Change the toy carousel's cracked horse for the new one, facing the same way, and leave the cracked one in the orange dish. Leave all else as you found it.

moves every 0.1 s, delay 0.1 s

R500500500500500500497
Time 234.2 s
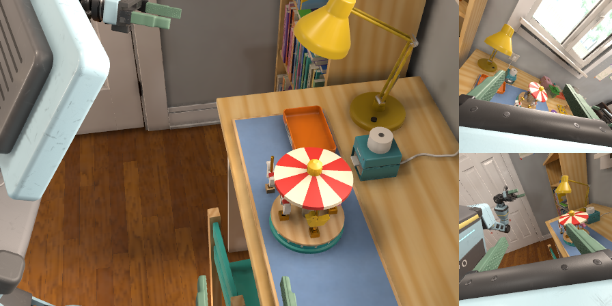C547 R506695368491508599599514508110e455743304 L474682509598511484490457410110e388746524

R501502504501501502500 L502501498502502500500
R504506511503502506495 L506503494505505500496
R506511519505504511500 L511505490508509500500
R509515525506505514494 L514507487510512499500
R510517528507506515500 L515508485512513499500
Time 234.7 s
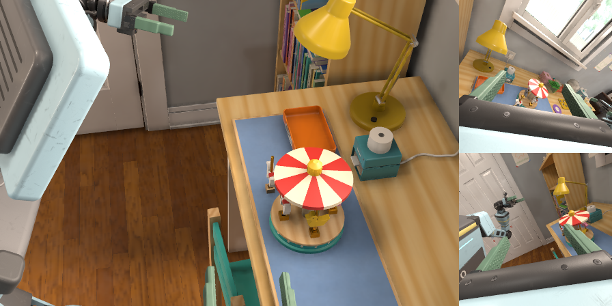C547 R508698373495502600597525505096e454746307 L478684506596513475481465408106e389745524

R510517529507506516495 L515508485512513499496
R510517529507506516500 L515508485512514500500
R510517529508506516494 L515508485512514500497
R510517528508506516500 L515508485513514499500
R510518528507506516495e488515524 L515509486513514499500
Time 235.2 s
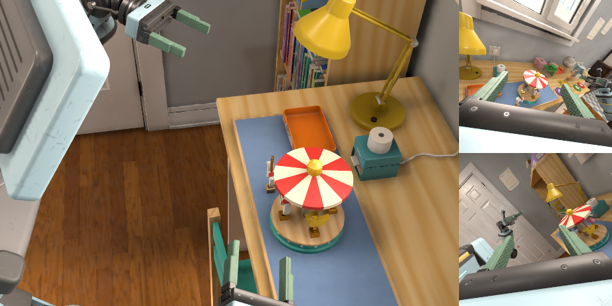C547 R513707389507488599585552500085e448755317 L486688497587520455456487411099e393740528

R511518528507506516500 L515509486512513500500
R511518529507506516494 L515509486512513500495
R511518528507506516500 L514508486512514499500
R510519528507506516495 L514509486512514499500
R510518528507507516500 L514509487512513500500
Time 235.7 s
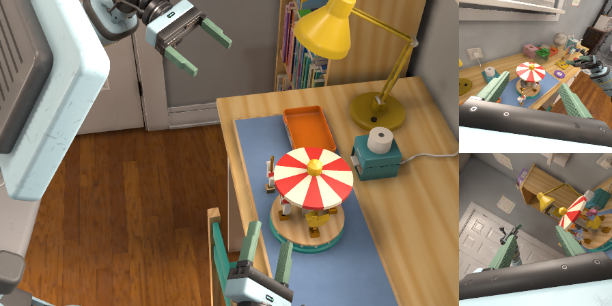C547 R519717405523479595566575501069e442762330 L494693489573531439434507425094e399730534

R510518528507506516494 L514509487513513500496
R511519527507506516500 L514509486513514499500
R511519527507506517495e488504528 L515509486512514499497
R509516524506505514500 L513507489510512499500
R506512518505504510500 L509505493508508500500
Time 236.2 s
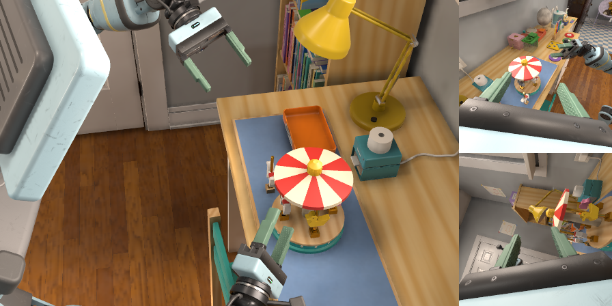C547 R525727420540476588540591506058e436765343 L502698482556546431418523448087e406712541

R504510513504504508500 L507504494506506500500e504471504
R504509512503503507500 L506504495505506500500e510490500
R506510514503503508494 L507506496506506500500e521513495
R508513520505504512500e501498507 L510509492509510500497
R508516523506505513500e503498504 L514510489511513500500
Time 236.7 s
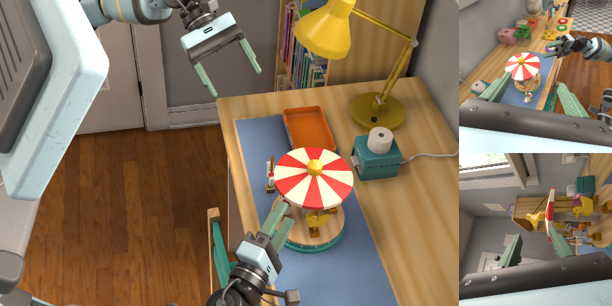C547 R528732428550477583526596511052e433765352 L506701479547555431412530463086e413702542

R507513518505504511500e503497505 L515509487512513499500
R505509512503503507500e503498504 L514509487513513499496
R502505506501501504500 L514509488513514499500
R501501501500500501497 L515509489512514500500
L515509489512513500500
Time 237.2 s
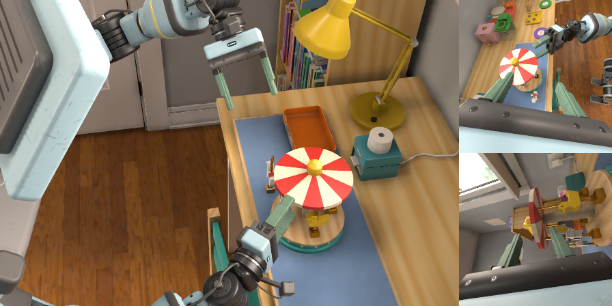C547 R531737435557479579512598517050e434764354 L514706472530570435407536495080e436711532

L515509489513513499495
R499500500 L515509490513513499500
L515509490512513499500
L515509490512514499500
L515509490513514499496
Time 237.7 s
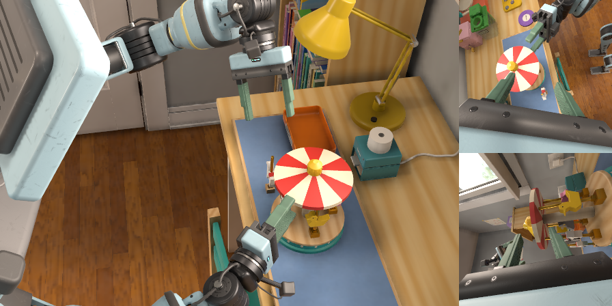C547 R531737435557479579512598517049e434764354 L522711466515584447410534528075e453708521

L515509489513513499500e520481483
L515509490512513500497e518478484
L515508491512513500500e517479482
L516509490512514499500e517480480
L516508490512514499500e516480479
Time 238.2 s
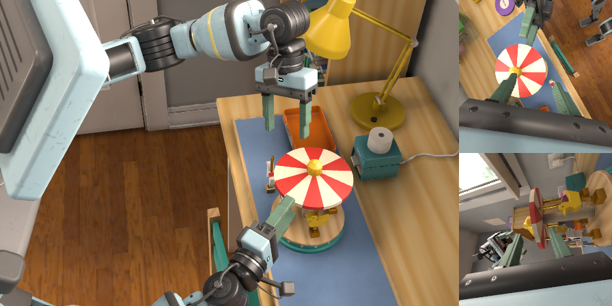C547 R531737435557479579513598517049e434764354 L530716460504594466422524557068e464699510

L516509490512513499495e516481477
L516508491513513499500e516483474
L516508491513514499500
L516508491512513499500
L516507491511512499497
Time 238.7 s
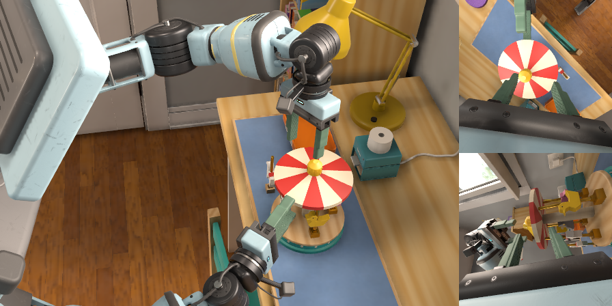C547 R531737435557479579512598517049e434764354 L539720455500599489440509580063e473690496

L512505493508509499500
L507503496505506499500
L503502499503503500500
hold
hold
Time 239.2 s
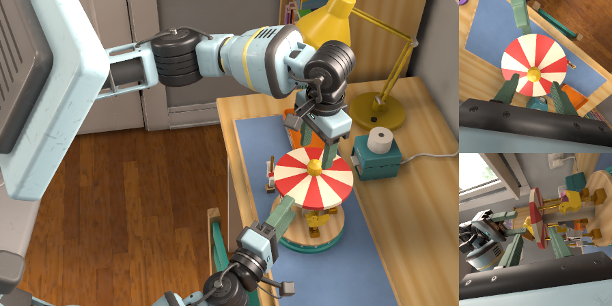C547 R531737435557479579513598517049e434764354 L544722453499600500451500587060e477687486

hold
R504498506500501500492e506496500 L500510498500500499485
R507497512500501500485e512492501 L501519497500500500479
R509498515e513491505 L501521498
R509500515500500500497e512491508 L500516499500500500495
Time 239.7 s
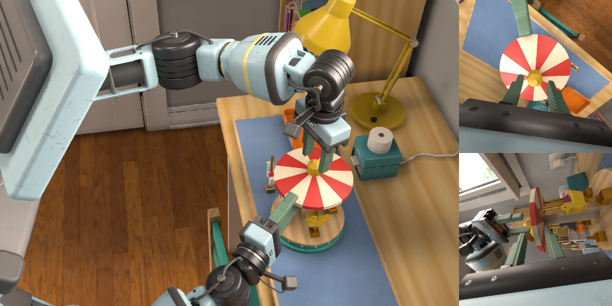C547 R533737439558479579513598517034e437762354 L544727452499600500451500587039e477689486

R508499512e510492508 L500510500
R506499509e506493508 L500505500
R504500506e504495504
R503500503e504497500 L500501500
Re503499499
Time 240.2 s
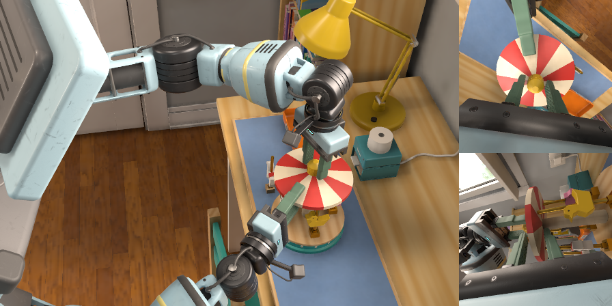C547 R536736444558479579513598517031e441758358 L544731452500600500451500587038e477692487

hold
R500500500
R500500500500500500469 L500499500500500500479
hold
L500500500
hold
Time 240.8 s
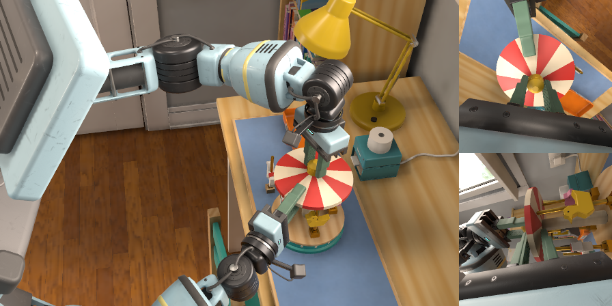C547 R536736444558479579513598517017e442758357 L544731452500600500451500587028e477692487

hold
hold
L500501500500477500500
L500501500500454500500
L500502500500446501500
L500502500500445501500
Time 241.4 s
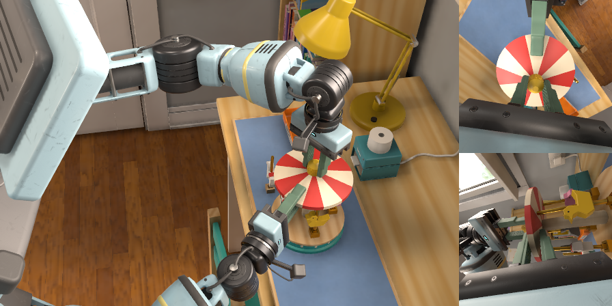C547 R536736444558479579513598517017e442758357 L544731452500600500425500566027e476692487

L500503500500445501500
L500503500500445501500
L500503500500445501500
L500503500500445501500
L500503500500445501500
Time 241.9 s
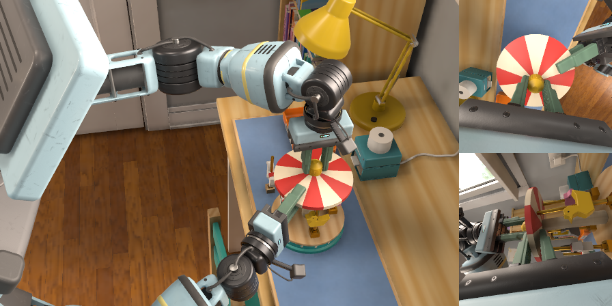C547 R536736444558479579513598517017e442758357 L544731452501600500405501469027e477693487

L500503500499446502500
L500503500499446502500
L500502500500445501500
L500502500500445501500
L500502500500445501500e500508497
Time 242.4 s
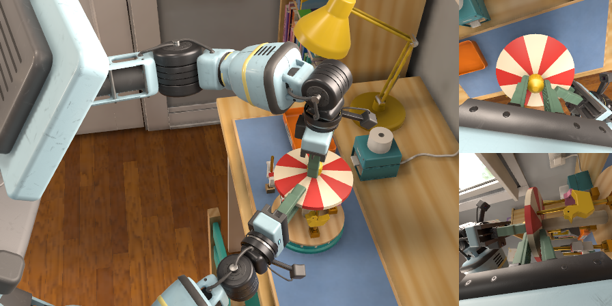C547 R536736444558479579513598517017e442758357 L544731452500600500477500403027e477695486

L500502500500445501500
L500502500500445501500
L500502500500445501500
L500502500500445501500
L500502500500445501500
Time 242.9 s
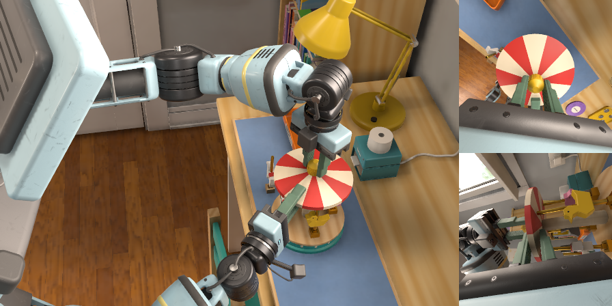C547 R536736444558479579513598517017e442758357 L544731452500600500572500431027e477697485

L500502500500445501500
L500502500500445501500
L500501500500446501500
L500501500500446501500
L500500500499449501500
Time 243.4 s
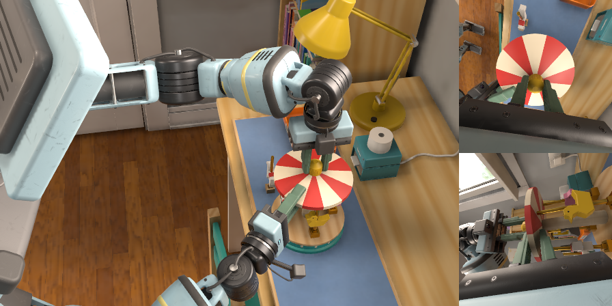C547 R536736444558479579513598517017e442758357 L544731452501600500597499526027e477699484

L500500500499468501500
L500500500499488501500
hold
hold
L500500500499501501512
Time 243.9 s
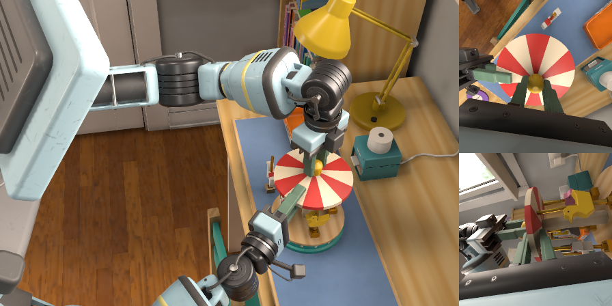C547 R536736444558479579513598517017e442758357 L544731452501600500572499569027e477701483

L499500500499506501500
L499500500500524501500
L500500500500543500500e500488505
L501500500500552500500e498484507
L500500500500554500500
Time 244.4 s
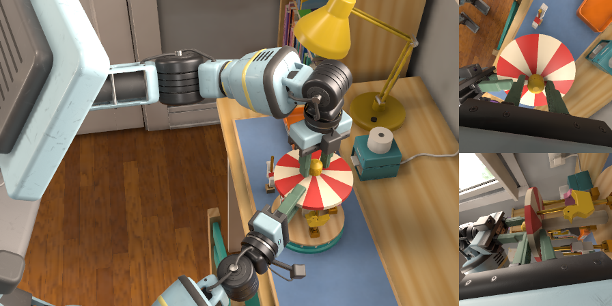C547 R536736444558479579513598517017e442758357 L544731451500600500592500540039e477698484

L500500500499555499500
L500500500499555499500
L500499500500554499500
L500500499500554499500
L500500500500554500500
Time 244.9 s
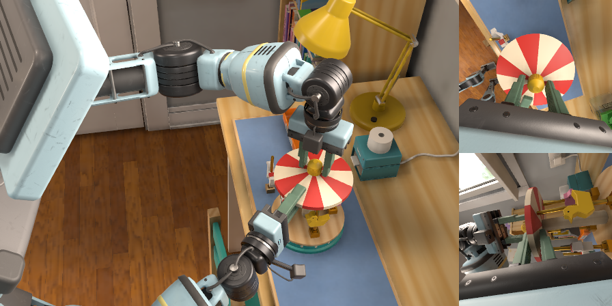C547 R536736444558479579513598517017e442758357 L544731452500600500582500442039e477695486

L500500500500555500500
L500500500500555499500
L500500500500554499500
L500500500500554499500
L500500500500555499500
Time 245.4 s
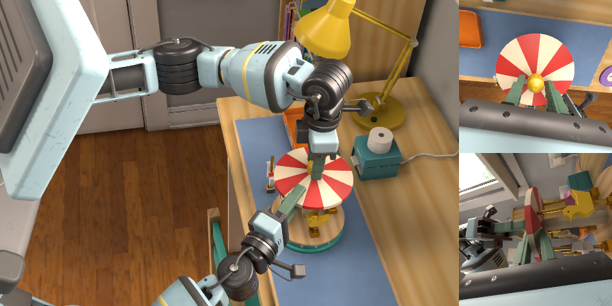C547 R536736444558479579513598517017e442758357 L544731452500600500493500400039e477693486

L500500500500555500500
L500500500500554500500
L500500500500554499500
L500500500499554499500
L500500500500554500500
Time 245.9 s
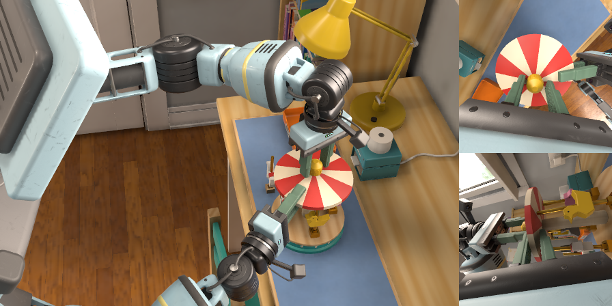C547 R536736444558479579513598517017e442758357 L544731452500600500411500454039e476692487

L500500500500555500500
L500500500500555499500
L500500501500554499500
L500500500500554500500
L501500500500554500500
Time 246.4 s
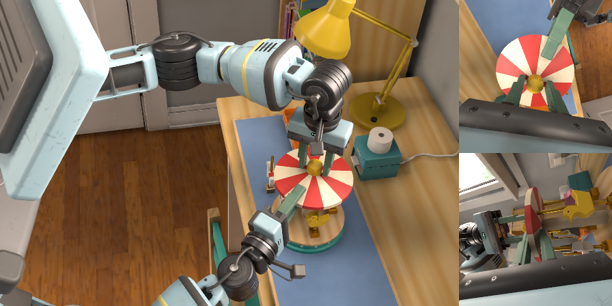C547 R536736444558479579513598517017e442758357 L544731452500600500415500552039e476691487

L501501500500555499500
L500500500500555499500
L499500500500554500500
L500500500500550500478
L500500500500532500500
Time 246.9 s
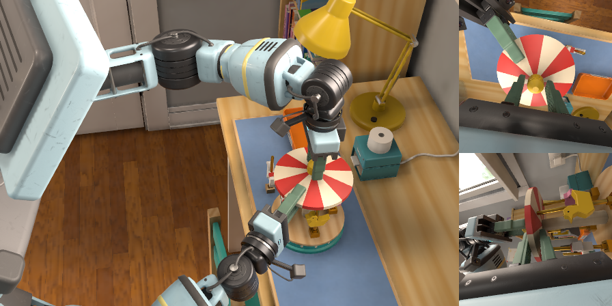C547 R536736444558479579513598517017e442758357 L544731452500600500501500600039e476690487

L500500500500509500500
L500500500500480500500
L500501500500457500500
L500502500500447501500
L500502500500445501500
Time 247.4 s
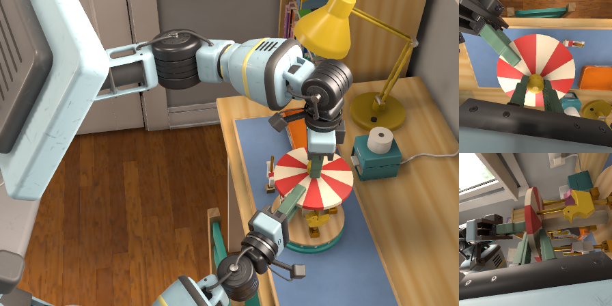C547 R536736444558479579513598517017e442758357 L544731452500600500496500600028e476690487

L500502500500445501500
L500502500500445501500
L500502500500445501500
L500502500500445501500
L500502500500445501500
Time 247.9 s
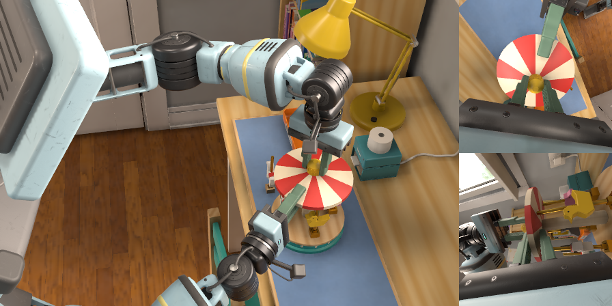C547 R536736444558479579513598517017e442758358 L544731452500600500412500548027e476691487

L500502500500445501500
L499502500500445501500
L499502500500445501500
L499502500500445502500
L500502500500445502500
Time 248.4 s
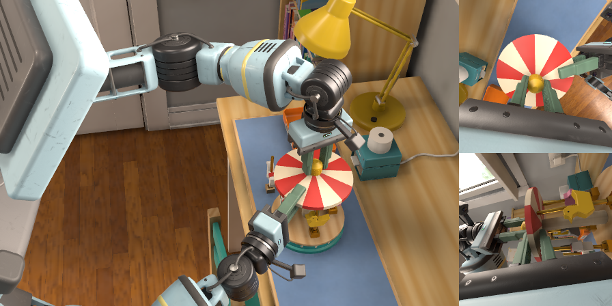C547 R536736444558479579513598517017e442758357 L544731452501600500414501449027e476692487

L500502500500445501500
L500502500499445501500
L499502500499445501500
L499502500500445501500
L500502500500445501500
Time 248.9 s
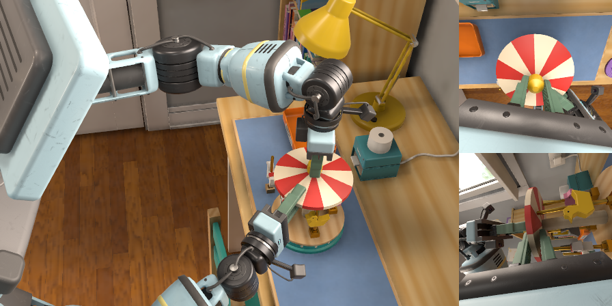C547 R536736444558479579513598517017e442758357 L544731452500600500500500400027e476693487

L500502500500445501500
L500502500500445501500
L500502500500445501500
L500502500500445501500
L499502500500445501500
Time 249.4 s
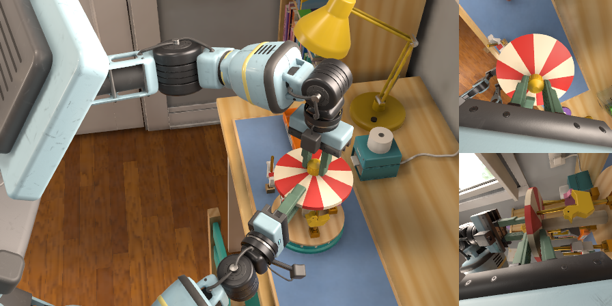C547 R536736444558479579513598517017e442758357 L544731452500600500586500449027e477694486

L499501500500444501500
L500501500500444502500
L500500500500445502500
L500500500500449501500
L500500500499468501500
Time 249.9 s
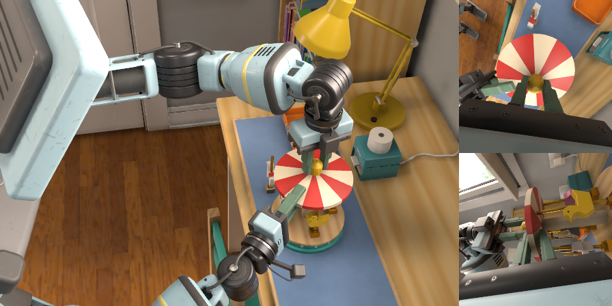C547 R536736444558479579513598517017e442758357 L544731452500600500588500548027e477695485

hold
L500500500500498500500
hold
hold
L500500500500501500512
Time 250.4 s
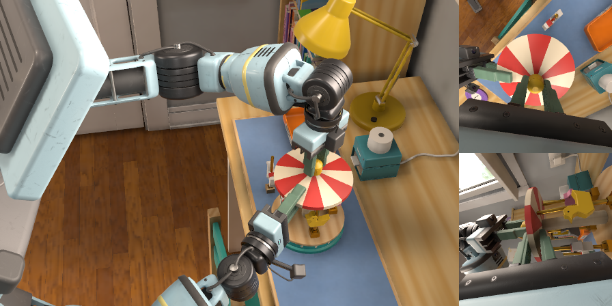C547 R536736444558479579513598517017e442758357 L544731452500600500570500571027e477696485

L500500500500505500500
L500500500500524500500
L500499500500544500500
L500499500500553499500
L500500500500555499500
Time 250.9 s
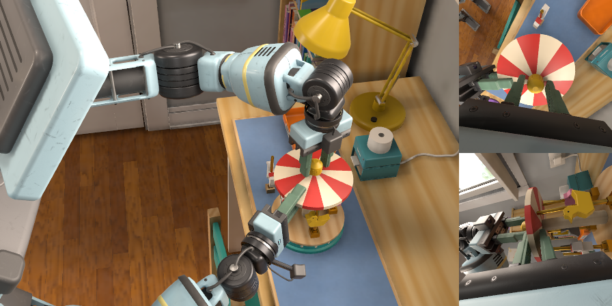C547 R536736444558479579513598517017e442758357 L544731452500600500590500543039e477695485

L500501500500555500500
L500500500500555500500
L500500500499555499500
L500500500499554499500
L500500500500554499500
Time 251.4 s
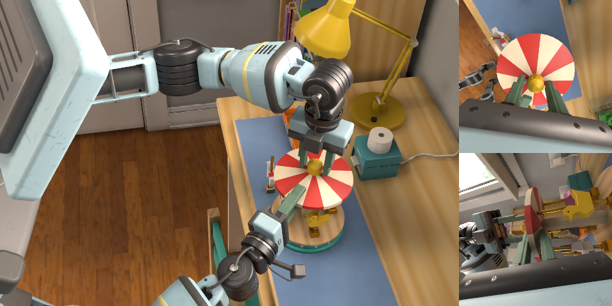C547 R536736444558479579513598517017e442758357 L544731452500600500583500444039e477694486

L500500499500555499500
L500500500500555499500
L500500500500555499500
L500500500500555500500
L500500500500555500500
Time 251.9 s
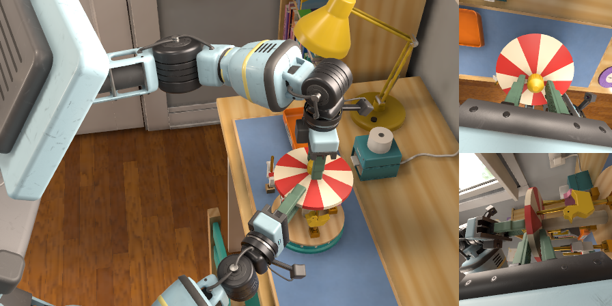C547 R536736444558479579513598517017e442758357 L544731452500600500495500400039e476692487

L500500500500555499500
L500500500500555499500
L500500500500554499500
L500500500500554499500
L500500500500555500500
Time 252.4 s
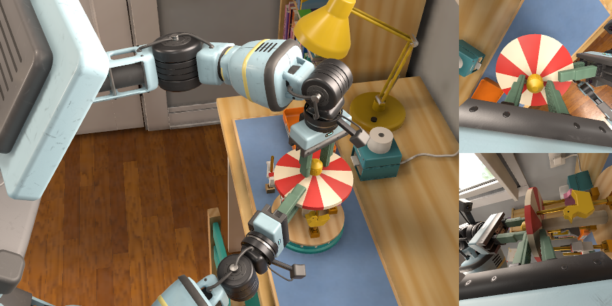C547 R536736444558479579513598517017e442758357 L544731452500600500412500453039e476691487

L500500500500555500500
L500500500500555500500
L500500501500555499500
L500500500499555499500
L500500500500555500500
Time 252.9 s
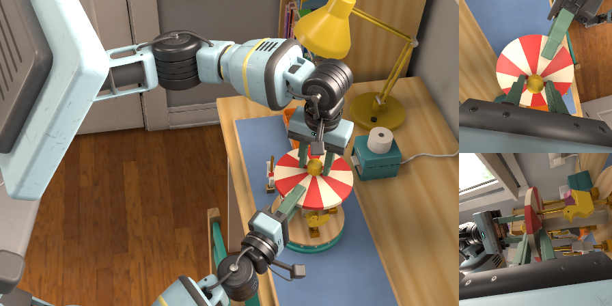C547 R536736444558479579513598517017e442758357 L544731452500600500415500552039e476690487

L500500500500555500500
L500500500500554499500
L500500500500554499500
L500500500500551500478
L500500500500533500500
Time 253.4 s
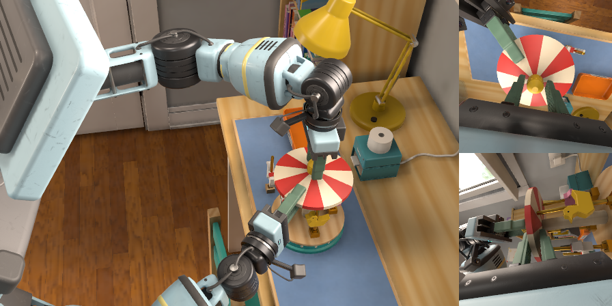C547 R536736444558479579513598517017e442758357 L544731452500600500501500600039e476690488

L500500500500509500500
L500500499500480500500
L500501499500457500500
L500501500500446501500
L500502500500445501500
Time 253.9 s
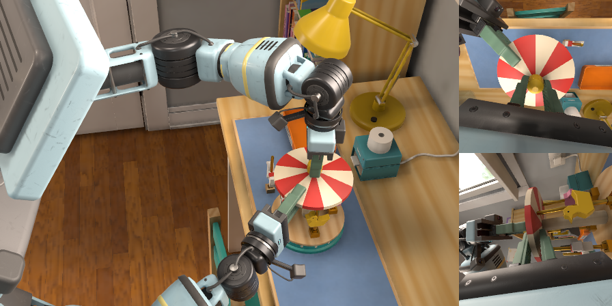C547 R537736444558479579513598517017e442758357 L544731452500600500498500600028e476690488

L500502500500445501500
L500502500500445501500
L500502500500445501500
L500502500500445501500
L500502500500445501500
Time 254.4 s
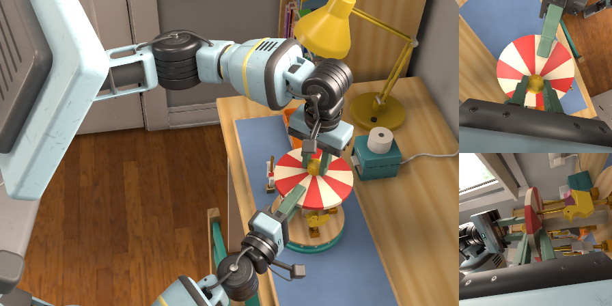C547 R536736444558479579513598517017e442758357 L544731452500600500413500549028e476690487

L500502500500445501500
L499502500500445501500
L499502500500445501500
L499502500500445502500
L499502500500445502500
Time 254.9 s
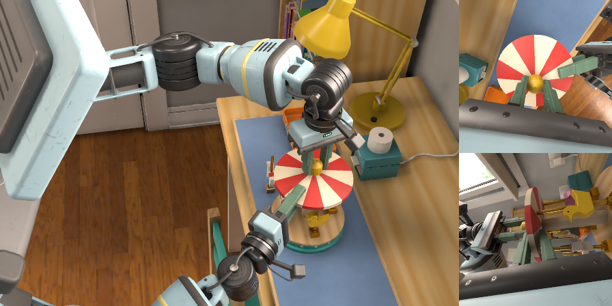C547 R536736444558479579513598517017e442758357 L544731452501600500413501450028e476691487

L499502500500445501500
L499502500500445501500
L499502500499445501500
L499502500499445501500
L499502500499445502500
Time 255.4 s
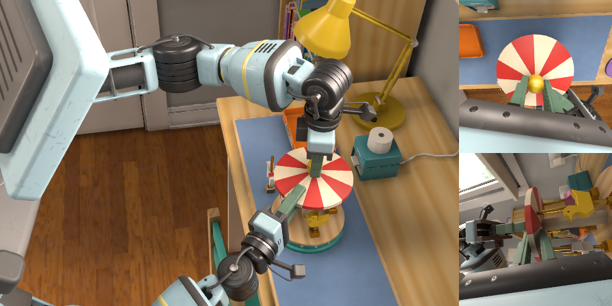C547 R536736444558479579513598517017e442758357 L544731452501600500499500400028e476692487

L499502500499445502500e500507498
L499502500500445501500
L499502500500445501500
L499502500500445501500
L499502499500445501500
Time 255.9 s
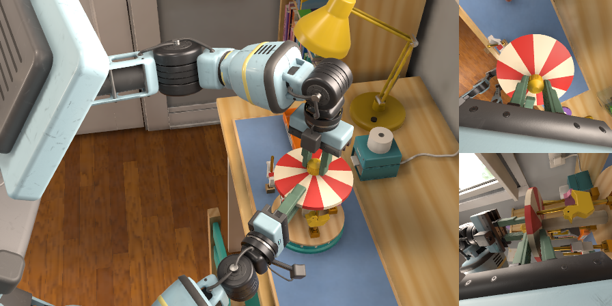C547 R536736444558479579513598517017e442758357 L544731452500600500586500448028e477694486

L499501499500445501500
L499501499500445501500
L499500500499445501500
L500500500499449502500
L500499500500468502500
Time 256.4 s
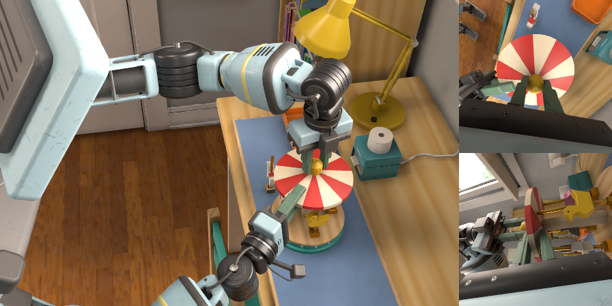C547 R536736444558479579513598517017e442758357 L544731452501600500588499548028e477696486

hold
L500499500499498500500
hold
hold
L500499500500501500511
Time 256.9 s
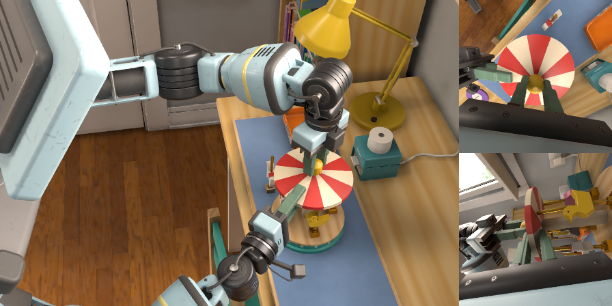C547 R536736444558479579513598517017e442758357 L544731452500600500571500571028e477696485

L500499500500505500500
L500500500500524500500
L500501500500543500500
L500500500500552500500
L500500500500554499500
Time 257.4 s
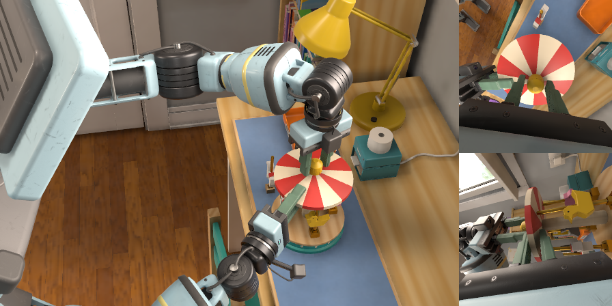C547 R536736444558479579513598517017e442758357 L544731452500600500591500542039e477696485

L500500500500554499500
L500500500500554500500
L500500499500554500500
L500500499499554499500
L500500500500554499500
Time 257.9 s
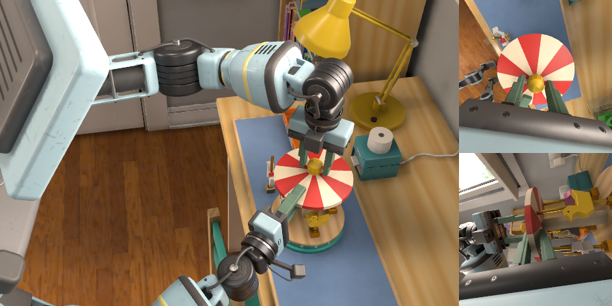C547 R536736444558479579513598517017e442758357 L544731452500600500584500445039e477694486

L500500501500554499500
L500500500500554500500
L500500500500554500500
L500500499500554499500
L500500500500554499500
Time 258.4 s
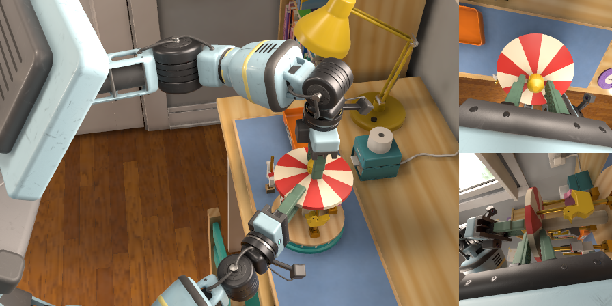C547 R536736444558479579513598517017e442758357 L544731452500600500497500400039e477692486

L500500500500554499500
L500500500500554500500
L500500500500554500500
L500500500500554500500
L500500500499554499500
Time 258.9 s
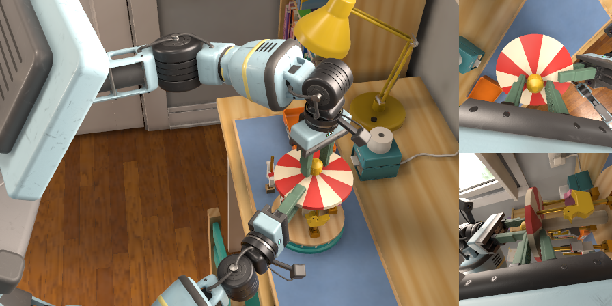C547 R536736444558479579513598517017e442758357 L544731452500600500413500450039e477691487

L500500500499554499500
L500500501500554499500
L500500500500550500478
L500500500500532500500
L500500500500508500500
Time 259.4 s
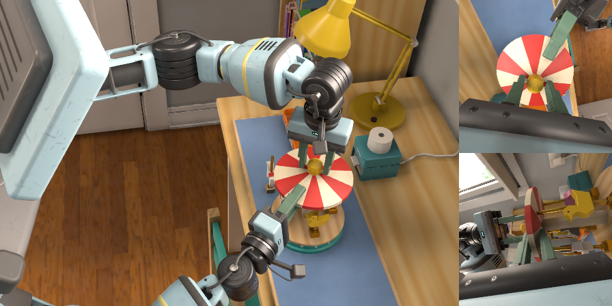C547 R536736444558479579513598517017e442758357 L544731452500600500411500545037e476690487

L500501500500480500500
L500501500500458500500
L500502500500449501500
L499502500500447501500
L499503501500446501500
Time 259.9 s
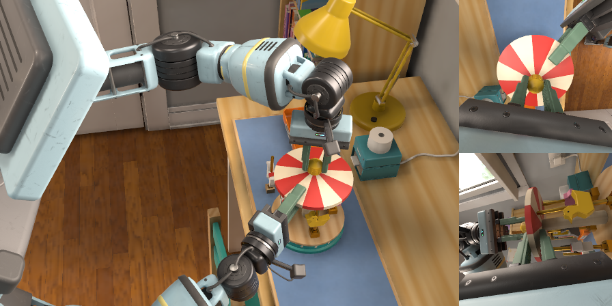C547 R537736444558479579513598517017e442758357 L544730452500600500400500506027e476691487

L499503501500447501500
L499503500500447502500
L499503500500447502500
L499503500500447502500
L499502500500447502500
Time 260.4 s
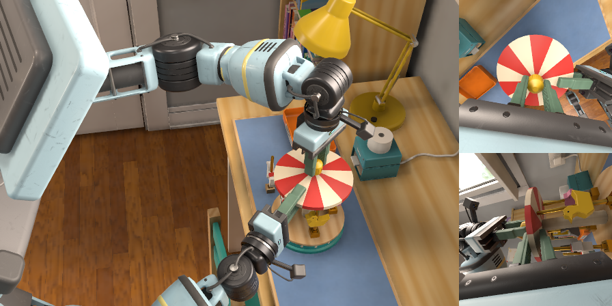C547 R536736444558479579513598517017e442758357 L544730452501600500441501419027e476691487

L499502500499447501500
L499501500499447501500
L499501500499447501500
L499500500499447501500
L499499500499446501500
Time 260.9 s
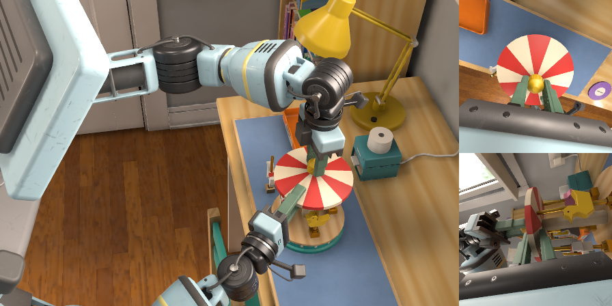C547 R536736444558479579513598517017e442758357 L544730452500600500536500407027e477692486

L499498499500447501500
L499498499500447501500
L499498500500451501500
L500498500500469501500
hold
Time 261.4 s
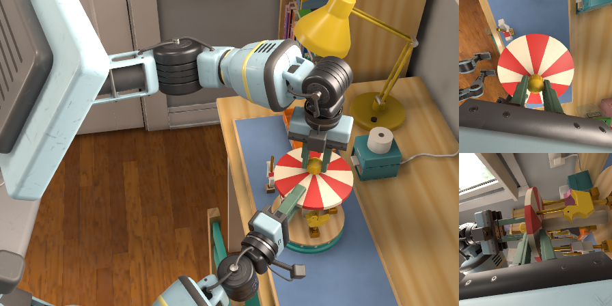C547 R536736444558479579513598517017e442758357 L544730452500600500598500479027e477693486

hold
hold
L498493504500502499500
L497488509500505499500
L493493521500510500500e494495518
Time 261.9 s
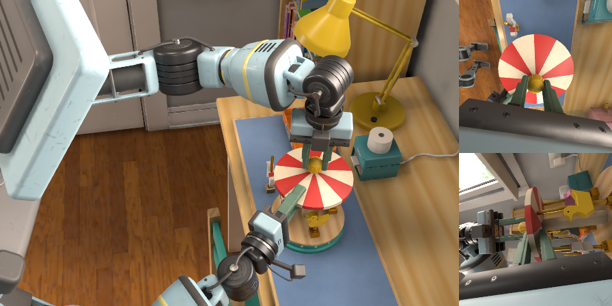C547 R537736444558479579513598517017e442758357 L544729452500600500599500487027e477693486

L490503530500515500500e490500527
L489509535500517500500
L490512535500518500500
L490516535500518500500
L490520536500517500500
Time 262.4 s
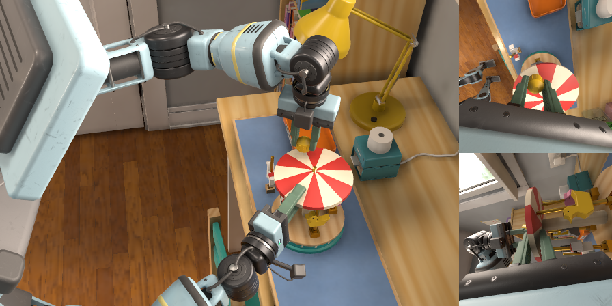C547 R537736444558479579513598517017e442758357 L539730468500600500592500461027e471694500

L491526538500517500500
L493531538500516500500
L494535535500516500500
L496538531500517500500
L500543522500517500500
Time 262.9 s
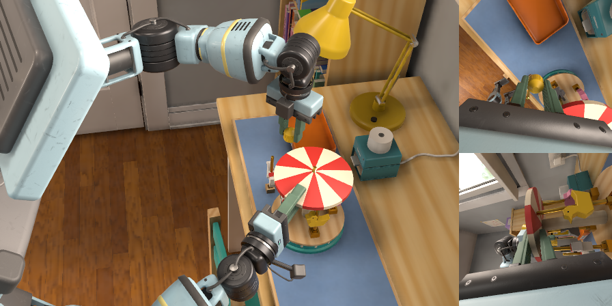C547 R537736444558479579513598517017e442758357 L535745488500600500575500434027e462700512

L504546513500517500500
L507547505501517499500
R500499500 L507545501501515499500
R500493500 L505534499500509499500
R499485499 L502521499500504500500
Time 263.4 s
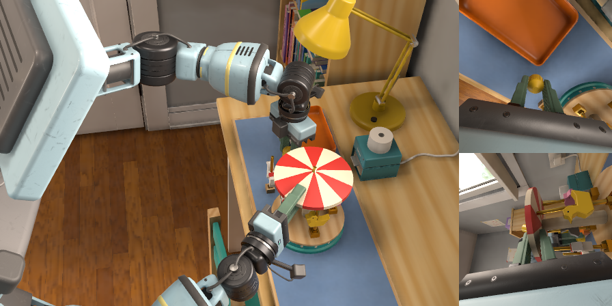C547 R536736444558479579513598517017e442758357 L537769494500600500551500414027e461710511

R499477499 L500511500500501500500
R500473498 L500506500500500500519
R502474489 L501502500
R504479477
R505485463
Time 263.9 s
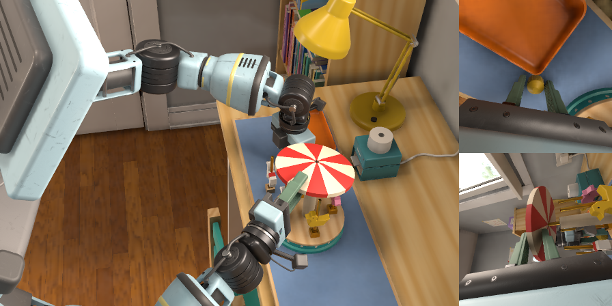C547 R537726442558480579512598516027e447756351 L537776494499600500548500412044e462712509

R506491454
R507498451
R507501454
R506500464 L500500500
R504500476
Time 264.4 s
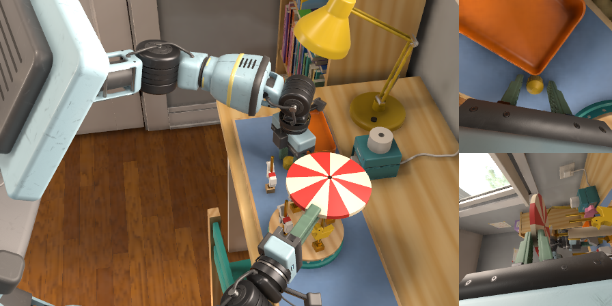C547 R540723419558479579513598516011e447758336 L537776494500600500548500412046e462712509

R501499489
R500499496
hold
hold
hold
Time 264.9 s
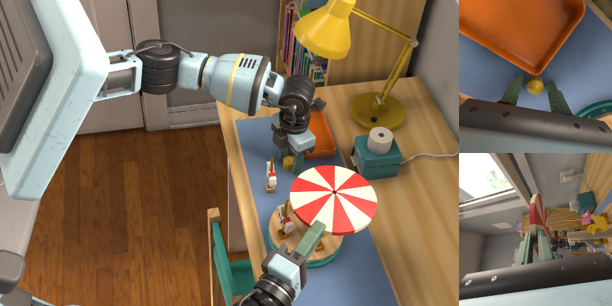C547 R541723412558479579513598516011e446758332 L537776494500600500548500412046e462712509

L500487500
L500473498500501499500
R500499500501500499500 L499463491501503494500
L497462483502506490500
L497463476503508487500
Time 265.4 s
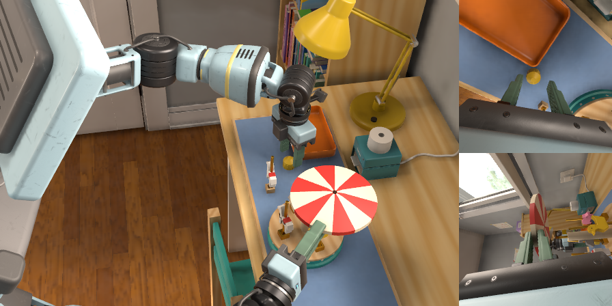C547 R541723412558479579513598517011e446758332 L537766492503600501546499411046e460709512

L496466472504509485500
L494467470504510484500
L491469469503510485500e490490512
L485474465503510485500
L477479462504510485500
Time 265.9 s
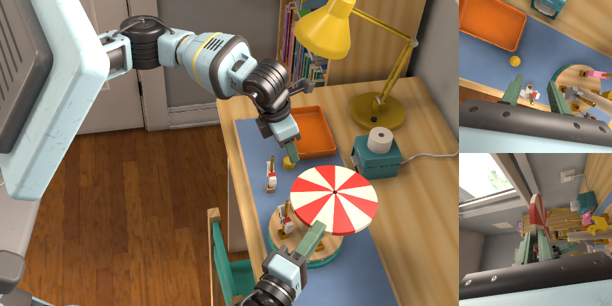C547 R541723412558479579513598517011e446759332 L534747477531595504529494405046e454704520

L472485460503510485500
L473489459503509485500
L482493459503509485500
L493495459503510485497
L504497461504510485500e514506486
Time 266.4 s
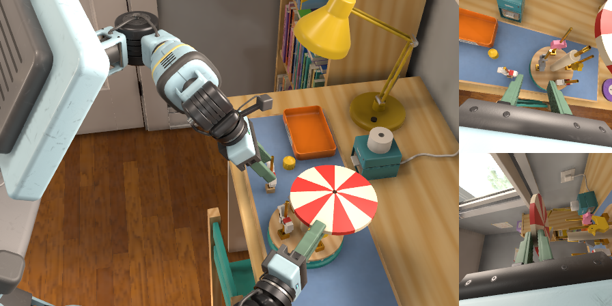C547 R541723412558479579513598517011e446759332 L522739456558581501510495401046e452704522

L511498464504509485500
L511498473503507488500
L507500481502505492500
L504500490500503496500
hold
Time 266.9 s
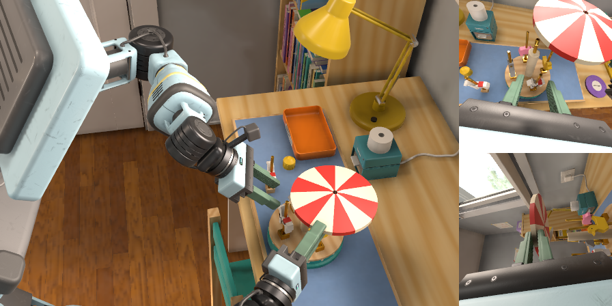C547 R541723412558479579513598517011e446758332 L525738439576565496494500400043e459708515

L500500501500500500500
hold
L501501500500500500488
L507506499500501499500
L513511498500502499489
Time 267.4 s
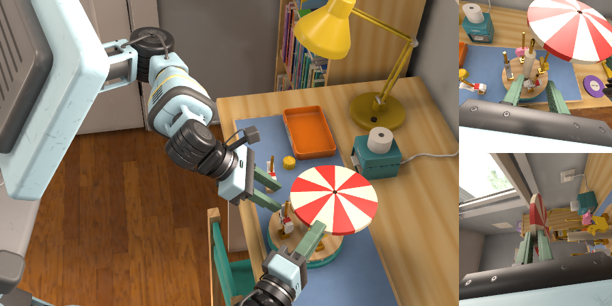C547 R541723412558479579513598517011e446758332 L526738438576565495493500400035e459709514

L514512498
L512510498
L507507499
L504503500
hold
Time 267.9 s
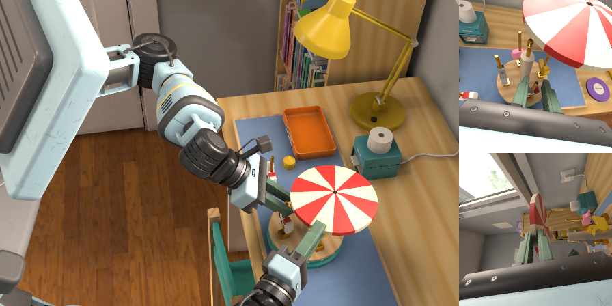C547 R541723412558479579513598517011e446758332 L532743437577564493491500400024e460711512

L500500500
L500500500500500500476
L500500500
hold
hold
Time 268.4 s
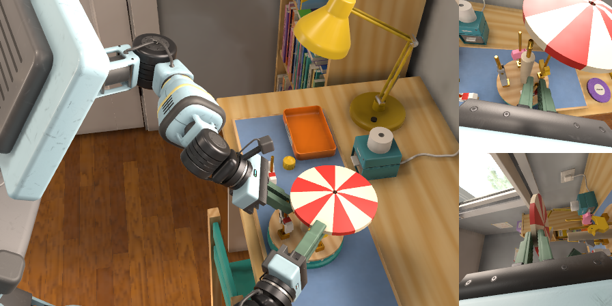C547 R541723412558479579513598517011e446758332 L532744437577564493492500400007e460711512

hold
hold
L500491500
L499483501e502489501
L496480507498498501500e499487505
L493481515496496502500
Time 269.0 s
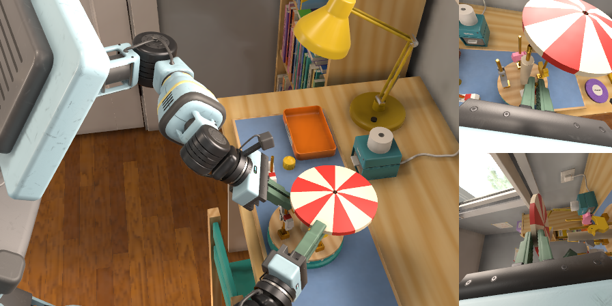C547 R541723412558479579513598517011e446758332 L532740437577564493492500400006e460709512

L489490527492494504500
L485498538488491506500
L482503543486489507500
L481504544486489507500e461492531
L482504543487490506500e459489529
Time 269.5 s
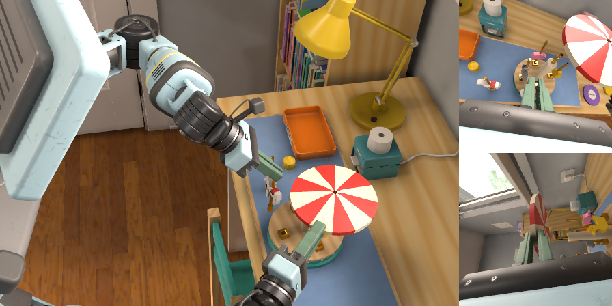C547 R541723412558479579513598517011e446759332 L525736453572569492506483402006e448706525

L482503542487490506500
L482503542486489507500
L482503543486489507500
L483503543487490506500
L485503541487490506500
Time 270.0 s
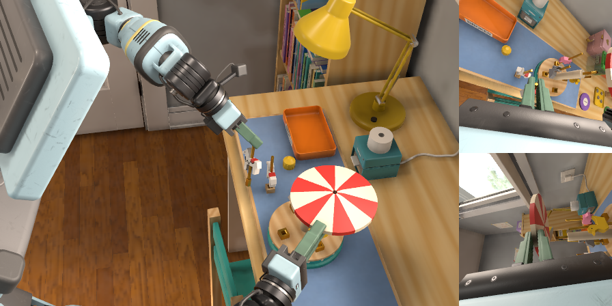C547 R541723412558479579513598517011e446758332 L516738477565575487529460413006e425700538

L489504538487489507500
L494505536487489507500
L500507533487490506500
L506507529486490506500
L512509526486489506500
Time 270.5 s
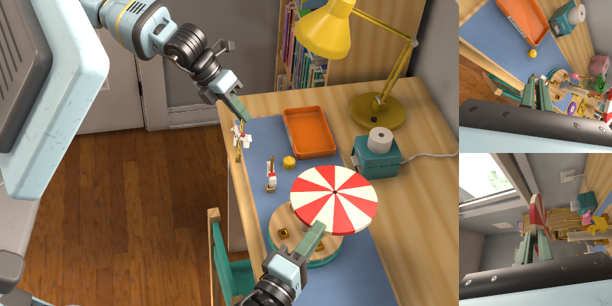C547 R541723412558479579513598517011e446758332 L511741498558579480550446433006e409694543

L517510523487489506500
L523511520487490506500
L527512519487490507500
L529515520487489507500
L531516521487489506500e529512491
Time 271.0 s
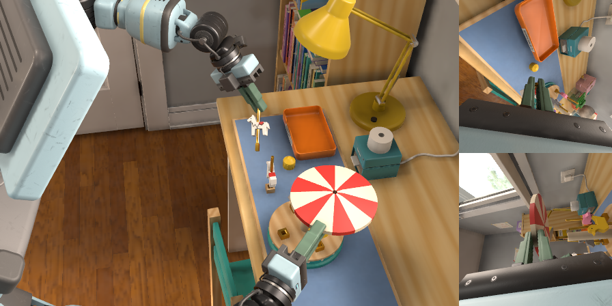C547 R541723412558479579513598517011e446758332 L522746510553579470568439459006e416698541

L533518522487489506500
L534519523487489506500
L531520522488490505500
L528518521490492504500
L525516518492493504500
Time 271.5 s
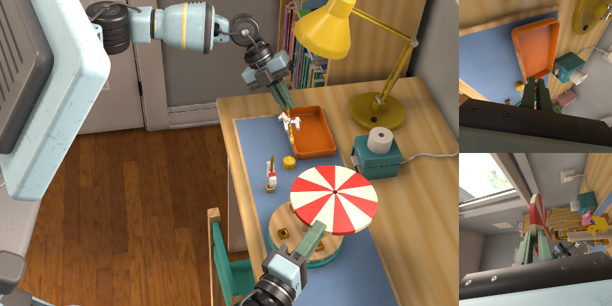C547 R541723412558479579513598517011e446759332 L539756521550577461581442489006e435706533

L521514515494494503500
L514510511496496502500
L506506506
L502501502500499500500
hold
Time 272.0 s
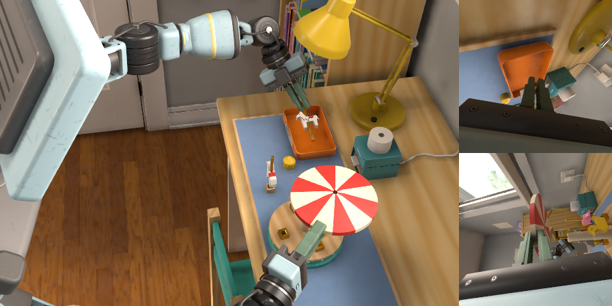C547 R541723412558479579513598517011e446759332 L549763528550575457584446502006e450710522

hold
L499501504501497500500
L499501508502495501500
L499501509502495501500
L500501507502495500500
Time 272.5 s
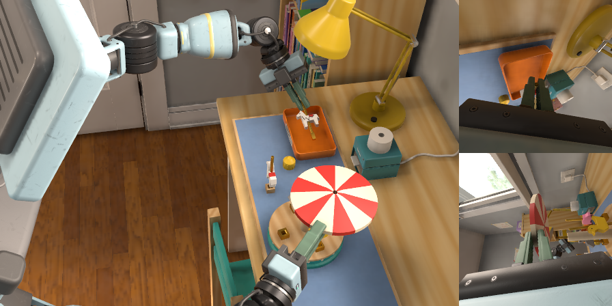C547 R541723412558479579513598517011e446759332 L548763530551576460584446505006e449710523

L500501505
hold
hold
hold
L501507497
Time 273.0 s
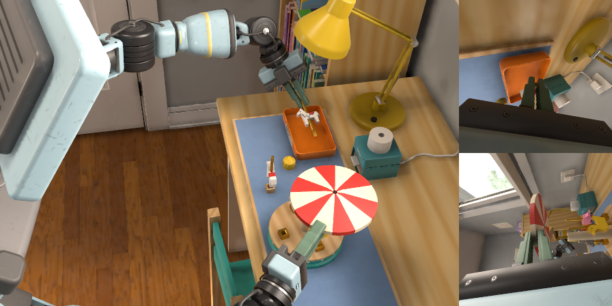C547 R541723412558479579513598517011e446759332 L548763532553577464584446507006e448710524

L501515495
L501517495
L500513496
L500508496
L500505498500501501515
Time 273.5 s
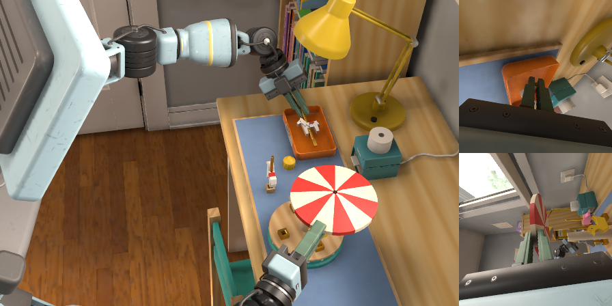C547 R541723412558479579513598517011e446759332 L549770530553577464584446507006e449713523

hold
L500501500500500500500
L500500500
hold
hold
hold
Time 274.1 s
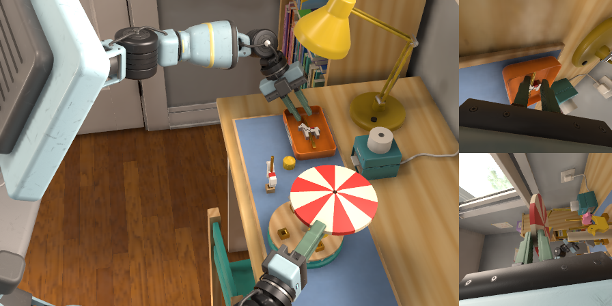C547 R541723412558479579513598517011e446759332 L549771529552577464584446507021e449713522

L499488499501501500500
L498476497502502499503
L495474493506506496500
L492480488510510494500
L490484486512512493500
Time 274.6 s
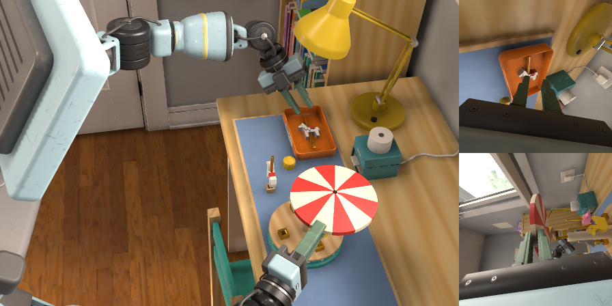C547 R541723412558479579513598517011e446759332 L548762527553577465582443498024e445710526

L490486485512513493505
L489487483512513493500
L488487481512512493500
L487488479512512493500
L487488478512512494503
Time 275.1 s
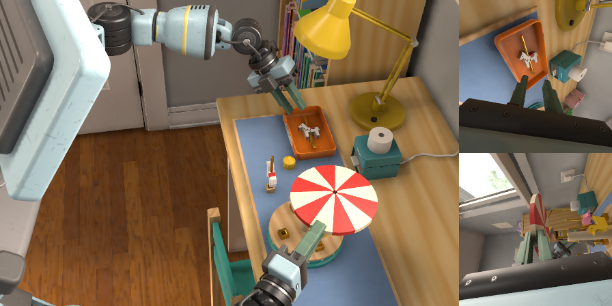C547 R541723412558479579513598517011e446759332 L541755518556577471569437466029e434706534

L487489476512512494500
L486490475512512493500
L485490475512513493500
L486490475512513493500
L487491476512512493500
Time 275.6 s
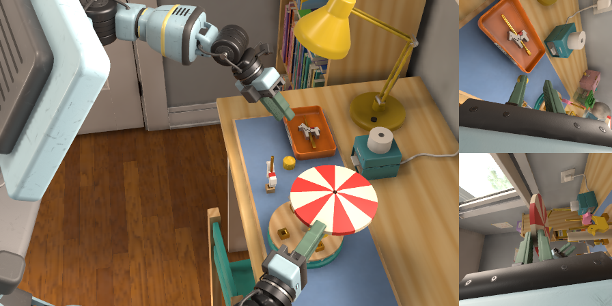C547 R541723412558479579513598517011e446759332 L534749505560576475550440437032e426702538

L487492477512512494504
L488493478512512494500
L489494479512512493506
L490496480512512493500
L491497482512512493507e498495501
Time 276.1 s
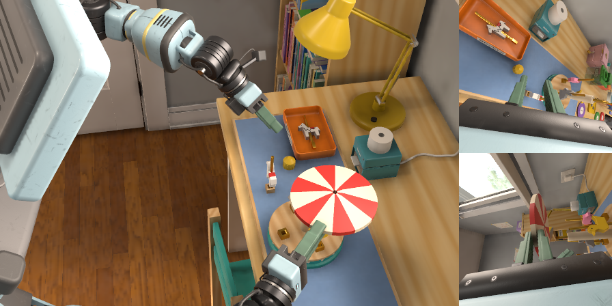C547 R541723412558479579513598517011e446759332 L527745493565573478525453416032e423700539

L492498483512513494500
L493498484512513494500
L494501485512512493500
L495502486512512493503
L495503487512512493500
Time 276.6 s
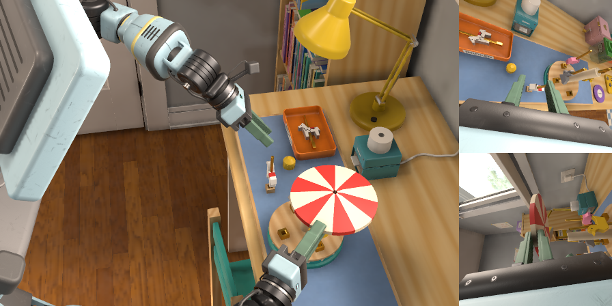C547 R541723412558479579513598517011e446759332 L523744484569569479499472404042e422699540

L496504488512512493500
L496504489512512493500
L497503489511511494500
L497503491509509495500
L498502494506506497503
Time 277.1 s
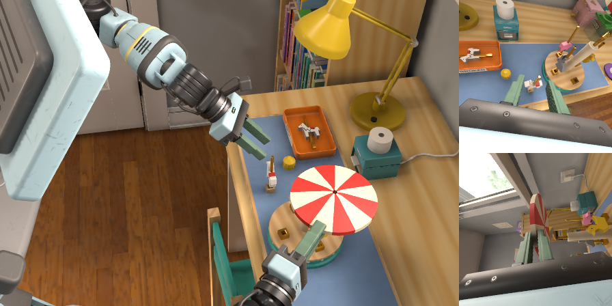C547 R541723412558479579513598517011e446759332 L521746477573565478476495403042e422701539

L499501497503503498500
hold
hold
L500500501
hold
hold
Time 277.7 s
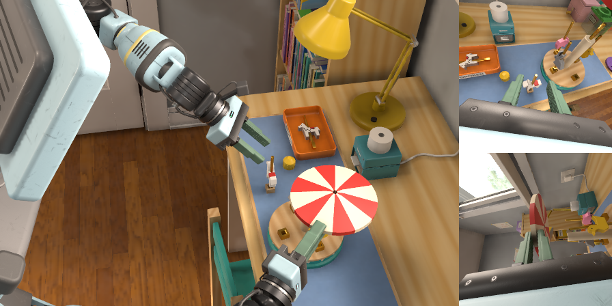C547 R541723412558479579513598517011e446759332 L521746476574564478471500404045e422701539

hold
L506507498500501501486
L512513496500501501479
L514514496
L511510497
L507506497
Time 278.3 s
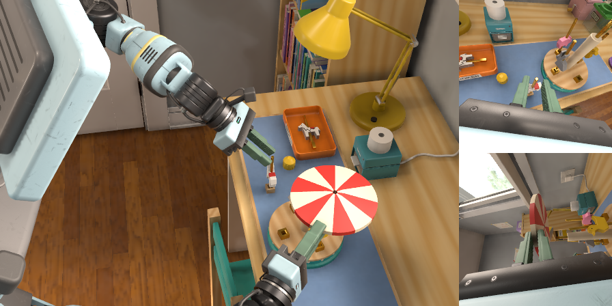C547 R541723412558479579513598517011e446759332 L525751475573565477471500404024e426704538

L503503499
L501501499
hold
L500500500
L500500500500500500477
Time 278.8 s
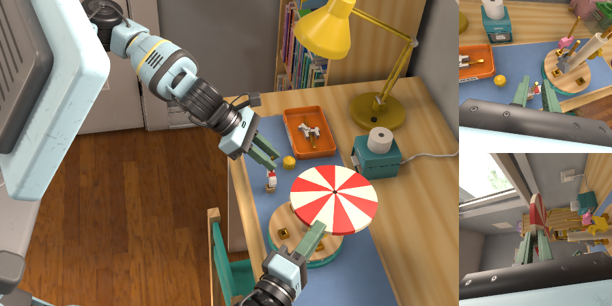C547 R541723412558479579513598517011e446759332 L527752474573565477471500404024e428705537

hold
hold
hold
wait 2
L500491500
L499482499
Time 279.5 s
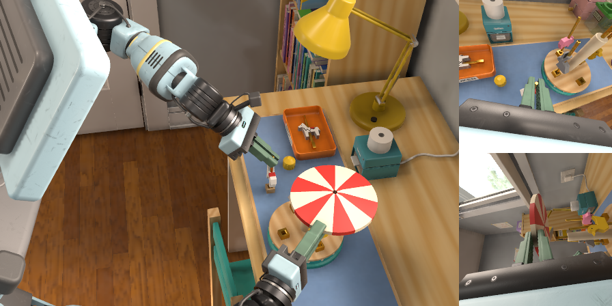C547 R541723412558479579513598517011e446759332 L527752474573565478471500404006e428705537

L498477492
L497478482500498500500
L496485468501496500500e522501490
L497491457501494500500
L503494452500492501500
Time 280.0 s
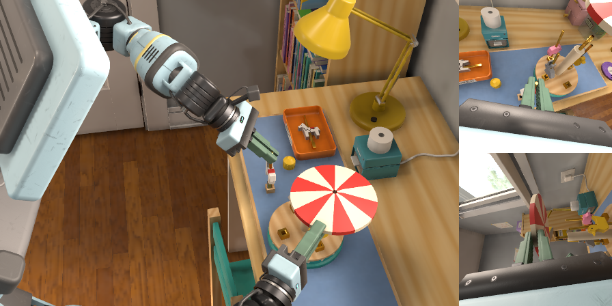C547 R541723412558479579513598517011e446759332 L525742467573565480473500404006e433704535

L510495452500491501500
L514493454501491501500
L514492459501492500500e542504461
L511497470500494500500
L506503482500497500500
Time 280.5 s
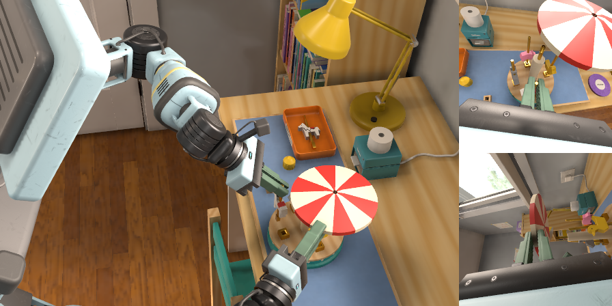C547 R541723412558479579513598517011e446759332 L530739442575566492489501401006e457709516

L502504492500499500500
hold
L500500500
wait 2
L501501501
L502501501
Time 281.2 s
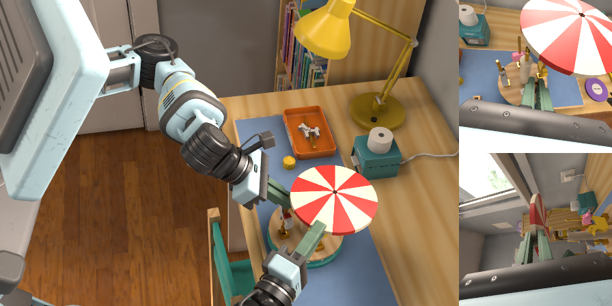C547 R541723412558479579513598517011e446759332 L532740437575566494492501400006e461711511

L501503501
L500505500
L500507500
L500508500
L500506500
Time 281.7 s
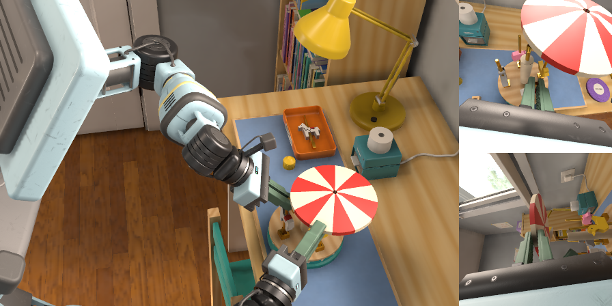C547 R541723412558479579513598517011e446759332 L532742437575566494492501400006e460712511

L500504500
hold
hold
L500501500500499500521
hold
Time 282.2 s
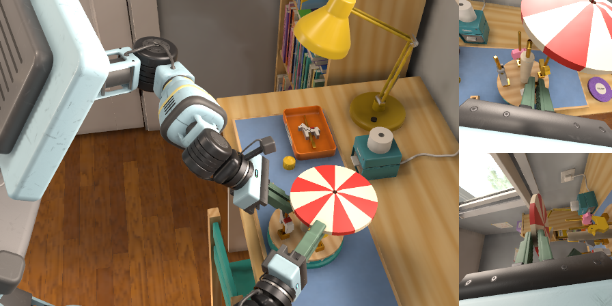C547 R541723412558479579513598517011e446759332 L532744437575566494492501400006e460713511

hold
hold
L498498500
L490491501500500501500
L482485504499499502500
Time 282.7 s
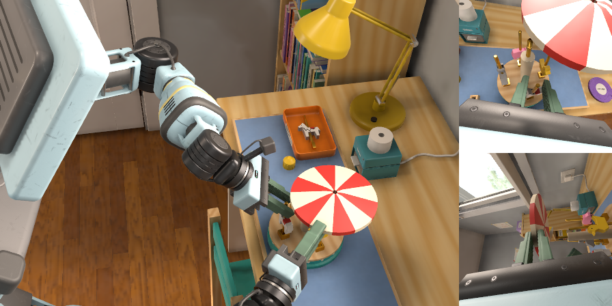C547 R541723412558479579513598517011e446759332 L532744437575566495492501400027e460713511

L482487512497494505500
L486494520495488509505
L489498522495486511500e496492507
L491500523495486511505
L494502524494485511500
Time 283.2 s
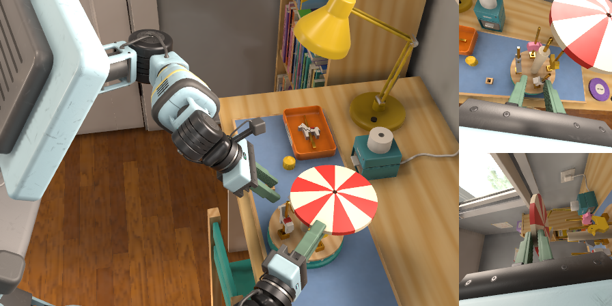C547 R541723412558479579513598517011e446758332 L524739445567574501507495400032e458709515

L496506524494485511500
L499508525494486511500
L501511525494486511504
L505513526494486511500
L508516526495486511503
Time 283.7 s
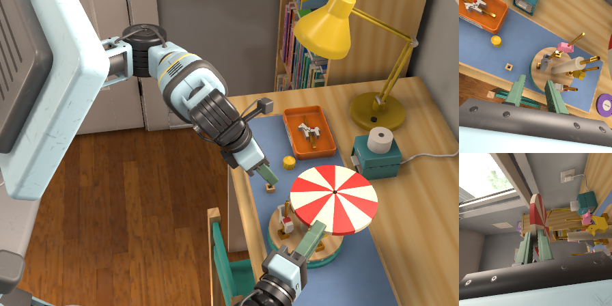C547 R541723412558479579513598517011e446758332 L522742458549587508536488407038e455709518

L510518527495485511500
R499500502 L511519528494486511500
R496501509 L512519529494486511500
R492503519 L513519530494486511505
R487504528501500500500 L513520530494486510500
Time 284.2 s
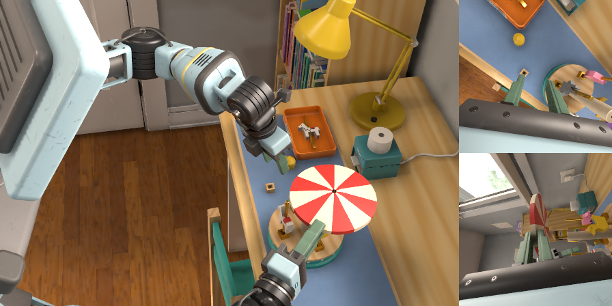C547 R541723414558479579513598517011e446759333 L528752473527596508562490422041e455711518

R485506532 L513520530495486510503
R487504527 L513519531495486510500
R491503519 L514518530495487510500
R496501509 L511514524496489508500
L507509516497492505500
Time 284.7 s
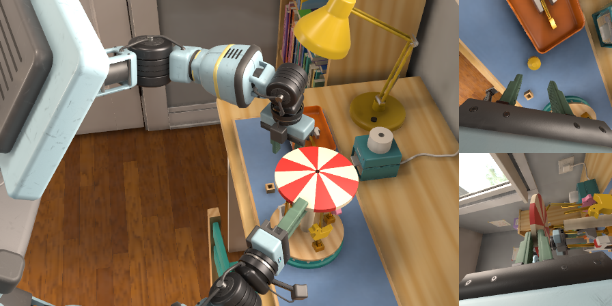C547 R534725428558478579513598517011e443760341 L535763490505600502581497442049e459712512

L503504508
R499499500
hold
hold
R500502499501500499500 L500512500500500500496
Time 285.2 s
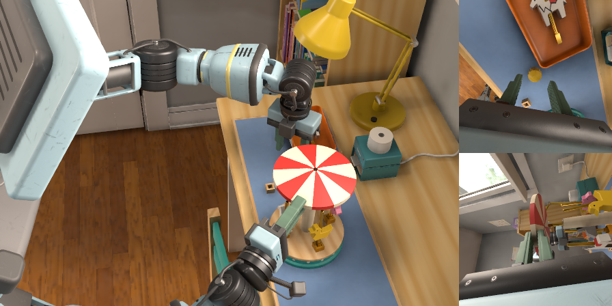C547 R534725428558478579513598517011e443760342 L537765494500600500585500448049e461712510

R500505499502500499500 L499522500500500501490
R500507499 L499523500
R499507500 L500518500
R499507500 L500512500
R500509500 L500506500
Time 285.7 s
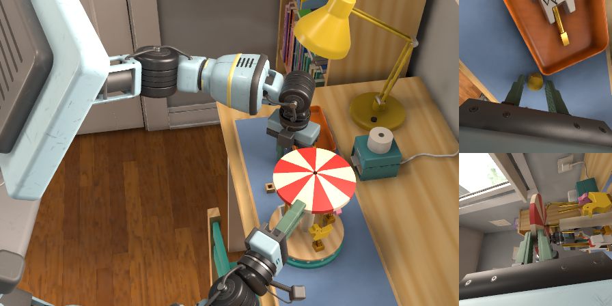C547 R534728428558477578514597519011e442761341 L537774494499600500585500448039e461716508

R500511500
R499513500
R499512500
R500511500 L500500500500500499478
R500507500
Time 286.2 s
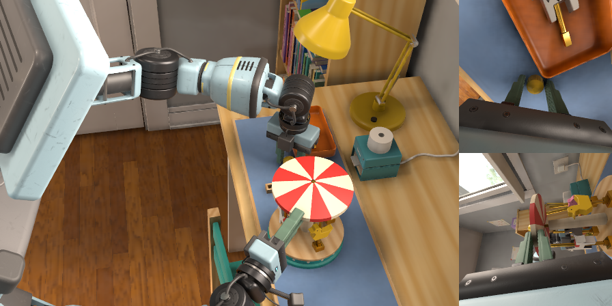C547 R534735428558477578514597519011e439763343 L537776494499600500585500448039e461716508

R500504500
R500502500
hold
hold
hold
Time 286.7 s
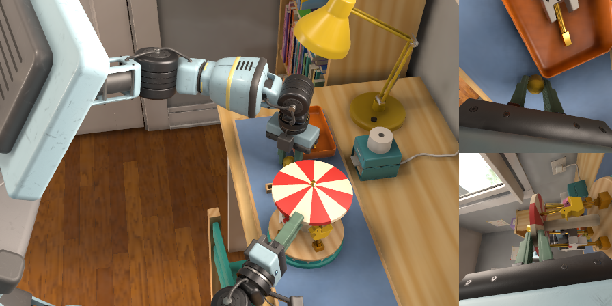C547 R534737428558477578514597519011e438763345 L537776494500600500585500448028e461716508

hold
R499499500500500500519 L500486499500499500500
L500473498500497500500
R500500500 L499467496500491500500
L498469492500485501500
R501500502500498500500 L497470487500482501500
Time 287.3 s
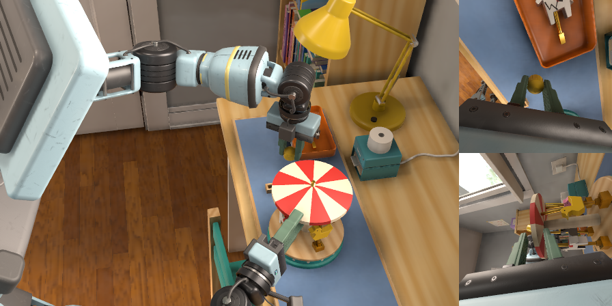C547 R534737428558477578514597519030e438763345 L537765493500600500590500456028e461713510

R502500504500496500500 L497469483500481500500e504487501
R502499504500495500500 L496467479500481500500
R502498504499495500500 L495465475500481501500
R502498504499495500500 L495464471499481501500
R502500504500495500500 L496464470500481501500e509485491
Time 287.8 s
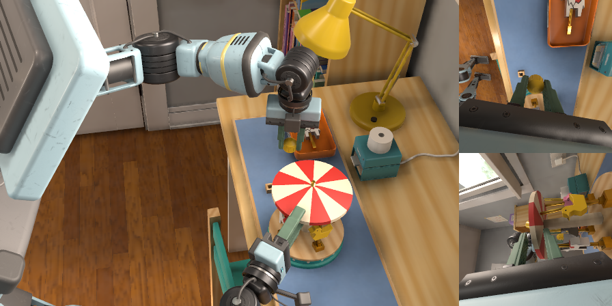C547 R535737430552478583512597519030e441761346 L534747482500600500600500491028e463707510

R502500504500495500500 L497467471500481501500e510479491
R502499504499495500500 L499470469500481500500e511475489
R502499504499495500500 L503475467500481500500e512473485
R502499504500495500500 L507480465499481500500e514480479
R501501504500495501500 L510486465499481500500e515489474
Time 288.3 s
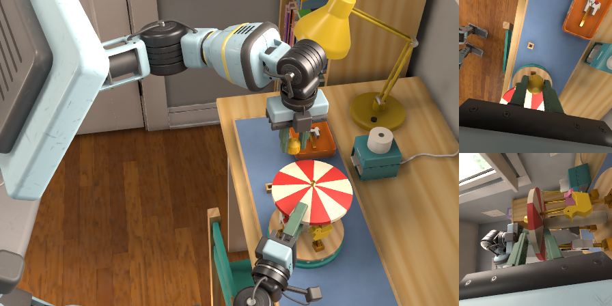C547 R536736432543478587511598519030e445758347 L534730464500600501596500527028e469695504

R502499503499496500500 L513490464500481500500e517490468
R501500502499498500500 L514492463500481500500e516493465
R500500501500499500470 L514494464500482500500e514494464
R500500501 L511500472500487500500
L507505483500492500500
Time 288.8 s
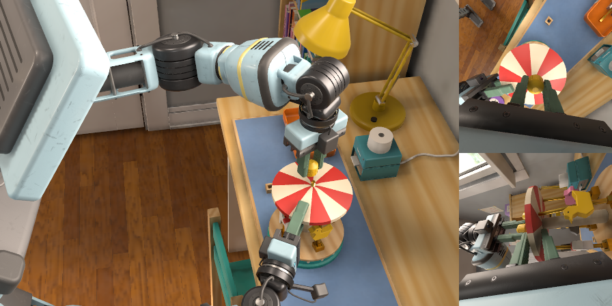C547 R537737434539479590509598519017e448756348 L541726445500600500582500558028e477690486

L504504493500496500500
L501501498
hold
hold
L500503502
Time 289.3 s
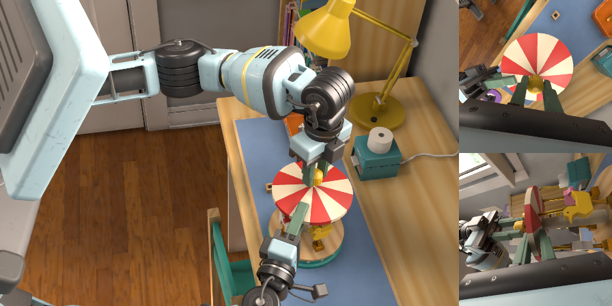C547 R537737434539479590509598519016e448756348 L542727442500600500578500562028e478690481

L500505503
L500506503
L500505501
L500506500
L500506500
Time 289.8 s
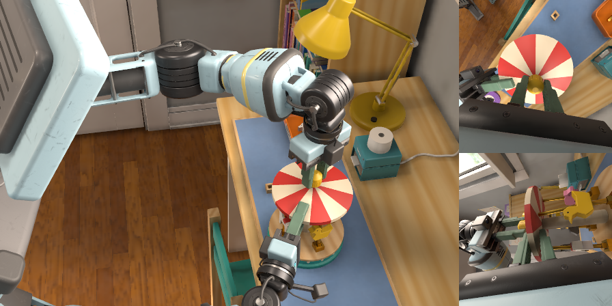C547 R537737434539479590509598519016e448756348 L542730443500600500579500562028e478691482

L500505500
L500503500500503500500
L500503500499522500500
L500503500499544500500
L500503500500554500500
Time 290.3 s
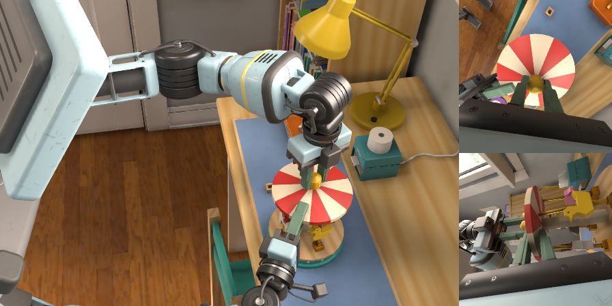C547 R537737434539479590509598519016e448756348 L542731443500600500590500543028e478692482

L500503500500555500500
L500503500500555499500
L500503500500555499500
L500503500500556500500
L500503500500556500500
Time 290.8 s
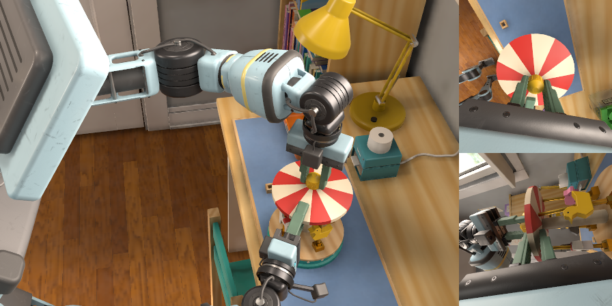C547 R537737434539479590509598519016e448756348 L542731443500600500583500445028e478691483

L500503500500556499500
L500503500499556499500
L500503500499555500500
L500503500500555500500
L500503500500556499500
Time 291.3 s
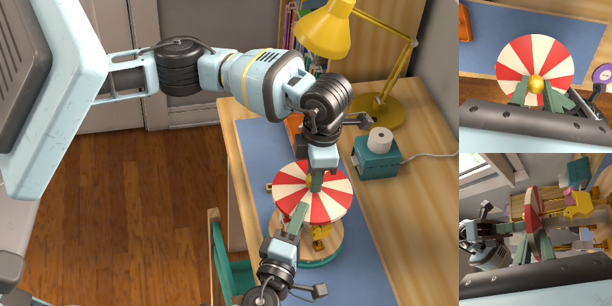C547 R537737434539479590509598519016e448756348 L542731442500600500496500400028e478690483

L500503501499556499500
L500503501500556500500
L500503501500555500500
L500503501500555500500
L500503501500556499500
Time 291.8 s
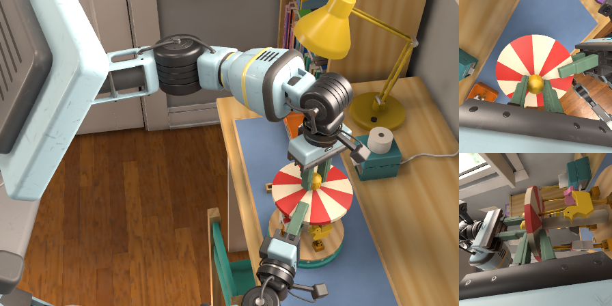C547 R537737434539479590509598519016e448756348 L542731442500600500412500453028e478690483

L500503501500556499500
L500503501500556499500
L500503501500555499500
L500503501500555499500
L500503501500556499500
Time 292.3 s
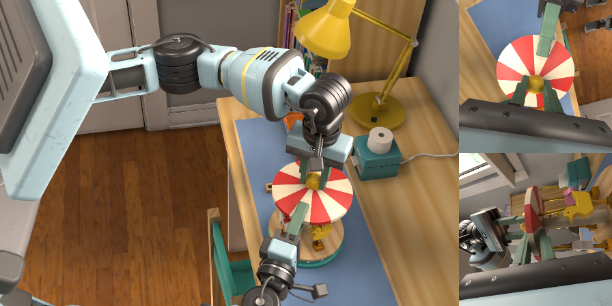C547 R537737434539479590509598519016e448756348 L542731442500600500414500552028e478689483

L501503501500555499500
L501503501500555499500
L501503501500555499500
L501503501500556499500
L501503501500552500500
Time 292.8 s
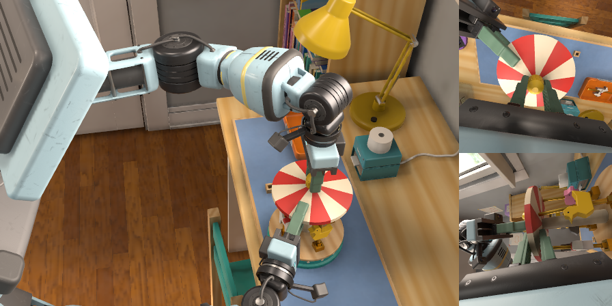C547 R537736434539479590509598519016e448756348 L542731443500600500501500600028e477689483

L501503500500533500500
hold
hold
hold
L500503500500500500511
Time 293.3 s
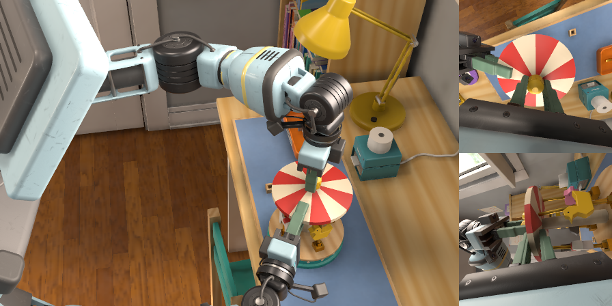C547 R537736434539479590509598519016e448756348 L542731443500600500539500592028e478688483

L500503500500496500500
L500502500500477500500
L500499500500456500500
L500499500500447501500
L500500500500445501500
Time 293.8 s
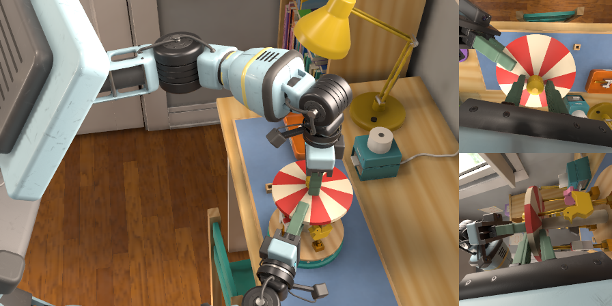C547 R537737434539479590509598519016e448756348 L542732443500600500495500600039e477689484

L500501500500446500500
L500500500500446500500
L500500500500445501500
L500500500500445501500
L500500500500445501500
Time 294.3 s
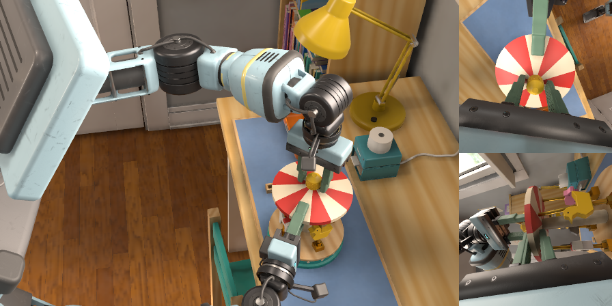C547 R537737434539479590509598519016e448756348 L542732443500600500412500547039e478690483

L500499500500446500500
L500500500500446500500
L500500500500445501500
L500500500500445501500
L500500500500446501500
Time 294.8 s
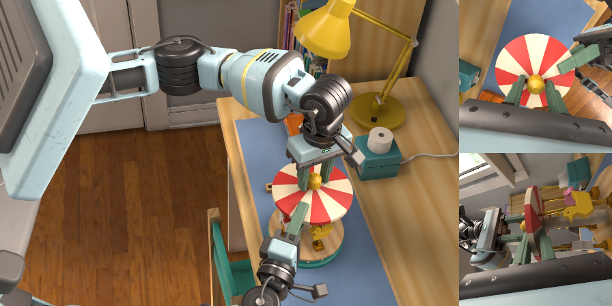C547 R537737434539479590509598519016e448756348 L542732443500600500414500449039e478690483

L500500500500446501500
L500500500501445501500
L500500500501445501500
L500500500500446500500
L500500500500446500500
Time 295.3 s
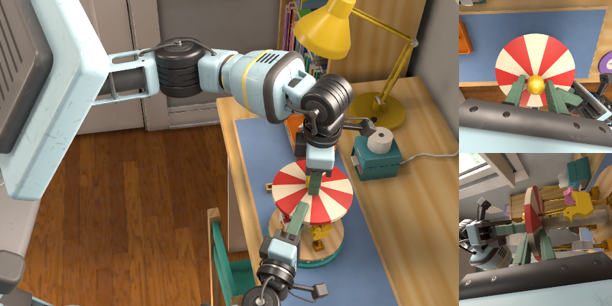C547 R537737434539479590509598519016e448756348 L542732443500600500499500400039e478691483

L500500500500445501500
L500500500500445501500
L500500500500445500500
L499500500501446500500
L500500500500446501500e500498500
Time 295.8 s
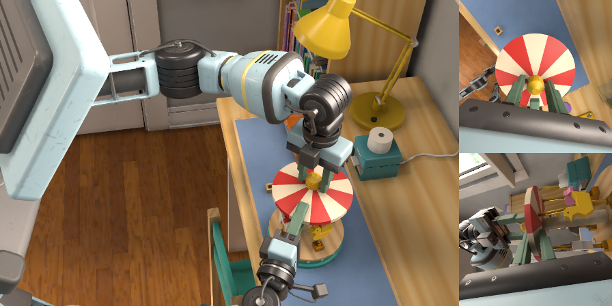C547 R537737434539479590509598519016e448756348 L542732443500600500585499448039e478692483

L500500500500446501500
L500500501500445501500
L500500500500445501500
L500500500500449501478
L500500500500468500500
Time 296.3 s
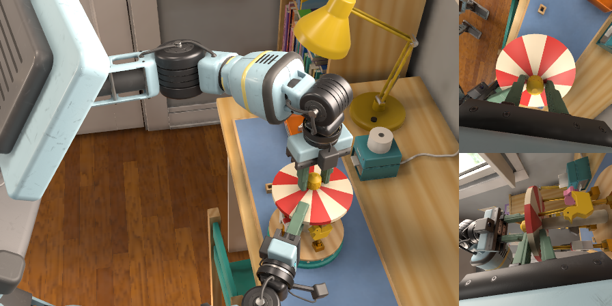C547 R537737434539479590509598519016e448756348 L542732443500600500589500546039e478692483

L500500500500491500500
L500501500500520500500
L500501500500543500500
L500502500500553499500
L500503500500555499500
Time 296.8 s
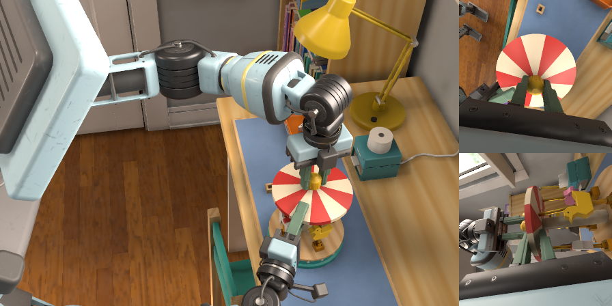C547 R537737434539479590509598519016e448756348 L542732443500600500597500524027e478692483

L500503500500555499500
L500503500500555499500
L500503500500555499500
L500503500500556499500
L500503500499556499500
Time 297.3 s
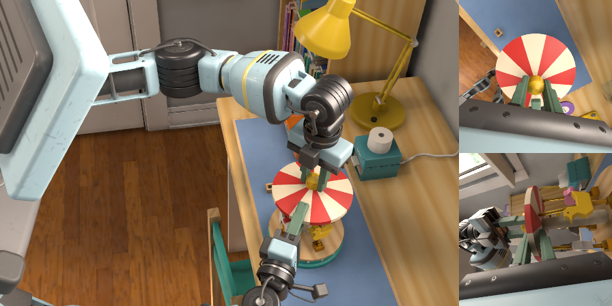C547 R537737434539479590509598519016e448756348 L542732443499600500570501428027e478691482

L500503500499555499500
L500503500499555499500
L499503500499555499500
L499503500499555500500
L499503500499555500500
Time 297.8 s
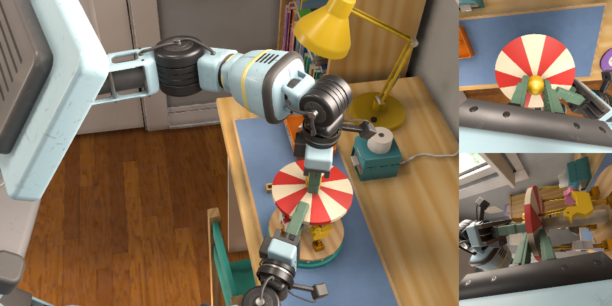C547 R537737434539479590509598519016e448756348 L542732443500600500474501404027e478691483

L499503500499555500500
L499503501500555500500
L499503501500555500500
L500503501500555500500
L500503501500555500500
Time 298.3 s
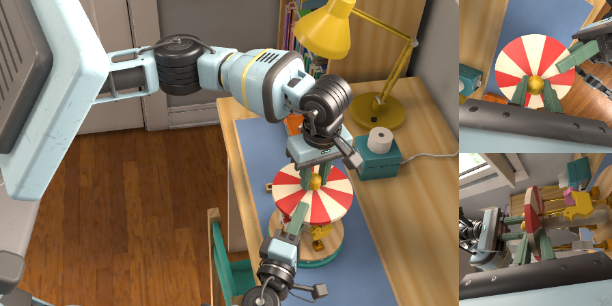C547 R537737434539479590509598519016e448756348 L542732442500600500404500474027e478690483

L500503501500555499500
L500503501500555499500
L500503501500555499500
L500503501500555499500
L500503500500555499500
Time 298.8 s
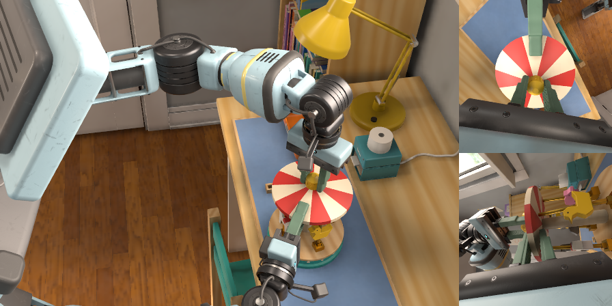C547 R537737434539479590509598519016e448756348 L542732443500600500428500570027e478689483

L501502500499555499500
L501501500499555500500
L500501501499555499500
L500500500499551499500
L500500500500532500500
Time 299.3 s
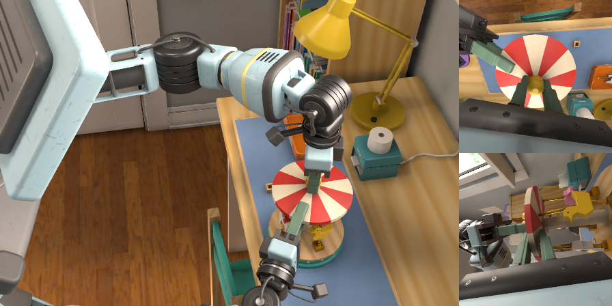C547 R537737434539479590509598519016e448756348 L542732443500600500523500597027e477689483

L500500500500511500500
hold
hold
L500500500500499500512
L500500500500495500500
L500500500500476500500
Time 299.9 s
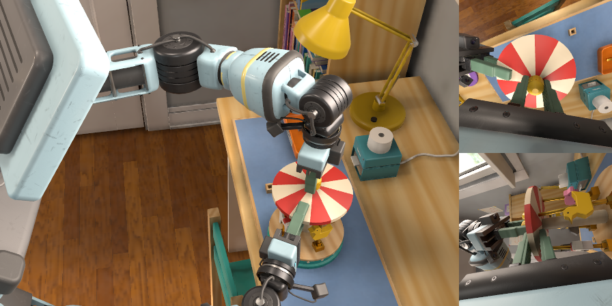C547 R537737434539479590509598519016e448756348 L542732443500600500540500592028e477689484

L500500500500456500500
L500500500500447501500
L500500500500446501500
L500500500500446500500
L500500500500446500500
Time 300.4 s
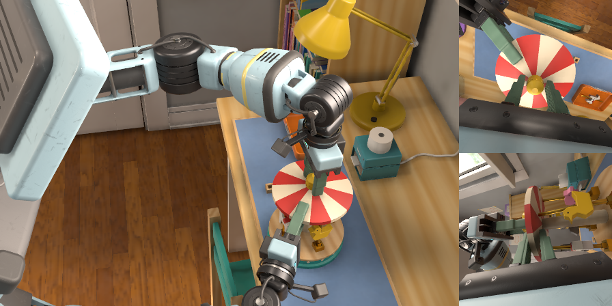C547 R537737434539479590509598519016e448756348 L542732443500600500466500594039e478689483

L500500500500445501500
L500500500500445501500
L500500500500445500500
L500500500500445500500
L500500500500446500500
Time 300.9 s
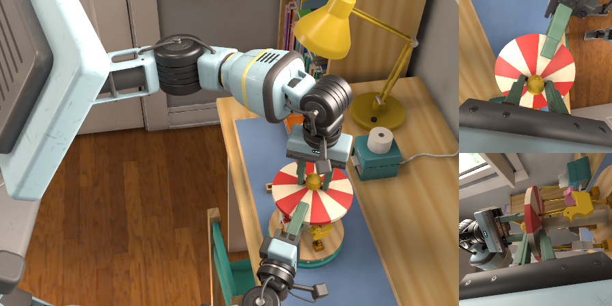C547 R537737434539479590509598519016e448756348 L542732443500600500402500519039e478690483

L500500500500446501500
L500500500500445501500
L500500500500445501500
L499500500500446500500
L499500500500445500500
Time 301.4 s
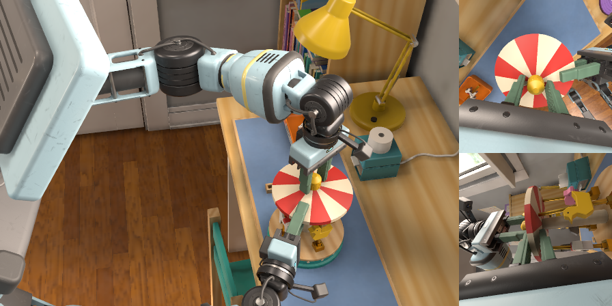C547 R537737434539479590509598519016e448756348 L542732443500600500433500426039e478691483

L500500500500445501500
L500500500500445501500
L500500500501445501500
L500500501500446501500
L500500500500446500500
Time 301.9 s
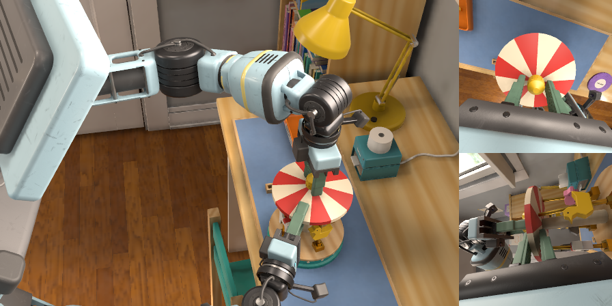C547 R537737434539479590509598519016e448756348 L542732443500600500529500404039e478692483

L500500500500445500500e500499501
L500500499500445501500
L500499500500445501500
L500500500500446501500
L500500500500446501500
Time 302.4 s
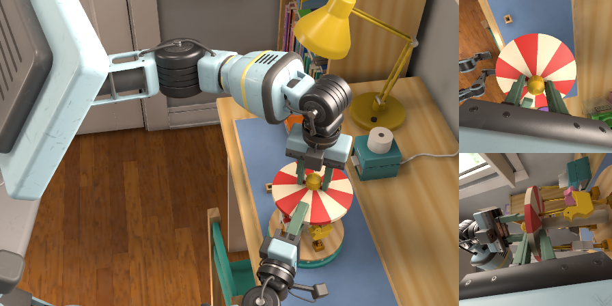C547 R537737434539479590509598519016e448756348 L542732443500600500597500476039e478692483

L500500500500445501500
L500500500500449501478
L500500500500468500500
L500501501500491500500
L500501501500520500500
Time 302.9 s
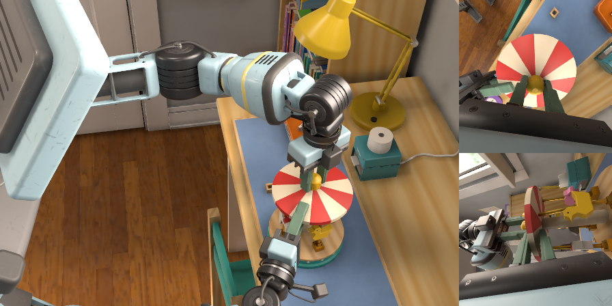C547 R537737434539479590509598519016e448756348 L542732443500600500580500560028e478693483

L500502500500543500500
L500502500500553499500
L500503500500555499500
L500503500500556499500
L499503500500556499500
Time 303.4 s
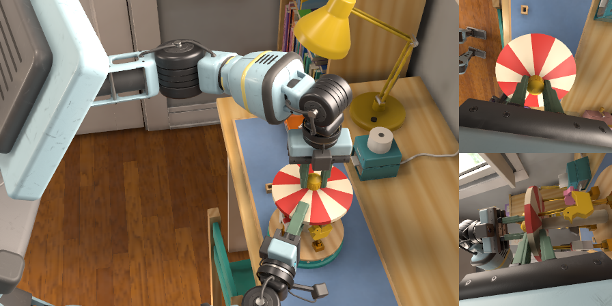C547 R537737434539479590509598519016e448756348 L542732443500600500600500493028e478692483

L499503500500555499500
L499503500500555499500
L499503500500556499500
L499503500500556499500
L499503500500556500500
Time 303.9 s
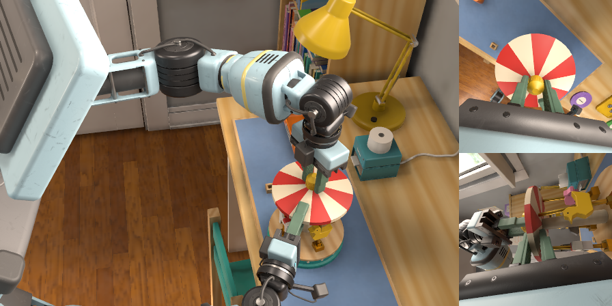C547 R537737434539479590509598519016e448756348 L542732443500600500545500410028e478691483

L499503500500555500500
L499503500500555500500
L499503501500555500500
L499503501500556500500
L499503501500556499500
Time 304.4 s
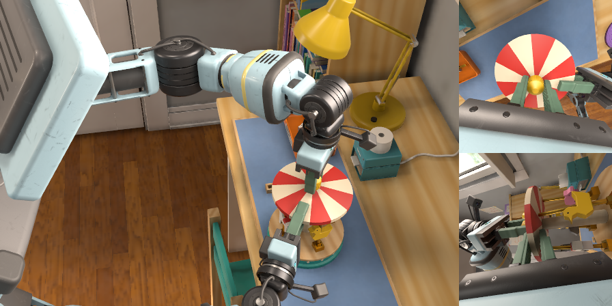C547 R537737434539479590509598519016e448756348 L542732442500600500446500416028e478690483

L499503501500555499500
L499503501500555500500
L500503500500555500500
L500503500500555500500
L500503501500556500500
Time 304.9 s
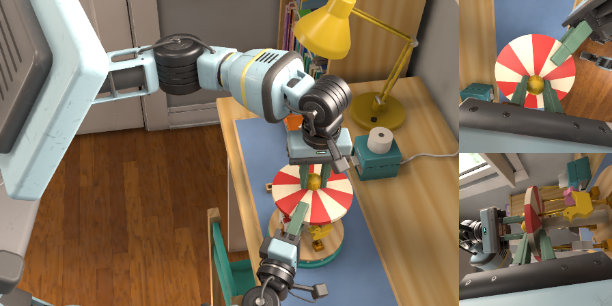C547 R537737434539479590509598519016e448756348 L542732442500600500400500504028e477690483

L500503501500556500500
L500503501500555499500
L500503501500555499500
L500502501500555499500
L500501501500555499500
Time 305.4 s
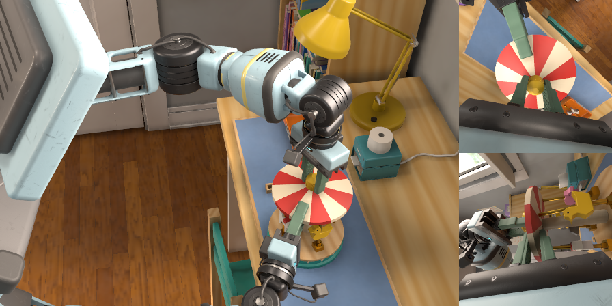C547 R537737434539479590509598519016e448756348 L542733443500600500453500588028e477689483

L500501501500555499500
L500500500500552499500
L500500500500532500500
L500500500500512500500
hold
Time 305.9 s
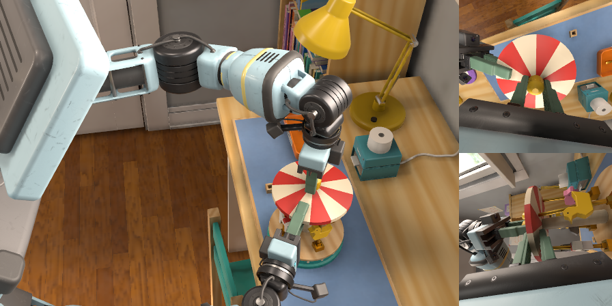C547 R537737434539479590509598519016e448756348 L542733443500600500539500592028e477689483

hold
L500500500499499500512
L500500500499495500500
L500500500500478500500
L500500500500460501500
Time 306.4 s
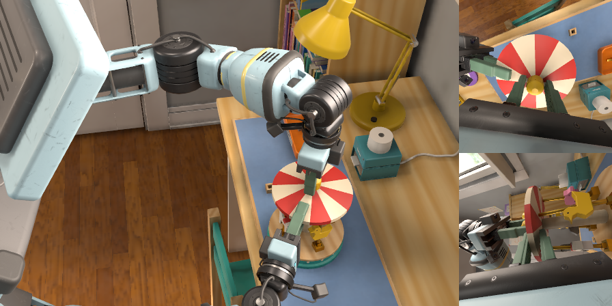C547 R537737434539479590509598519016e448756348 L542733443500600500538500592040e477689484

L500500500500452501500
L500500500500451500500
L500500500500451500500
L500500500500451501500
L500500500500451501500
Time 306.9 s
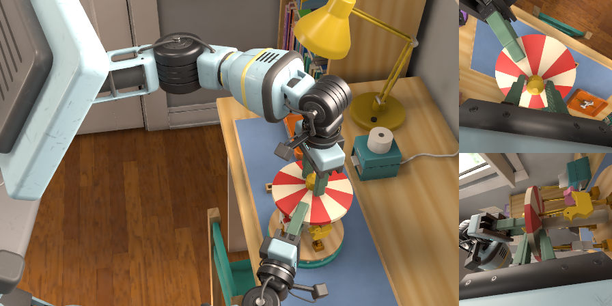C547 R537737434539479590509598519016e448756348 L542733443500600500456500590040e477690484

L500500500500451500500
L500500500500451500500
L500500500500451501500
L500500500500450501500
L500500500500454500478
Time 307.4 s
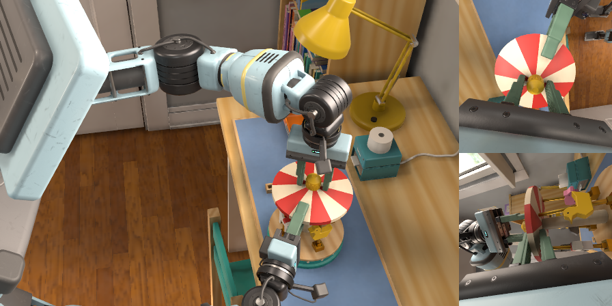C547 R537737434539479590509598519016e448756348 L542733443500600500402500519040e477690483

L499500500500471500500
L500500500500492500500
L500501500500518500500
L500501500500539500500
L500502500500548500500
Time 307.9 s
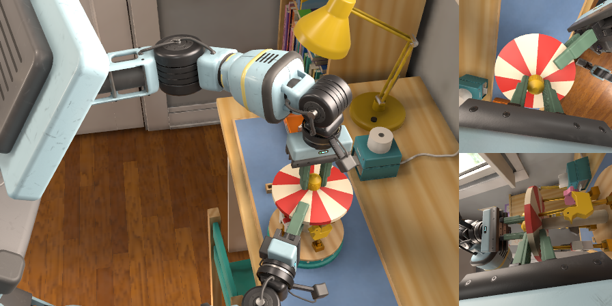C547 R537737434539479590509598519016e448756348 L542733443500600500401500486027e477690484

L499503500500550499500
L499503500500550499500
L499503500500550500500
L499503500500550500500
L499503500500550500500
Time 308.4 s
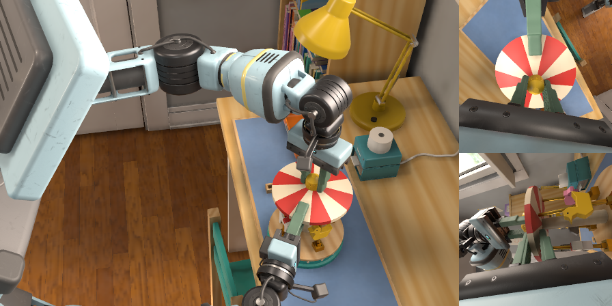C547 R537737434539479590509598519016e448756348 L542733443500600500429500571027e477690483

L499502500500550500500
L499501500500550500500
L499501501500550500500
L499500501500547499500
L499500500499530500500
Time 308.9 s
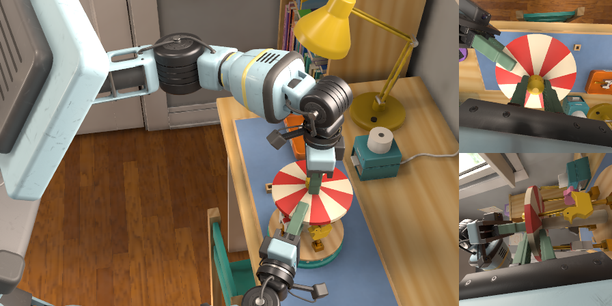C547 R537737434539479590509598519016e448756348 L542733443500600500514500599028e477689483

L500500500499512500500
hold
hold
hold
hold
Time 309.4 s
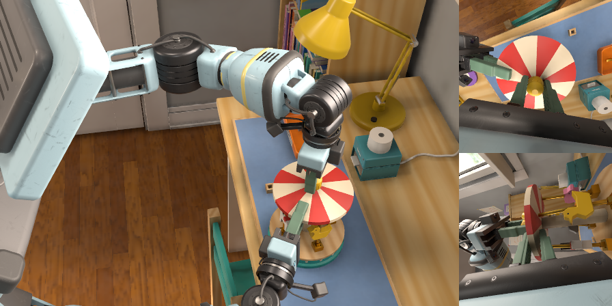C547 R537737434539479590509598518016e448756348 L542733443500600500540500592028e477689484

hold
L500500498
hold
hold
hold
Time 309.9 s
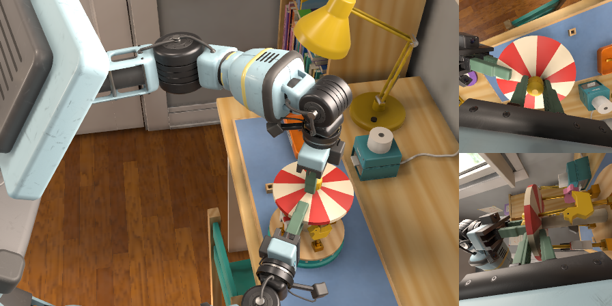C547 R537737434539479590509598519016e448756348 L542733443500600500540500592028e477689483

R501499499500500500518 L500500499499501500518
hold
hold
L500500500500500500500
R497502495500500500505 L500494500
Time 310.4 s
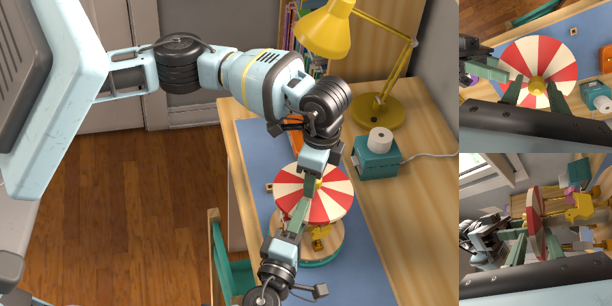C547 R537736433539479590509598519034e448755347 L542733442500600500540500591046e477689483

R493505484 L500484500
R490505471500500500508 L495475500500500498503
R489503462 L487472501499500493500
R491498458501499500509 L480477503499500489505
R495493457 L474487505499500487500
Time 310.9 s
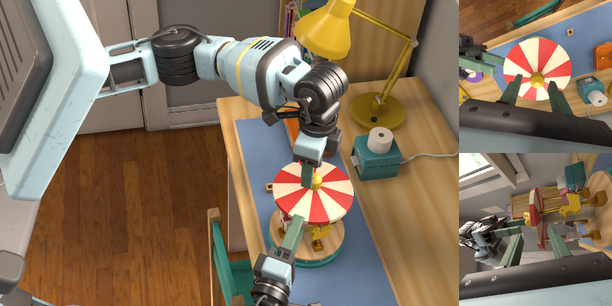C547 R533738422539479590509598519047e444760338 L540723442505600499540499591049e476685488

R498491461500500500504 L472494504498500485504e479501542
R500492469 L470496504498500485500
R500494479 L472496503498500486500
R500497490 L479498502498500490500
L487499501499500494500
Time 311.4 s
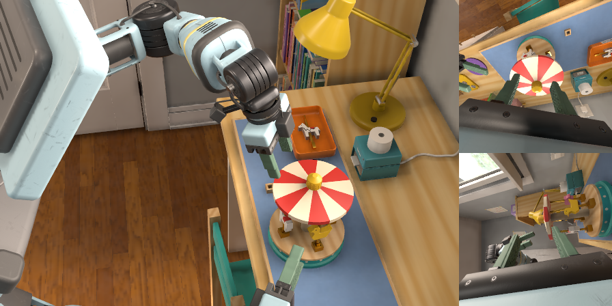C547 R532734404539479590509598519060e441761324 L525719445532595496539490592058e465686509

L494499500
L498500500500500500503
L500500500
L500500500500500500500
hold
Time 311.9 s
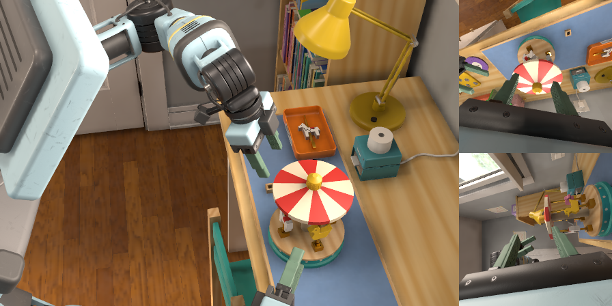C547 R532734403539479590509598519060e441761324 L521718445537593495538489592061e462686512

hold
hold
hold
L501500501
hold
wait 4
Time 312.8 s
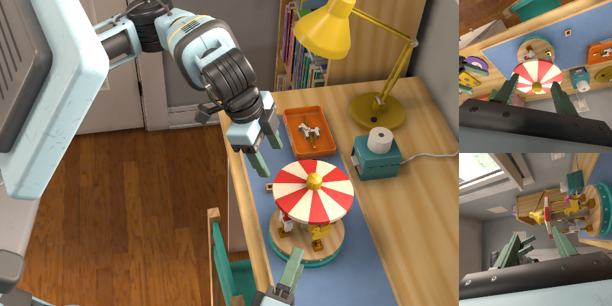C547 R532734403539479590509598519060e441761324 L521718445537593495538489592061e462686512

hold
hold
hold
hold
hold
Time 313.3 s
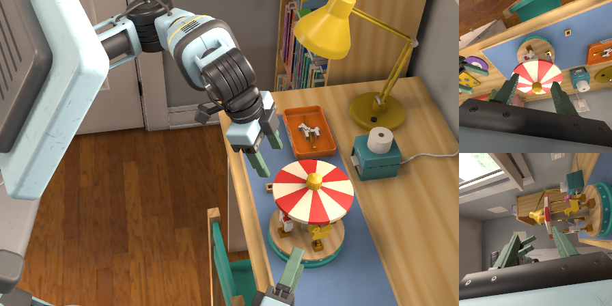C547 R532734403539479590509598519060e441761324 L521718445537593495538489592061e462686512

done
